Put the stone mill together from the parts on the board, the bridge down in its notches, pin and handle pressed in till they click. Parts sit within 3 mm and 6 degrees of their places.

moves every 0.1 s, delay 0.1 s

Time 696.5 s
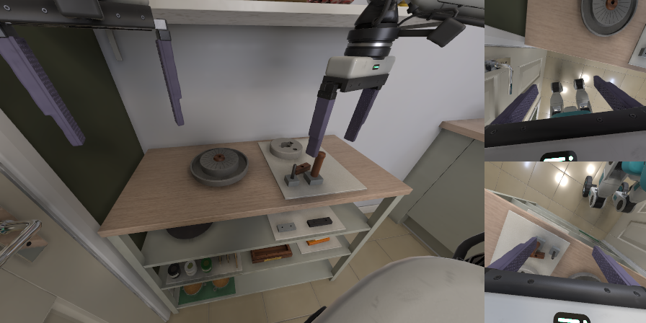C535 R554546331500600500415500448128e613498289 L459526307500600500585500552128e443478236

hold
R500498500 L500498500
R500491500e500491500 L500491500e500491500
R500483500e500483500 L500483500e500482500
R500477500e500478500 L500477500e500479500
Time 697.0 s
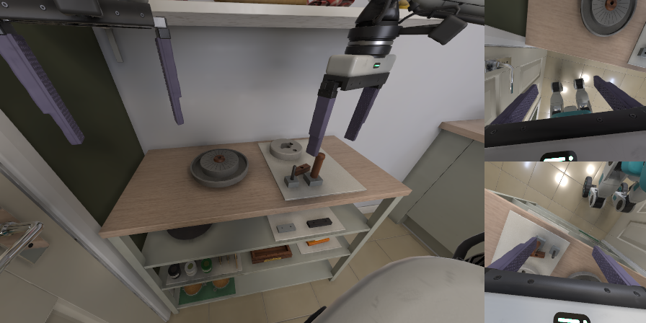C535 R554545331500600500415500448128e613499288 L459526307500600500585500552128e443479236

R500474500e499477499 L500474500e502480501
R500477500e499478499 L500477500e501480501
R500480500e500480500 L500480500e500480500
R500480500e500480500 L500480500e500480500
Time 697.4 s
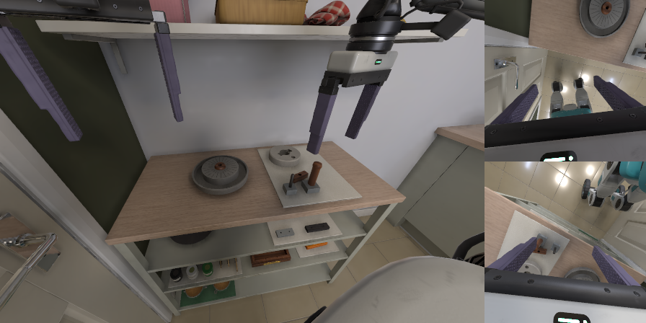C535 R554544331500600500415500448128e612498288 L459525307500600500585500552128e443479237

R500481500e500480500 L500481500e500480500
R500484500e501482501 L500484500e498480499
R500491500e502487501 L500490500e497483498
hold
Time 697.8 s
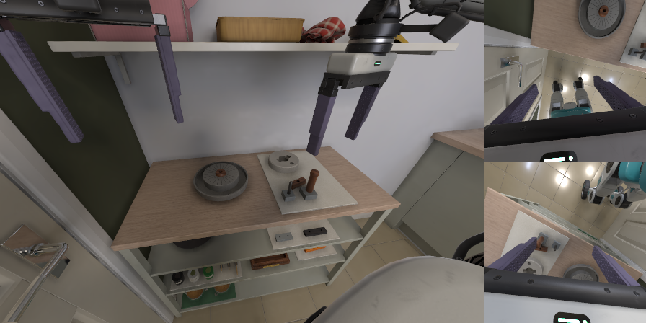C535 R554545331500600500415500448128e612498288 L459526307500600500585500552128e443479237

R500500500
hold
hold
L500500500
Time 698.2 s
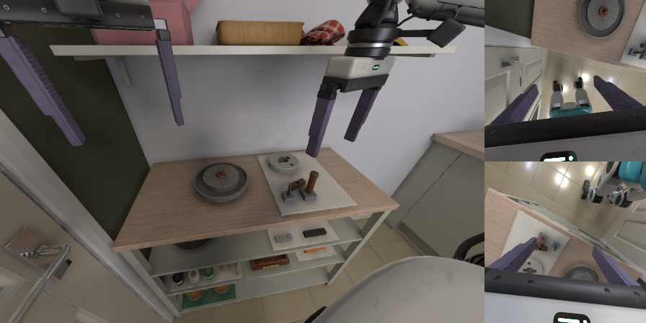C535 R554546331500600500415500448128e613498289 L459526307500600500585500552128e443478236

B504500500
B517500500
B532500500
B541500499
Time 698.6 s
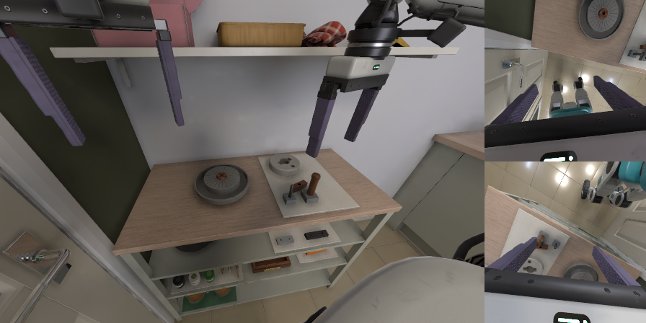C535 R554546331500600501415500448128e613498288 L459526307500600501585500552128e443478236

B540500499
B531500500
B514500500
hold
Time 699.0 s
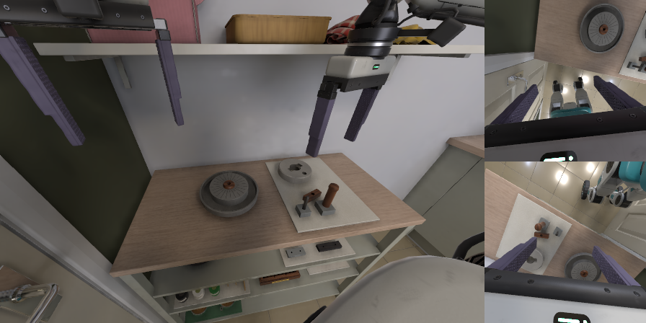C535 R554546331501600500415500448128e614498287 L459527307500600500585500552128e444478235

hold
hold
hold
hold
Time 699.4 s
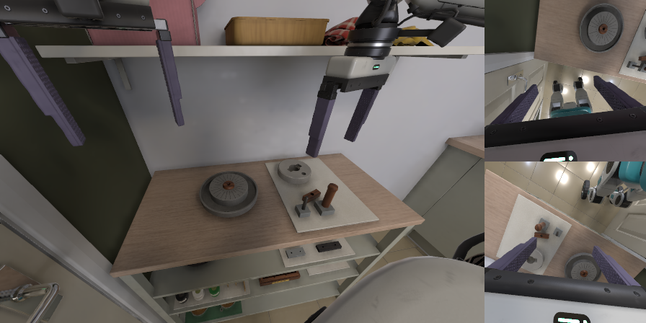C535 R554546331500600500415500448128e613498289 L459526307500600500585500552128e443478236

hold
hold
hold
hold
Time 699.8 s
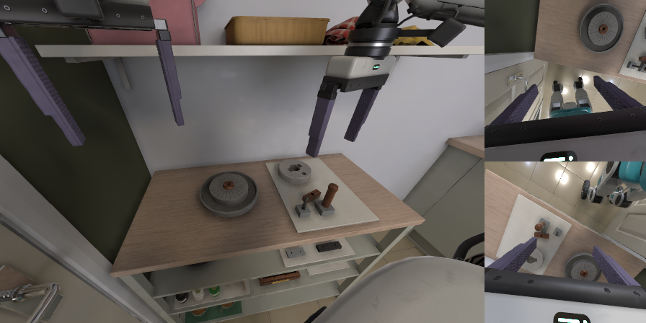C535 R554546331500600500415500448128e613498289 L459526307500600500585500552128e443478236

R501500501500501500500
R503500503500503501500
R506501507500506503500
R510503511501509504500e508509497
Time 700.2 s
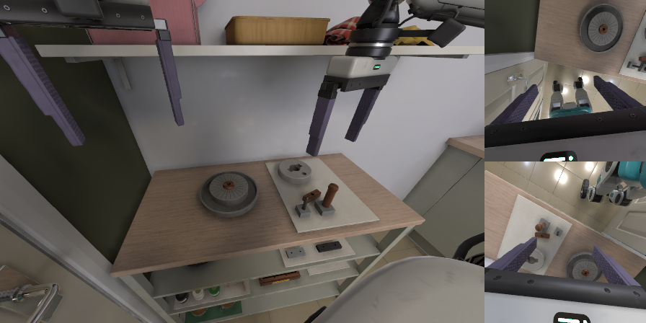C535 R555546332499600500413499451128e613498289 L459526307500600500585500552128e443478236

R514504515501512505500e510511496
R517505518500515506500e511515497
R520509520500517507500e512519498
R522513523499519508500e513522498
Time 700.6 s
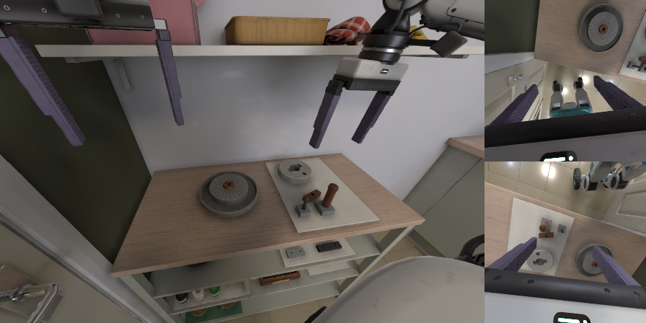C535 R562548339490600501405491469128e617504288 L459526307500600500585500552128e443478236

R524517524498521508500e512524499
R525522525497522508500
R523528526496523508500
R521533525495523507500e506531507
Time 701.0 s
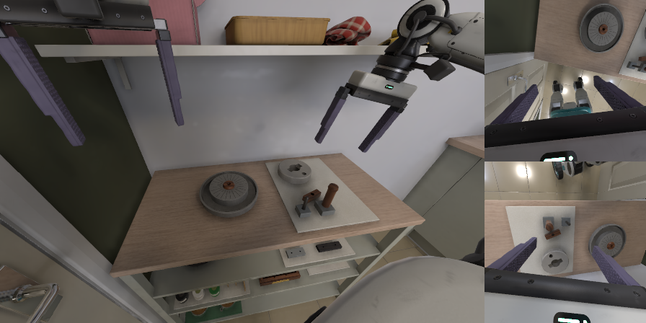C535 R572557350478597502403477502128e623515288 L459526307500600500585500552128e443478236

R518538525494522506500e503532510
R513542524492521505500e499532514
R508545523492520504500e497531516
R502546523492519502500e492528518
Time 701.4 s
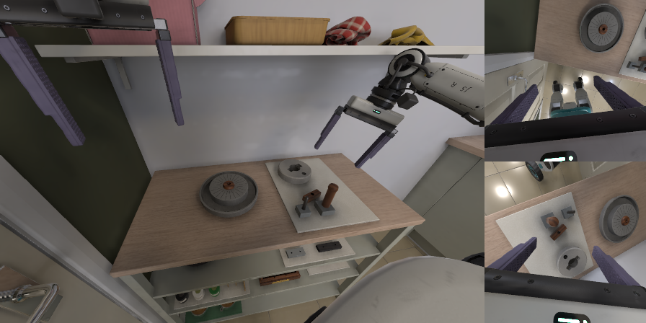C535 R579575361469595500412471537128e624529292 L459526307500600500585500552128e443478236

R498545522492517499500e488526520
R494545520492515497500e485523522 Le500500500
R491540520493514496500e484517522
R489534520494513494500e481512523
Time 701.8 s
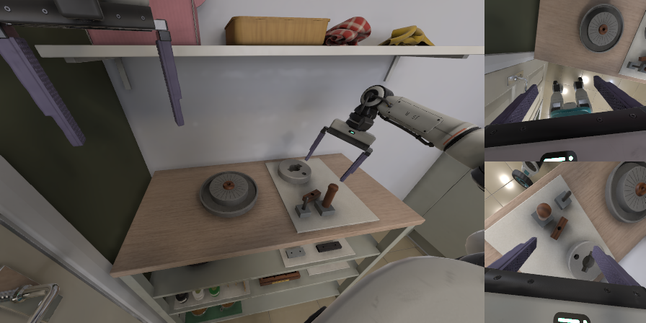C535 R577594371469595496424478561128e619542301 L459526307500600500585500552128e443478236

R489530519495511493500e479508523
R490524519497509492500e479505521
R491519519499508491500e479502520
R493513519500508490500e480498517
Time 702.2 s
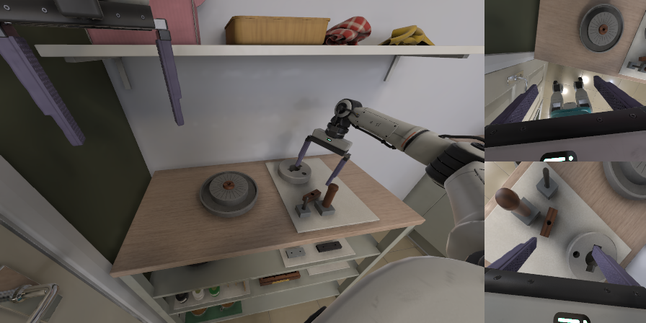C535 R572607379479598493433491574128e609546311 L459526307500600500585500552128e443478236

R495508518501507490500e481497515
R497504517502505491500e484496511
R498501515503504492500e486494511
R500499513503504494500e489494509
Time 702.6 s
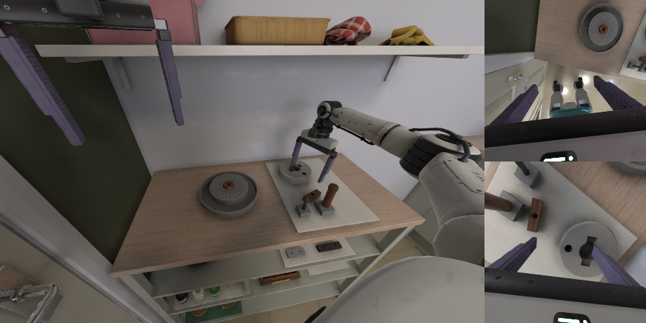C535 R570610387493600497440498580128e600545318 L459526307500600500585500552128e443478236

R500498510502504495500e491496506
R500498507502502496500e494495505
R500499504501501498500e497496502
R500499502e499499500
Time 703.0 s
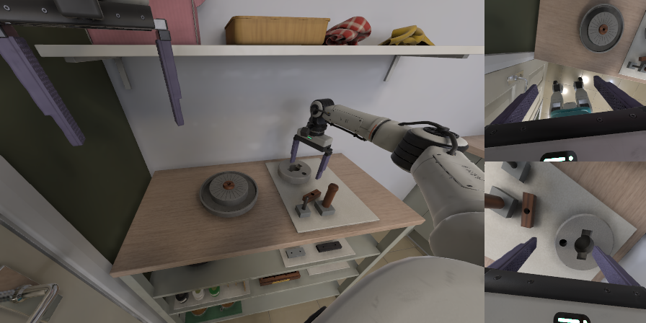C535 R570609391500600500444500583128e596542321 L459526307500600500585500552128e443478236

Re499501501
hold
hold
R501510497500499500460
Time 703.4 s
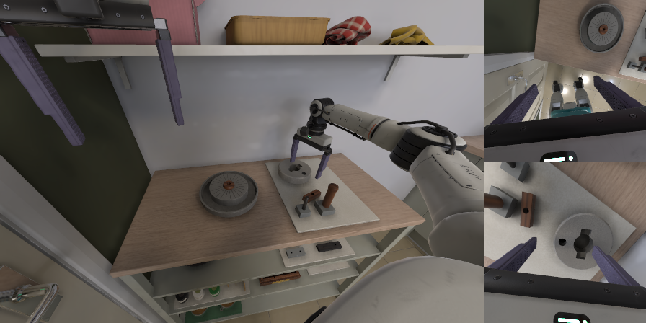C535 R570609391500600500444500583128e595542321 L459526307500600500585500552128e443478236

R502520494500498500460
R500523497500499500460
R497521502500500500460
R498515503500500500474
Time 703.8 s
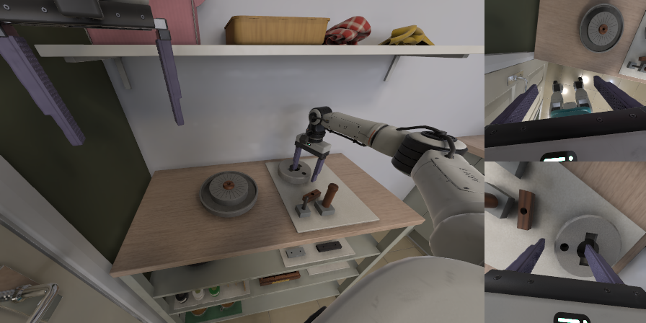C535 R570617390500600500443500582081e596544320 L459526307500600500585500552128e443478236

R499508501
hold
hold
R500500500500500500472
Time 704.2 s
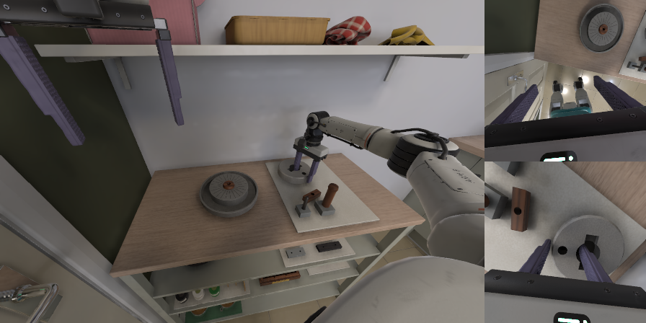C535 R569620391500600500443500582066e595546321 L459526307500600500585500552128e443478236

hold
R499500501501500500500
hold
hold
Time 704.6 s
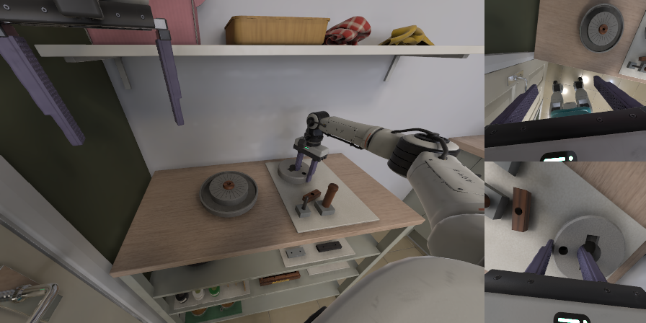C535 R570620390500600499443501582054e595546321 L459526307500600500585500552128e443478236

hold
R495491499
R488483496501501500500
R475478492501503501500
R462476487503505502500
R455475482503506502500
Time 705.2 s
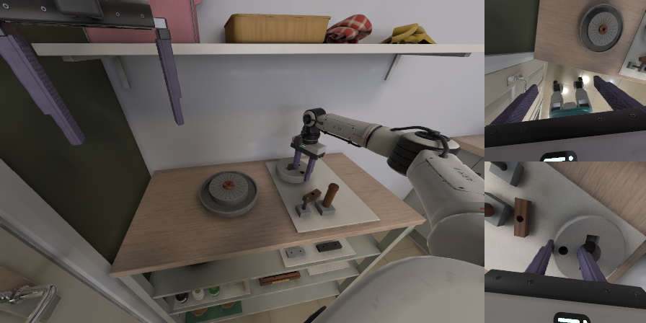C535 R564616387502600498445503584054e595544320 L459526307500600500585500552128e443478236

R452477481502507502500
R450481480502508502500
R449484478502507502500
R449483478502507502500
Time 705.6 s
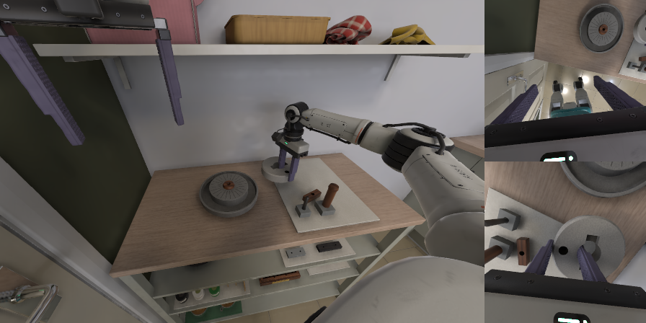C535 R544610379502600498455502589054e592543322 L459526307500600500585500552128e443478236

R449483479502507502500
R449483479502507502500e479494509
R449484478502508501500e475495509
R450484479502508501500e474494508
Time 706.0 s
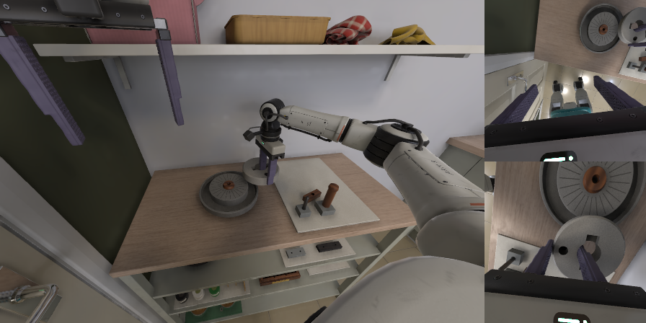C535 R522605369501600498465502594054e582542326 L459526307500600500585500552128e443478236

R449485479502507502500
R450488479503507501500
R452493479503507501500
R464503485502505501500
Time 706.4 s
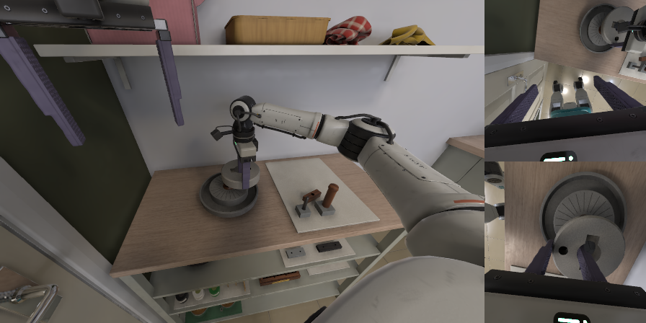C535 R500601359501600498477502597054e567541330 L459526307500600500585500552128e443478236

R479510491502503501500
R492507497
hold
hold
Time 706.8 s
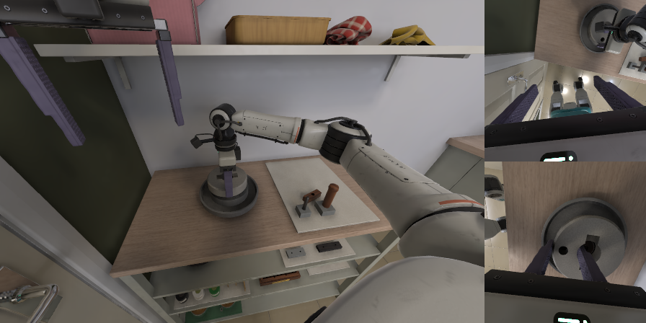C535 R489605353501600497483503598054e559543330 L459526307500600500585500552128e443478236

R500494500504500501500
hold
hold
hold
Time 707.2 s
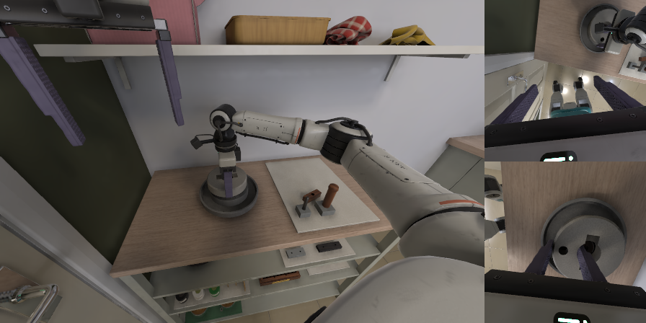C535 R489605354500600499483501598054e560543330 L459526307500600500585500552128e443478236

R500495500503500500500
R501496501
R504499503503500501500
R504501503503500501500
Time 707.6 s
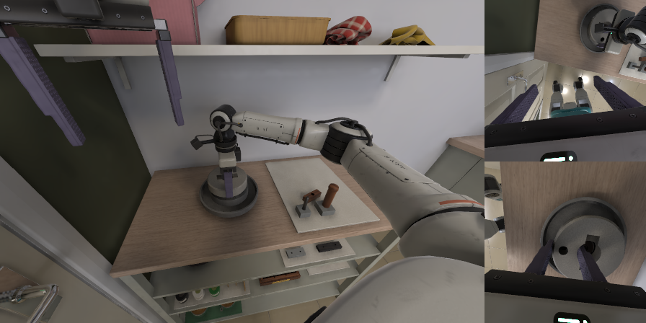C535 R489606354500600499483501598054e560543330 L459526307500600500585500552128e443478236

R502502501
R499502500
R500502500
R500501500
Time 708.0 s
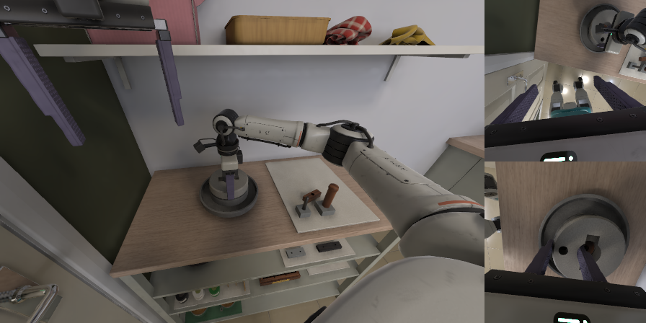C535 R490609354500600499483501598054e561544330 L459526307500600500585500552128e443478236

hold
hold
hold
R500501500500500500510
R500500501500500500518
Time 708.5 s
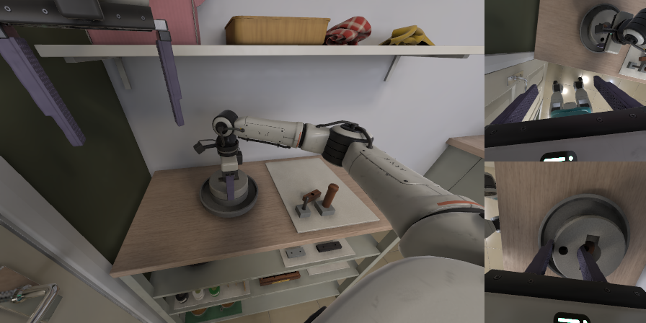C535 R490609355500600500483500598054e561545330 L459527307500600500585500552128e443478236

hold
hold
hold
R500498499
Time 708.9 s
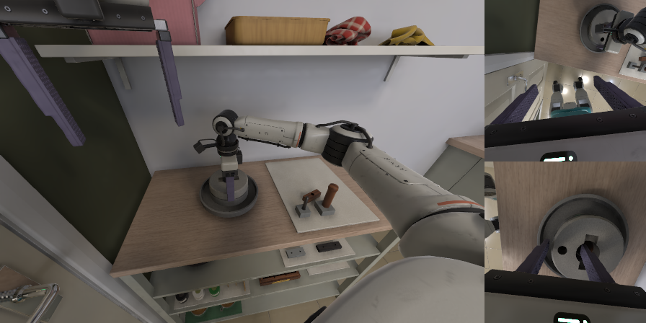C535 R490609355500600500483500598072e561545330 L459527307500600500585500552128e443478236

R501486499
R501473499
R502466499
R507466498500501500495
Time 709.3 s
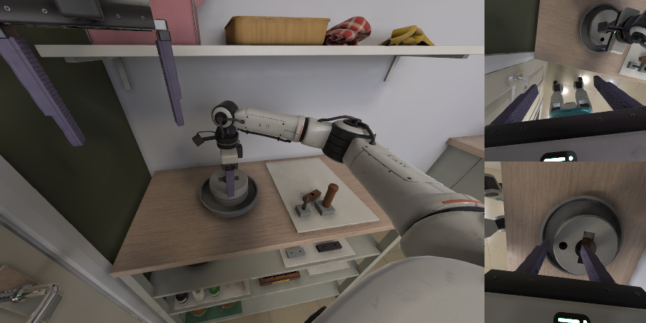C535 R490601355500600500483500598072e561542331 L459526307500600500585500552128e443478236

R523476496500504500500
R538487493500507500489
R548496491500509500500
R553502490499509500489
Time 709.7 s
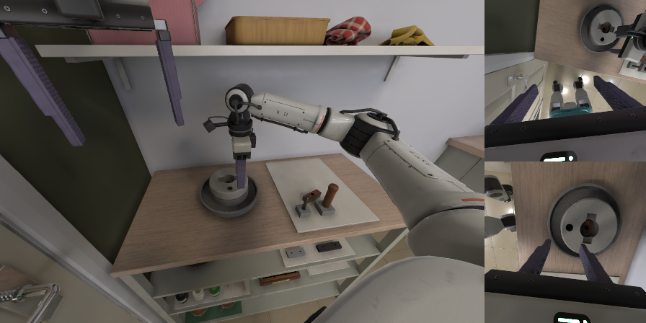C535 R502592353499600501490499600061e570538330 L459526307500600500585500552128e443478236

R554506489499509499500
R554506489499510499494
R554506490499510500500
R555507490499509500494
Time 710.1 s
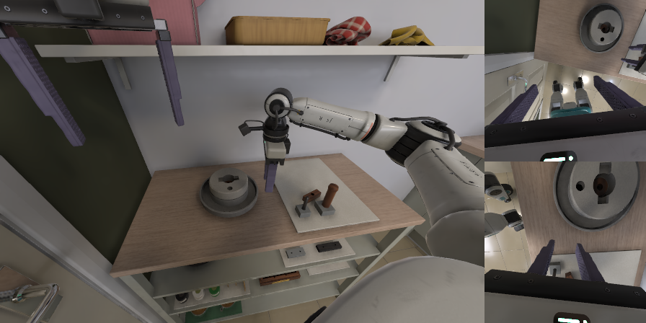C535 R526594349500600501505500600049e593540322 L459526307500600500585500552128e443478236

R555506489499509499500
R552506489500509499497
R543505492500508499500
R533504494499506500500
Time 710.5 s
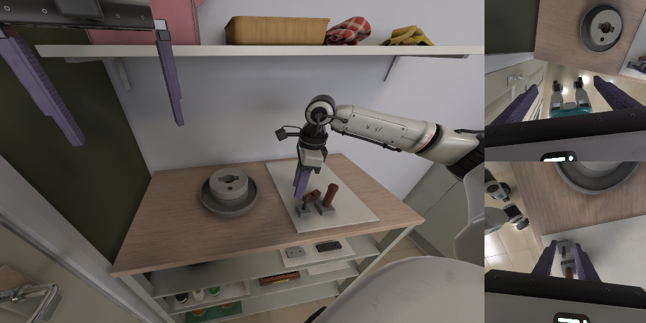C535 R550597344500600501519499598040e612540308 L459526307500600500585500552128e443478236

R518502497
R505500500500501499500
hold
R499500500
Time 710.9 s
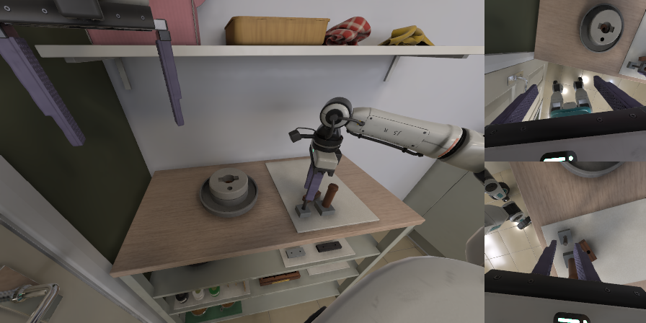C535 R556597343500600500523500597040e618539301 L459526307500600500585500552128e443478236

R500502500
R501512501
R501523502500500500495
R500527501
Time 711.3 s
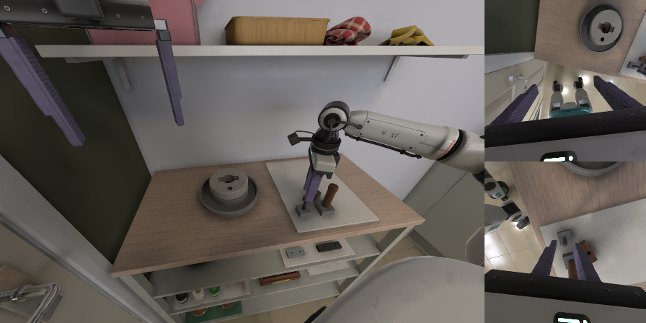C535 R557601344500600500523500597040e618539302 L459526307500600500585500552128e443478236

R500525501500500500486
R500516500
R500508500
hold
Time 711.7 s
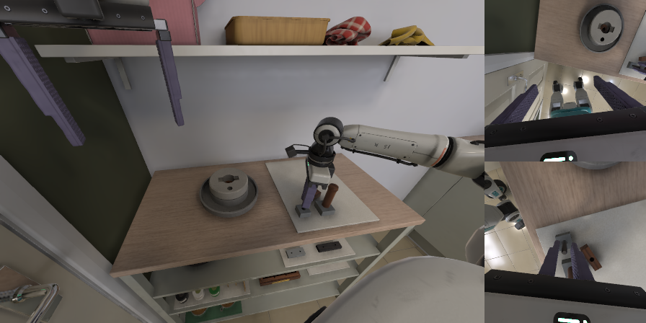C535 R557610344500600500523500597026e618540302 L459526307500600500585500552128e443478236

hold
R500500500500500500474
hold
hold
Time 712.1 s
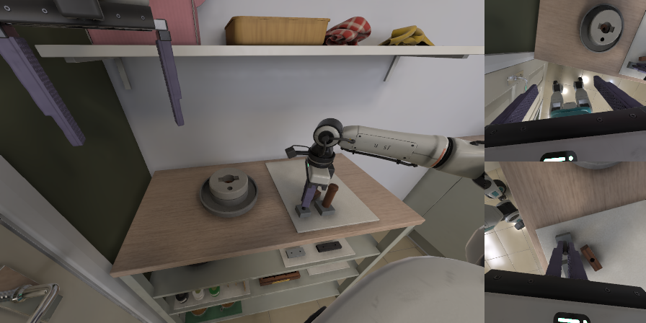C535 R557610344500600500523500597011e618541302 L459526307500600500585500552128e443478236

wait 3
R500489500
R500477500
R497472501
R492471503500501500500
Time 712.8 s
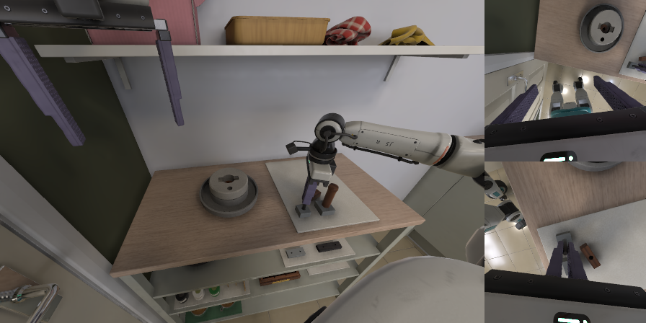C535 R557606344500600500523500597011e618540301 L459526307500600500585500552128e443478236

R483473507500503500500
R473477510500505500500e479496523 Le501500500
R463482513500506500500
R456486515500507500500
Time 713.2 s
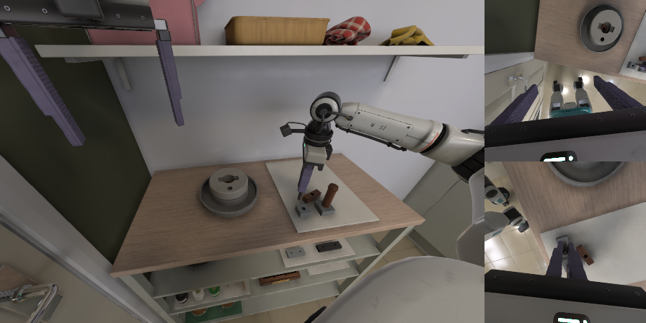C535 R549594346500600500527500596011e612539308 L459526307500600500585500552128e443478236

R452491516500508500500
R450494518501508500500
R450495518501508501500
R450494518501509501500
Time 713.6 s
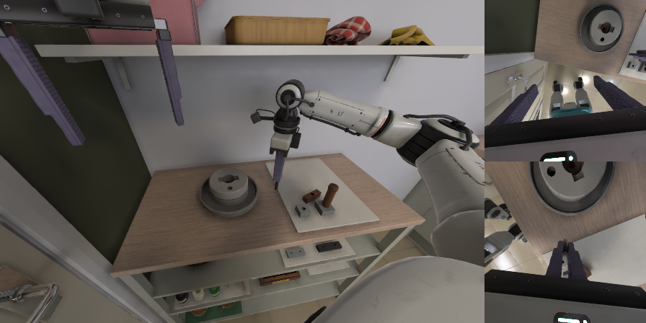C535 R528589353501600499538500592011e594538322 L459526307500600500585500552128e443478236

R450494518501509501500
R450495518501508500500
R450496519501508500500
R452498518501508501500
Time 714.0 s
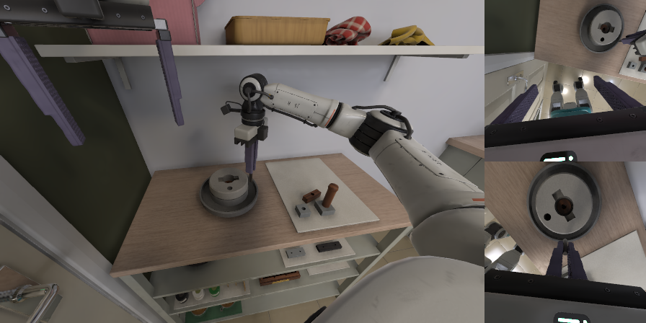C535 R506587361501600499550500587011e571536329 L459526307500600500585500552128e443478236

R462503514501507501500
R474507510501505501500
R487506506
hold
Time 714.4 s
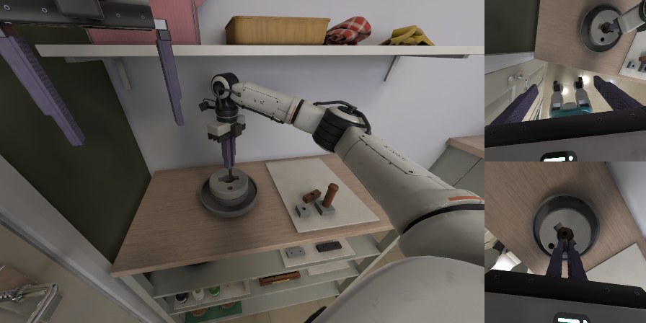C535 R489588366500600499559500581011e553535330 L459526307500600500585500552128e443478236

hold
R500500500
R500502500
R500511500
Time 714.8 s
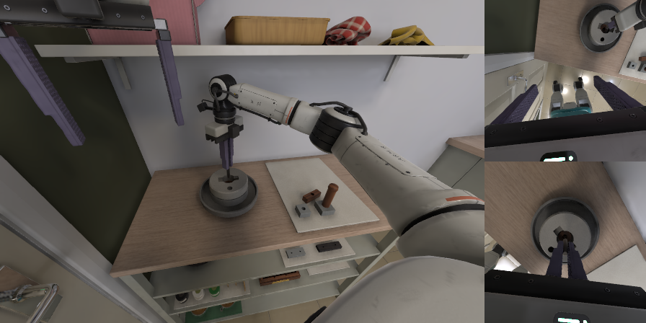C535 R488588367500600500559500581011e552535330 L459526307500600500585500552128e443478236

R500521500
R501523500
R500519500
R500515499
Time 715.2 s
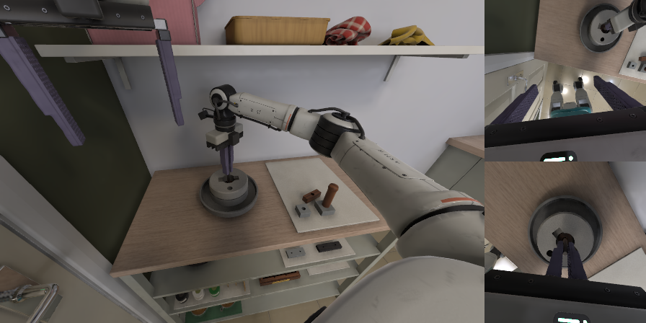C535 R488596367500600500559500581011e553539330 L459526307500600500585500552128e443478236

R500512500
R501512500
R500512500
R501512500
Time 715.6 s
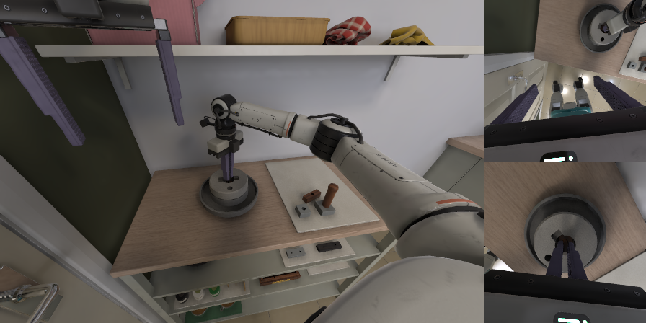C535 R488602367499600500559500581011e554542331 L459526307500600500585500552128e443478236

R501516500
R501516500
R501519500
R501519500
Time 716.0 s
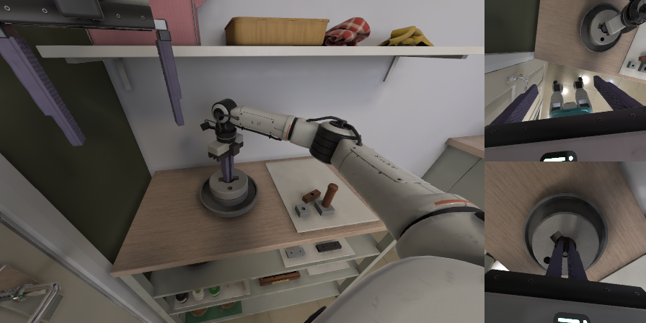C535 R488604368499600501559500581011e553543331 L459526307500600500585500552128e443478237

R501515500499500499500
R501512500
hold
hold
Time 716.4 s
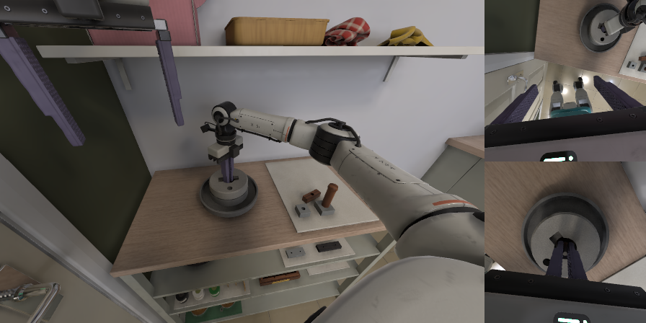C535 R488606368499600501559500581011e553544331 L459526307500600500585500552128e443478237

R501508500
R501503500
R501500500
R501498500
hold
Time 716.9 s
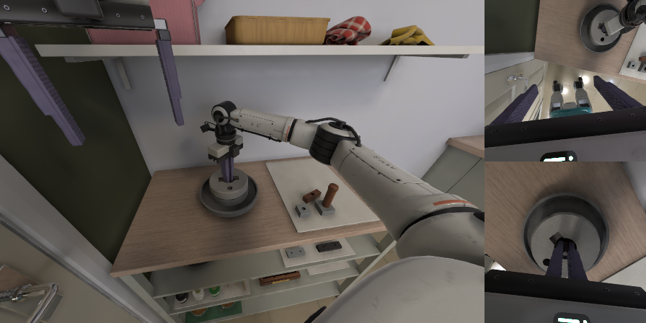C535 R488606367500600500559500581011e554543330 L459526307500600500585500552128e443478236

hold
R500499500500500499510
R500500500500500499507
hold
R500500500500500500500
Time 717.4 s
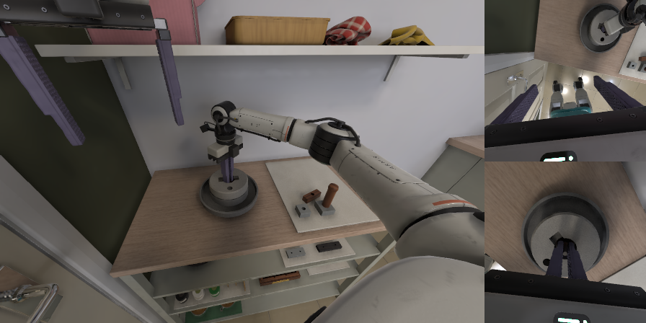C535 R488606367500600500559500581017e553543330 L459526307500600500585500552128e443478236

hold
R500498500
R500486500
R500472500
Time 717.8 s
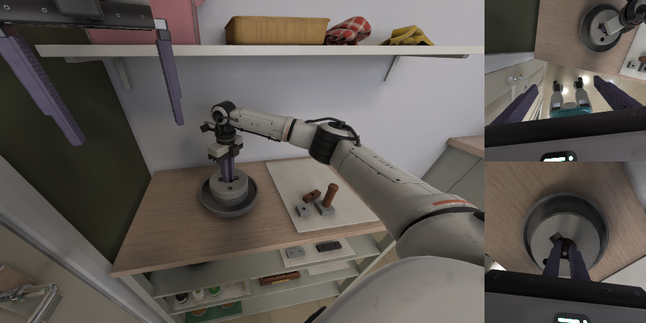C535 R488606367500600500559500581018e553543330 L459526307500600500585500552128e443478236

R500464499
R502463499500500500507
R514473499500502500500
R528486498500504500518e527492500
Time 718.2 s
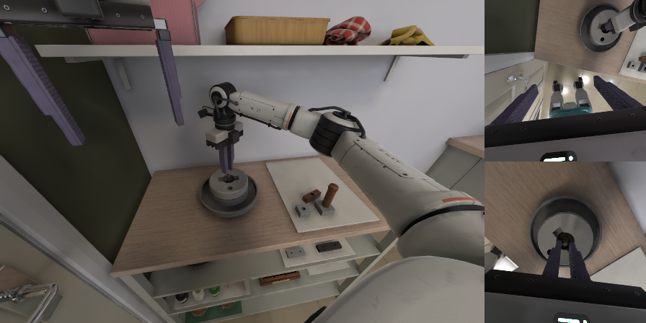C535 R488591367500600500559500581018e553537331 L459526307500600500585500552128e443478236

R540500497499506500500
R548509497499507500513
R551514496499507500500
R552516495500507499511
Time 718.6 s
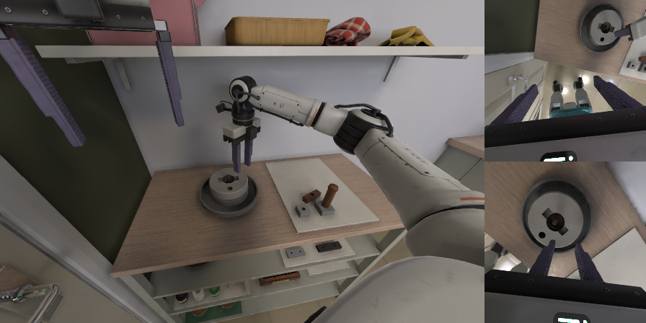C535 R504590366500600500566500575047e569537330 L459527307500600500585500552128e443478236

R552516495500507499500
R552516496499507500512
R552516496499507500500
R552517496500507500512
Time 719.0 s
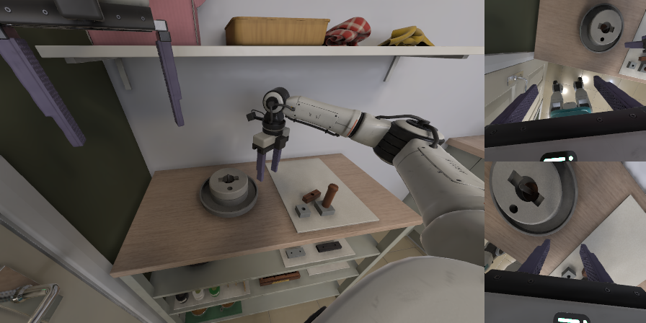C535 R528597364500600500574500568070e590540324 L459527307500600500585500552128e443478236

R552517496500507500500
R552516495499508499511
R552516495499508499500
R550516496500507500507
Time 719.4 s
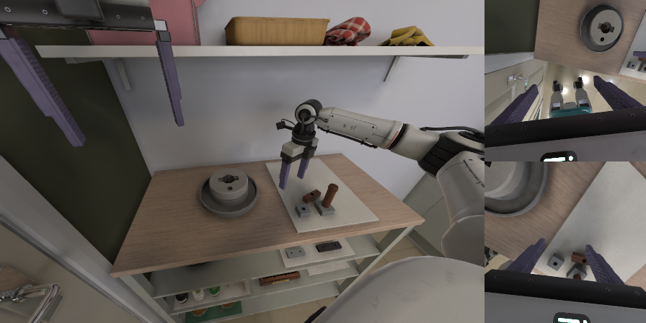C535 R551604363500600500581500559093e607542313 L459527307500600500585500552128e443478236

R542513497500505500500
R531509497500504500500
R516505499
R505502500500501499500
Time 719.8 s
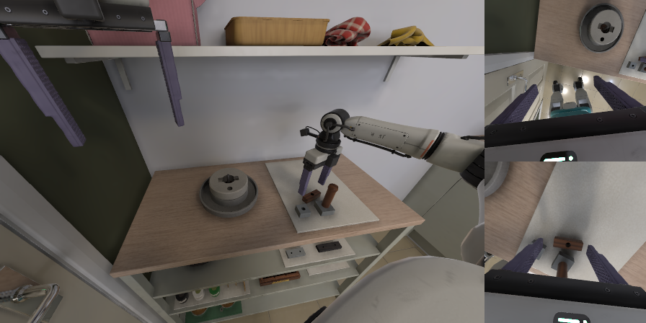C535 R569610361499600500586501552100e617541303 L459527307500600500585500552128e443478236

hold
hold
R500508500
R500516501500500500496
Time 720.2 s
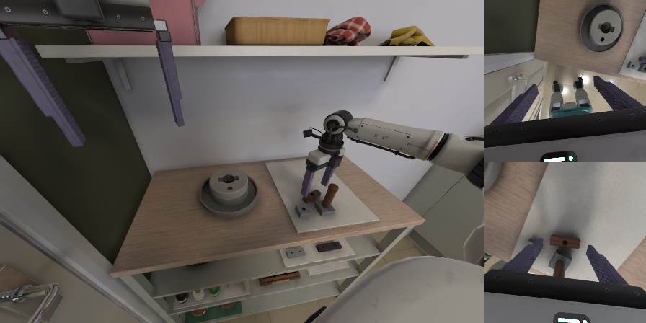C535 R571611361500600500586500551100e617541303 L459527307500600500585500552128e443478236

R500518501
R499516501500500500490
R500512500
R500506500
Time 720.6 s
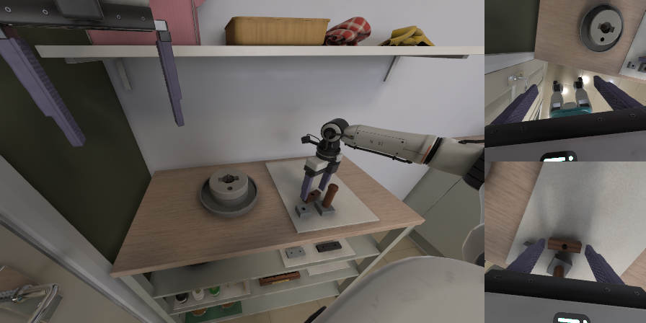C535 R571618362500600500586500551090e617542303 L459527307500600500585500552128e443478236

R500502500
hold
hold
R500500500500500500471
hold
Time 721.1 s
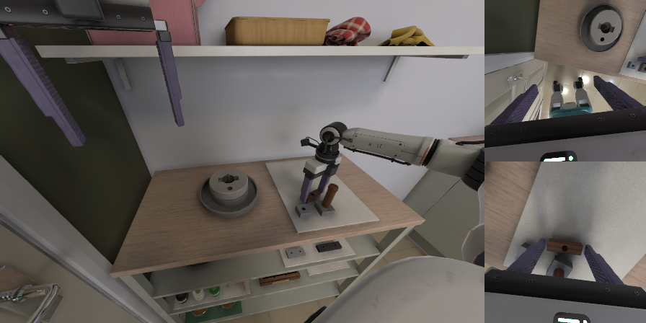C535 R571619362500600500586500551090e617542303 L459527307500600500585500552128e443478236

hold
hold
hold
hold
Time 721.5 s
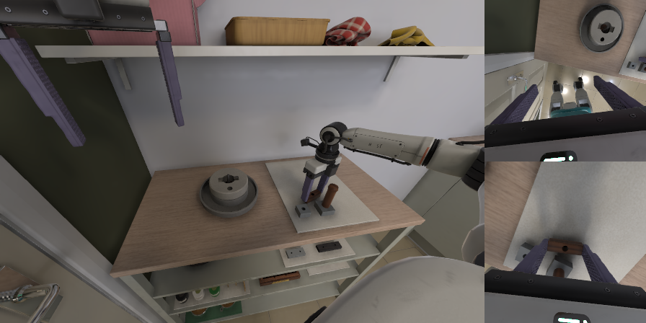C535 R571619362500600500586500551077e617542303 L459527307500600500585500552128e443478236

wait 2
R494491501500501500500
R487483501500502500500
R475480502500503500500
R464480503500504500500
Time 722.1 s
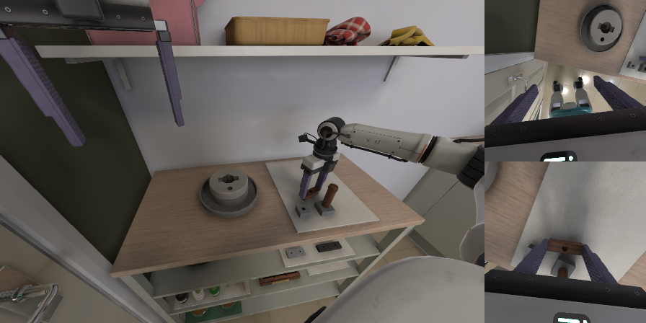C535 R567615362500600500587500549077e616542305 L459527307500600500585500552128e443478236

R456481504500505500500e478500523
R452482504500506500500e474498524
R451481504500506500500
R450482504500506501500
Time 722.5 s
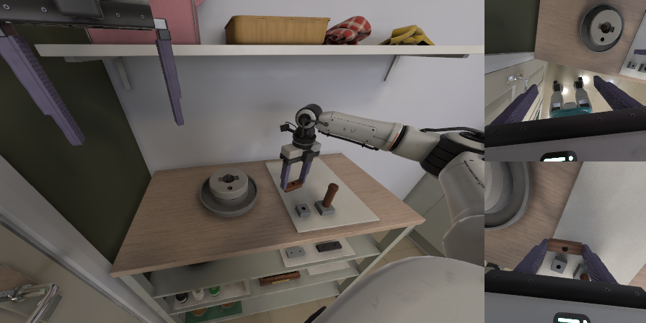C535 R547606363501600500591500542077e606542314 L459526307500600500585500552128e443478236

R449482504500506501500
R449482504500507500500
R449481504500507500500
R449481504501506500500
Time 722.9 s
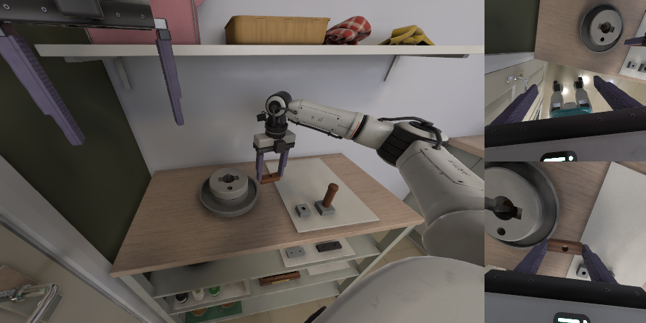C535 R524598365500600499595500532077e589541324 L459526307500600500585500552128e443478236

R449482505501506501500
R449483505500506501500
R450486504500506500500
R452492504501506500500
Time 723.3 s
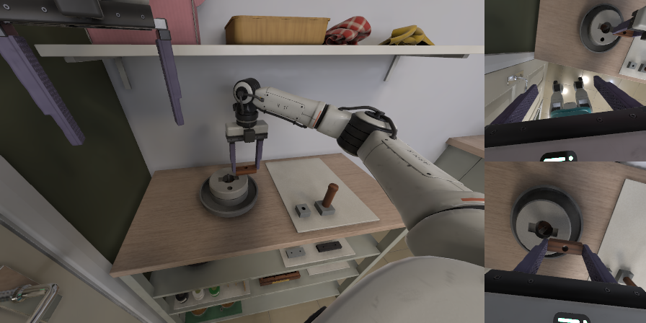C535 R502590366500600499597500523077e568537330 L459526307500600500585500552128e443478236

R464503503501504500500
R479512502501502501500
R492510501
hold
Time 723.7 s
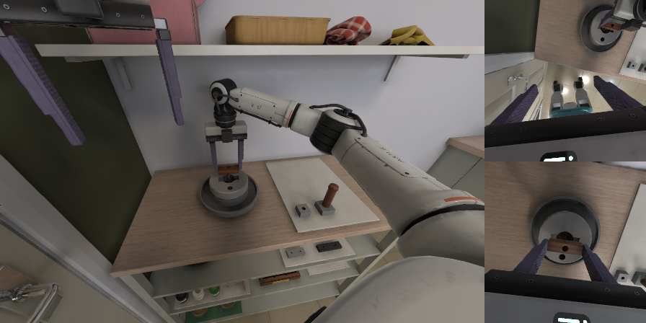C535 R488592367500600500598500518077e553536330 L459526307500600500585500552128e443478236

R500500500500500500500
hold
hold
R500504501
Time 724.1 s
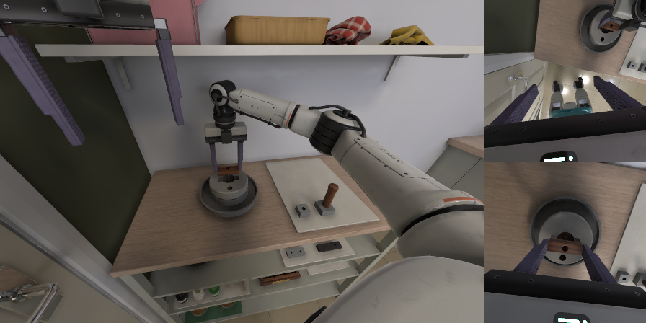C535 R488592367500600500598500518077e552537330 L459526307500600500585500552128e443478236

R500508500
R500510500
R500510500
R500510500
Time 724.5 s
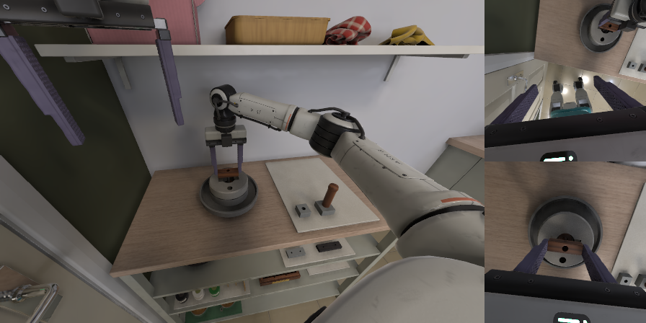C535 R488595367500600500598500518077e553538330 L459526307500600500585500552128e443478236

R500510500
R500510500
R500510500
R500510500
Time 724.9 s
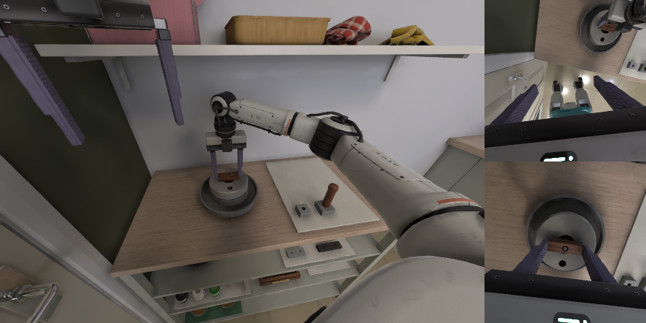C535 R488600367500600500598500518077e553540331 L459526307500600500585500552128e443478236

R500509500
R500506500
hold
hold
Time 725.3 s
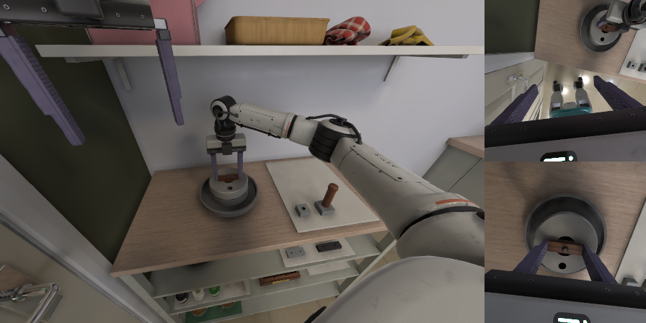C535 R488602367500600500598500518077e553542331 L459526307500600500585500552128e443478237

hold
R500502500500500500510
R500500500500500500514
hold
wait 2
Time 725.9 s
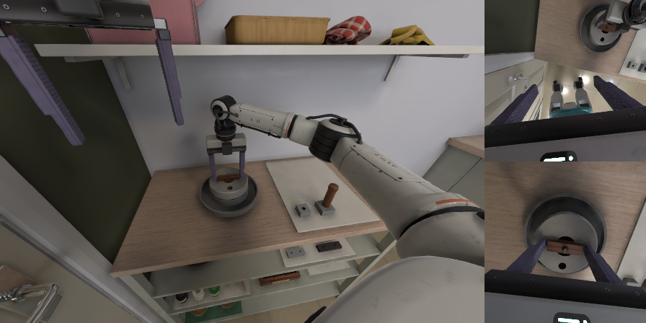C535 R488602367500600500598500518091e553542330 L459526307500600500585500552128e443478236

R500497500
R500486500
R501473500
R506469498
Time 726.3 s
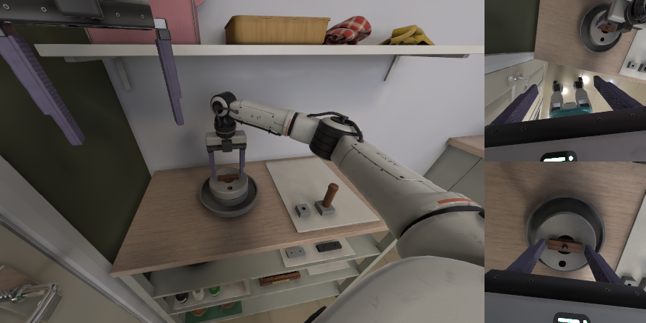C535 R488598367500600500598500518091e553540330 L459526307500600500585500552128e443478236

R514472496500500500495
R529481493e528490500
R542489491499500500491
R549495489
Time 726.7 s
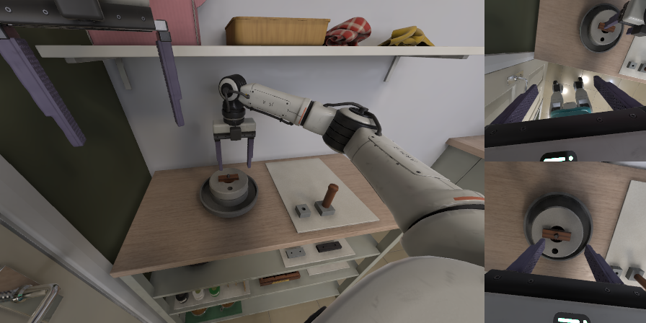C535 R497588365500600501598500518089e560536331 L459527307500600500585500552128e443478236

R551499487499500500496
R552500487
R552501487499500499496
R552501488
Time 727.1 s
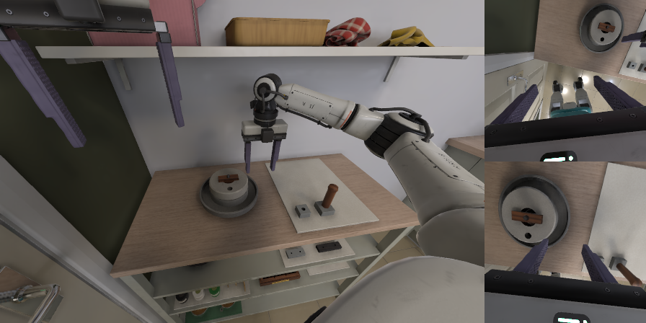C535 R520587360499600500598501517073e582537327 L459527307500600500585500552128e443478236

R552501488500500499495
R552501487
R552501487499500500496
R552500488
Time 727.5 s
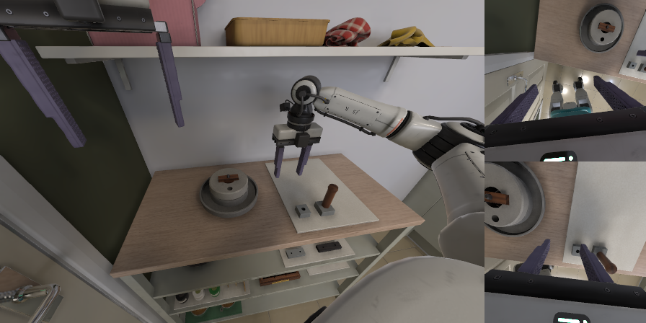C535 R543588355500600501598500518064e602538316 L459527307500600500585500552128e443478236

R552500488499500499496
R552500487
R550501488500500500500
R541501490
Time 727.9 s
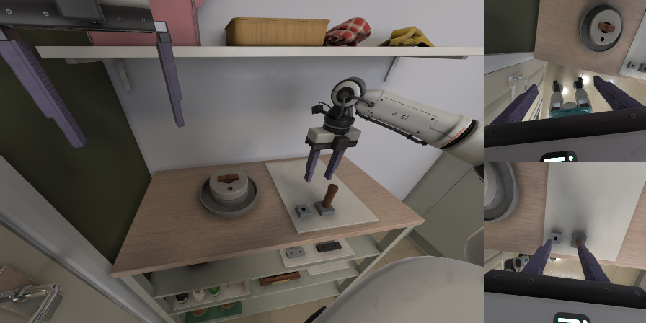C535 R567588350500600500598500518061e618538302 L459527307500600500585500552128e443478236

R530500493e514502480
R516500497e506503491
R505500499499500499497
hold
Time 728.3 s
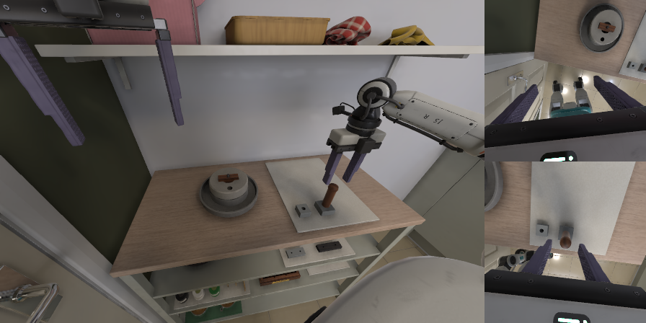C535 R578587347499600500598501518061e625538292 L459526307500600500585500552128e443478236

hold
hold
hold
hold
R501512501
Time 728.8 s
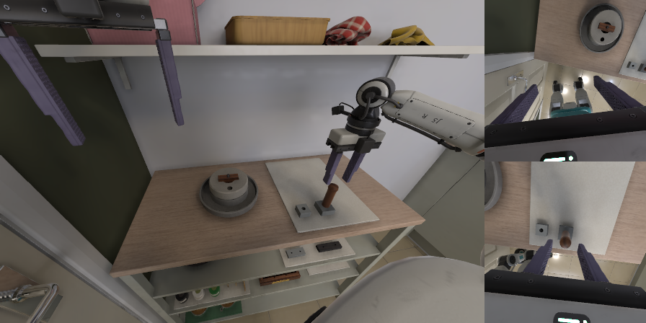C535 R578587347500600500598500518058e625538292 L459526307500600500585500552128e443478236

R501523502501500500497
R500529501
R500530500500500500495
R500527500
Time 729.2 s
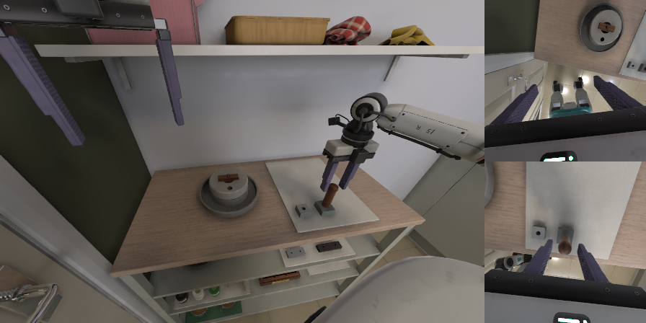C535 R578597348500600500598500518053e626538291 L459526307500600500585500552128e443478236

R500523500500500500491
R500515500
R500508500
hold
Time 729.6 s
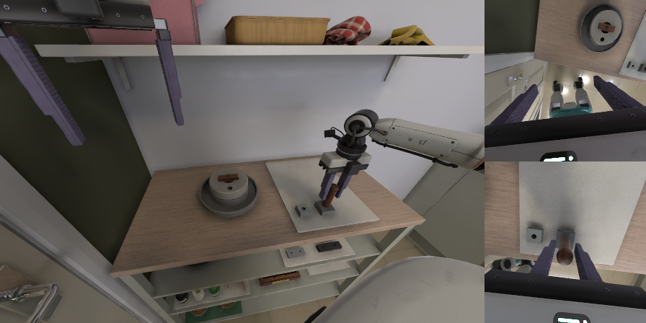C535 R578606348500600500598500518044e626538290 L459526307500600500585500552128e443478236

hold
R500499500500501500470
hold
hold
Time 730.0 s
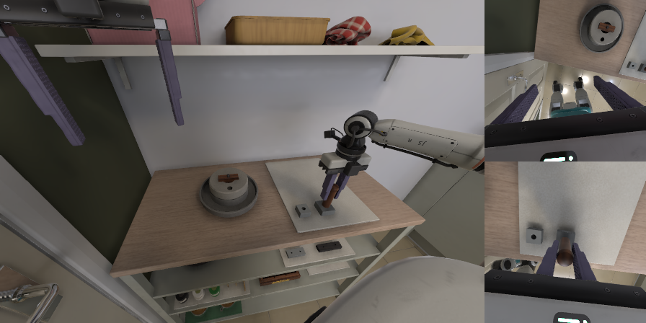C535 R578606348500600500599500517030e626538290 L459526307500600500585500552128e443478236

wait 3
R500489500
R500477500
R496471500
R491471501
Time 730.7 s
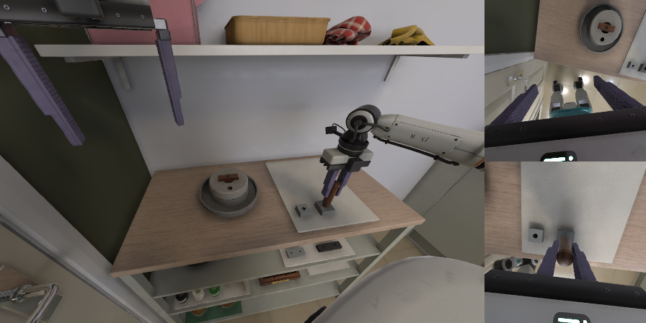C535 R578601348500600500599500517030e626538290 L459526307500600500585500552128e443478236

R480474502500499500500
R468478503
R458483504500500500500
R452488504
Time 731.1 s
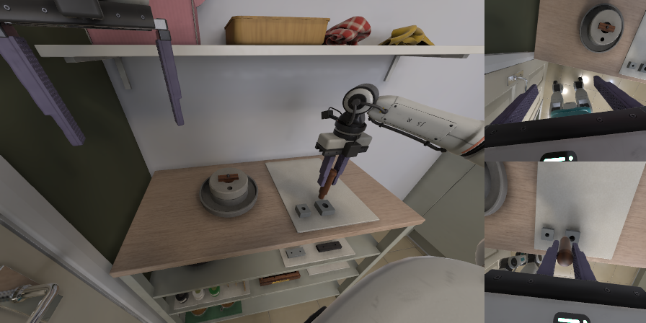C535 R569590348500600500598500518030e621538297 L459526307500600500585500552128e443478236

R448493505e471496533 Le500500501
R446495505
R445495505
R445496505
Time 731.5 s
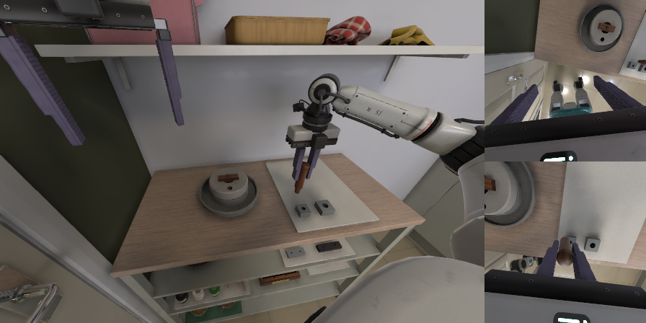C535 R547586350501600500598499517030e608537312 L459526307500600500585500552128e443478236

R446495505
R446495505
R445495505
R445495505
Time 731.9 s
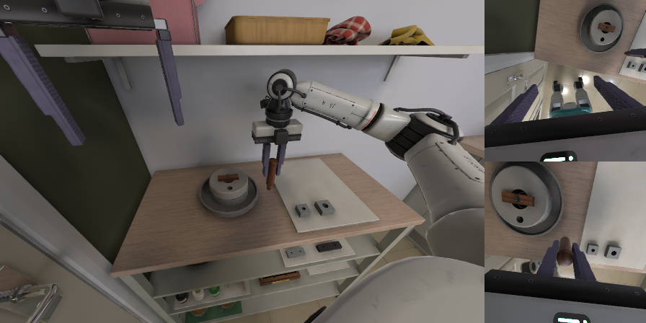C535 R522584352501600500598499517030e589536324 L459526307500600500585500552128e443478236

R446497505
R448499505
R458504504
R471508502
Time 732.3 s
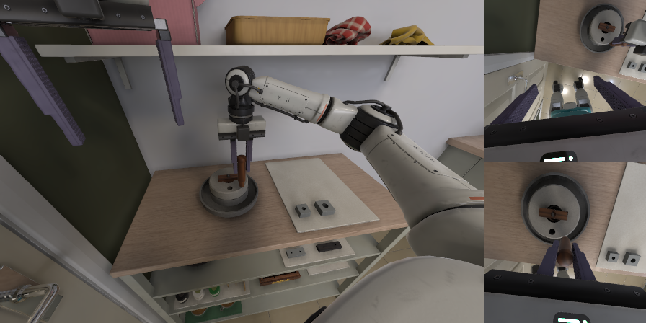C535 R498582354501600500598499517030e566534330 L459526307500600500585500552128e443478236

R486506501
R497502501500500501500
hold
hold
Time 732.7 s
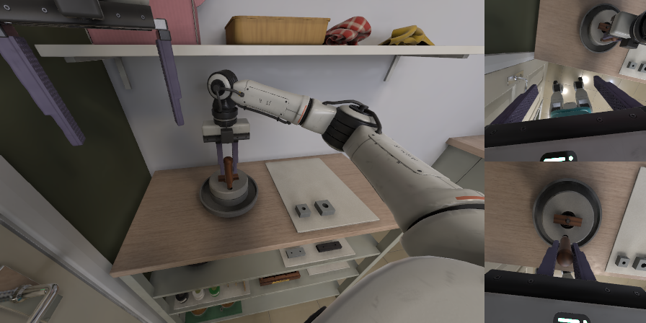C535 R490585354500600500599500517030e559534330 L459526307500600500585500552128e443478236

R500504499
R500508499
R500510500
R500510500
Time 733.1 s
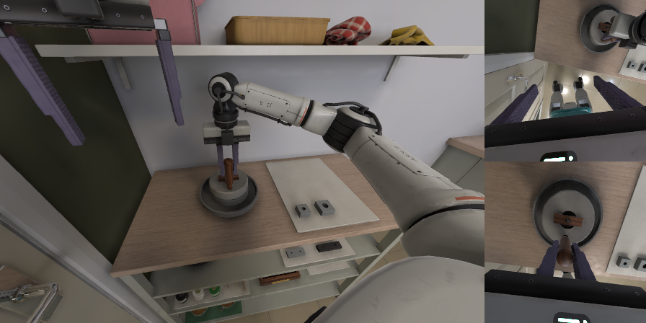C535 R490586354500600500598500517030e560535331 L459526307500600500585500552128e443478236

R501514500
R501518500
R501523500
R501527500
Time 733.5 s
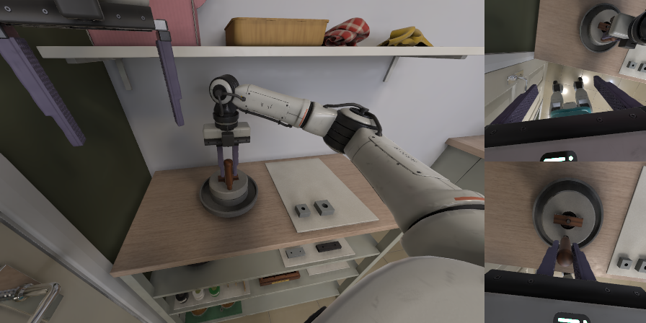C535 R490587355499600501598501517030e560536331 L459526307500600500585500552128e443478237

R502528500
R502527500
hold
R503520499
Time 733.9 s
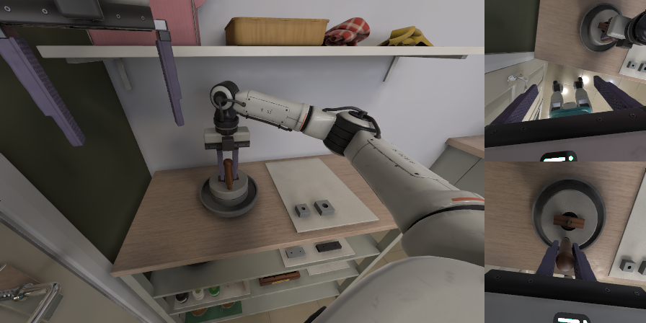C535 R490591355498600501598501517031e560538331 L459526307500600500585500552128e443478237

hold
R502518499
hold
hold
R502521499
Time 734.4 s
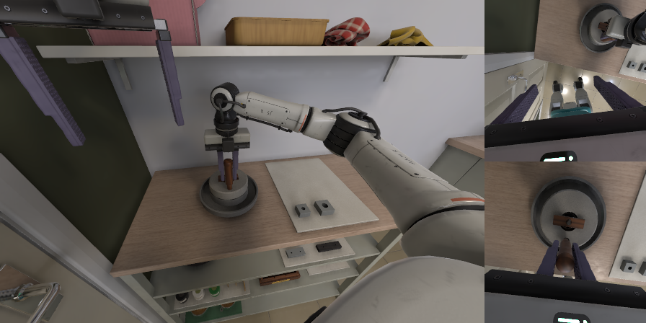C535 R490591355498600501598501517030e561538331 L459526307500600500585500552128e443478237

R502524499
hold
hold
hold
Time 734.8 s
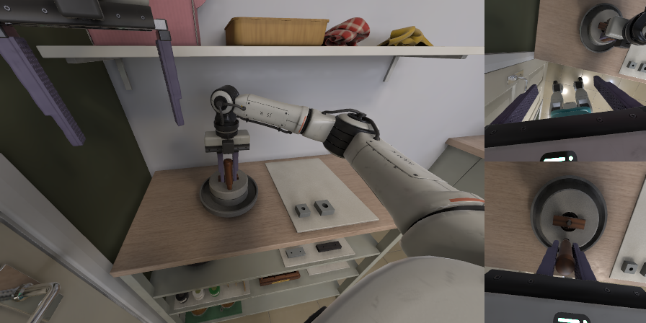C535 R490593355498600501598502517030e561539331 L459526307500600500585500552128e443478237

R502509499e500500500
R503502499e499495500
R502499500
R502498501
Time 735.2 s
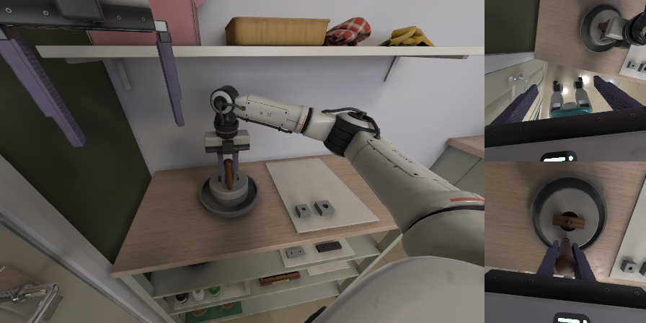C535 R490593354500600500598500517030e561538330 L459527307500600500585500552128e443478236

hold
hold
hold
R499500500
hold
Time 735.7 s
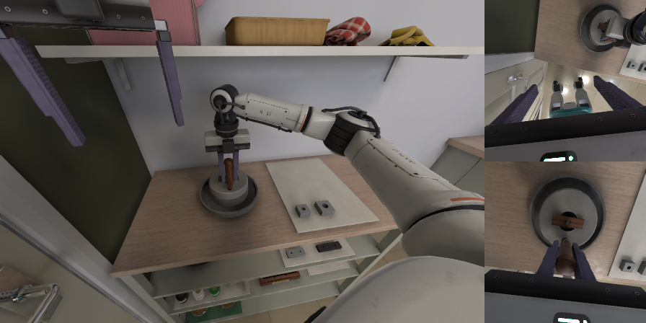C535 R490593354500600500598500517030e561537331 L459527307500600500585500552128e443478236

R499502500
R499504501
R500507500
R501507500
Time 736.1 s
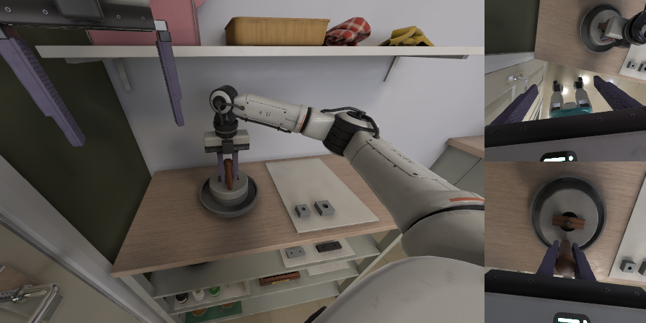C535 R490593354500600500598500517030e560538331 L459527307500600500585500552128e443478236

R501505500
hold
hold
R500500500
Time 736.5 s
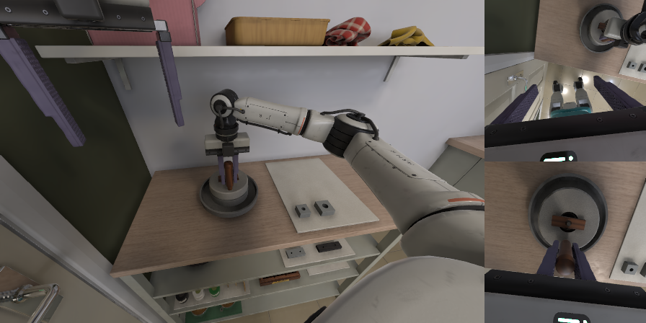C535 R490595354500600500598500517030e561539331 L459527307500600500585500552128e443478236

R500501500
R500505500
R500509500
R500511500
R500511500
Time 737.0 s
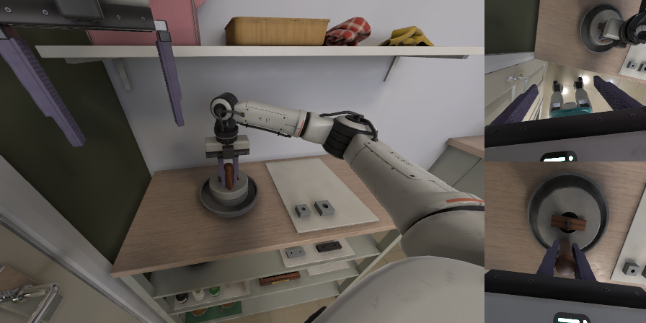C535 R490598354500600500598500517030e561540331 L459527307500600500585500552128e443478236

R500511500
R500515500
R500515500
hold
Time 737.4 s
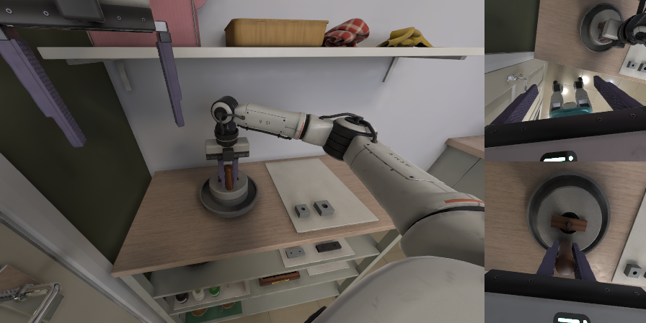C535 R490599355499600501598501517030e561541331 L459527307500600500585500552128e442478237

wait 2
R501509500
R501504500
R501501500
R501498500
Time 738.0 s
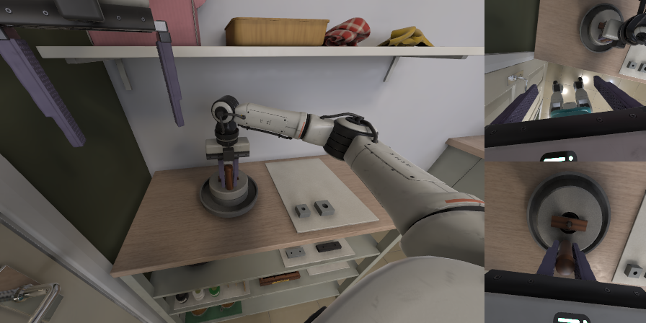C535 R490599355499600500598501517030e561541331 L459527307500600500585500552128e443478236

hold
hold
hold
R500499500500500499510
R500500500500500499522
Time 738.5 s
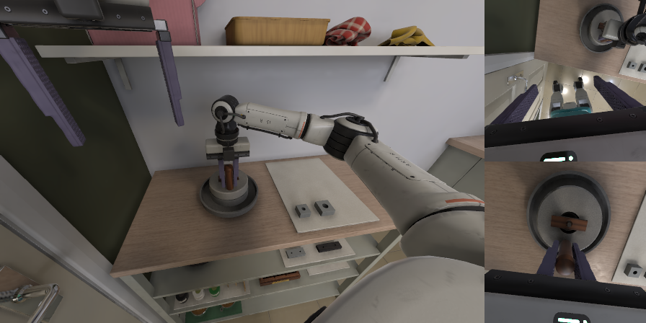C535 R490599354499600500598501517030e561541331 L459527307500600500585500552128e443478236

hold
hold
hold
R500499499500500499506
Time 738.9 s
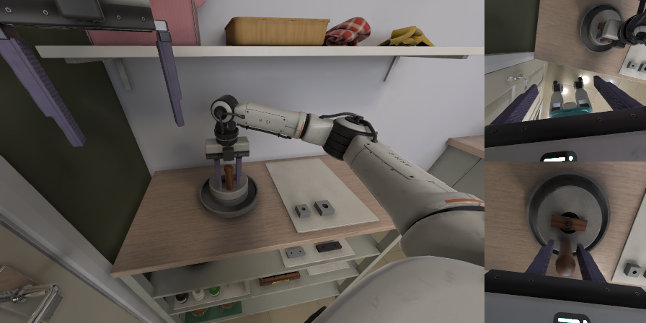C535 R490599354500600500598500517052e561540331 L459527307500600500585500552128e443478236

R501490492
R503482483500500500514
R505480471
R507483461500500500508
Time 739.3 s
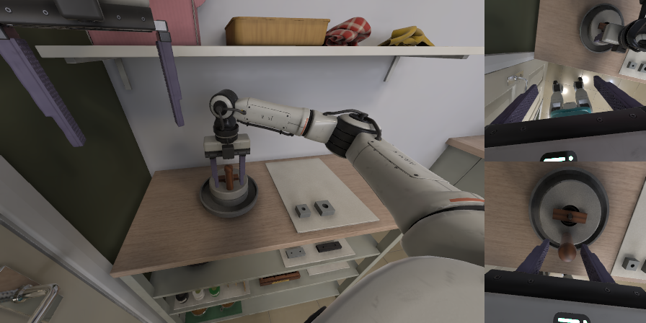C535 R491594349500600500598500517072e562539331 L459527307500600500585500552128e443478236

R506488463
R505493472
R503497485
hold
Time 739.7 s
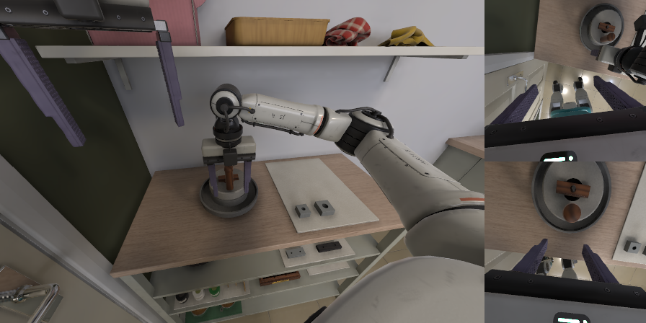C535 R494589335500600501598500518080e567537330 L459527307500600500585500552128e443478236

hold
hold
hold
hold
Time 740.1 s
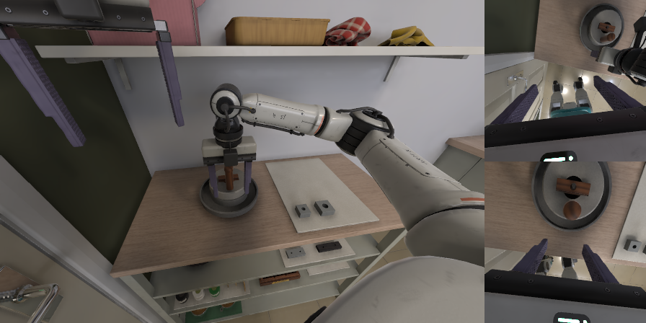C535 R494589335500600500598500517080e567537330 L459527307500600500585500552128e443478236

hold
hold
hold
hold
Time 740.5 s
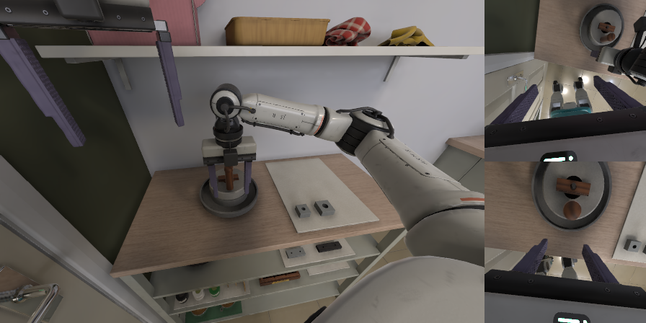C535 R494589335500600500598500517080e567537330 L459527307500600500585500552128e443478236

hold
hold
hold
hold
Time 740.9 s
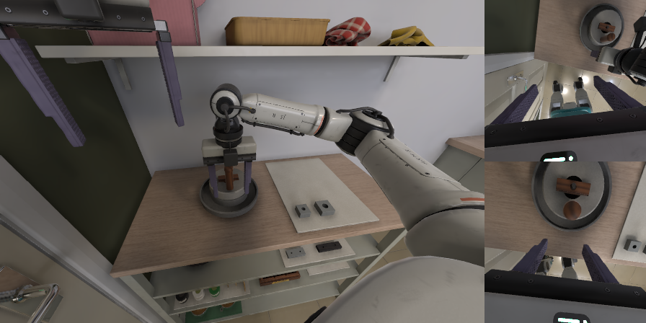C535 R494589335500600500598500517080e567537330 L459527307500600500585500552128e443478236

done
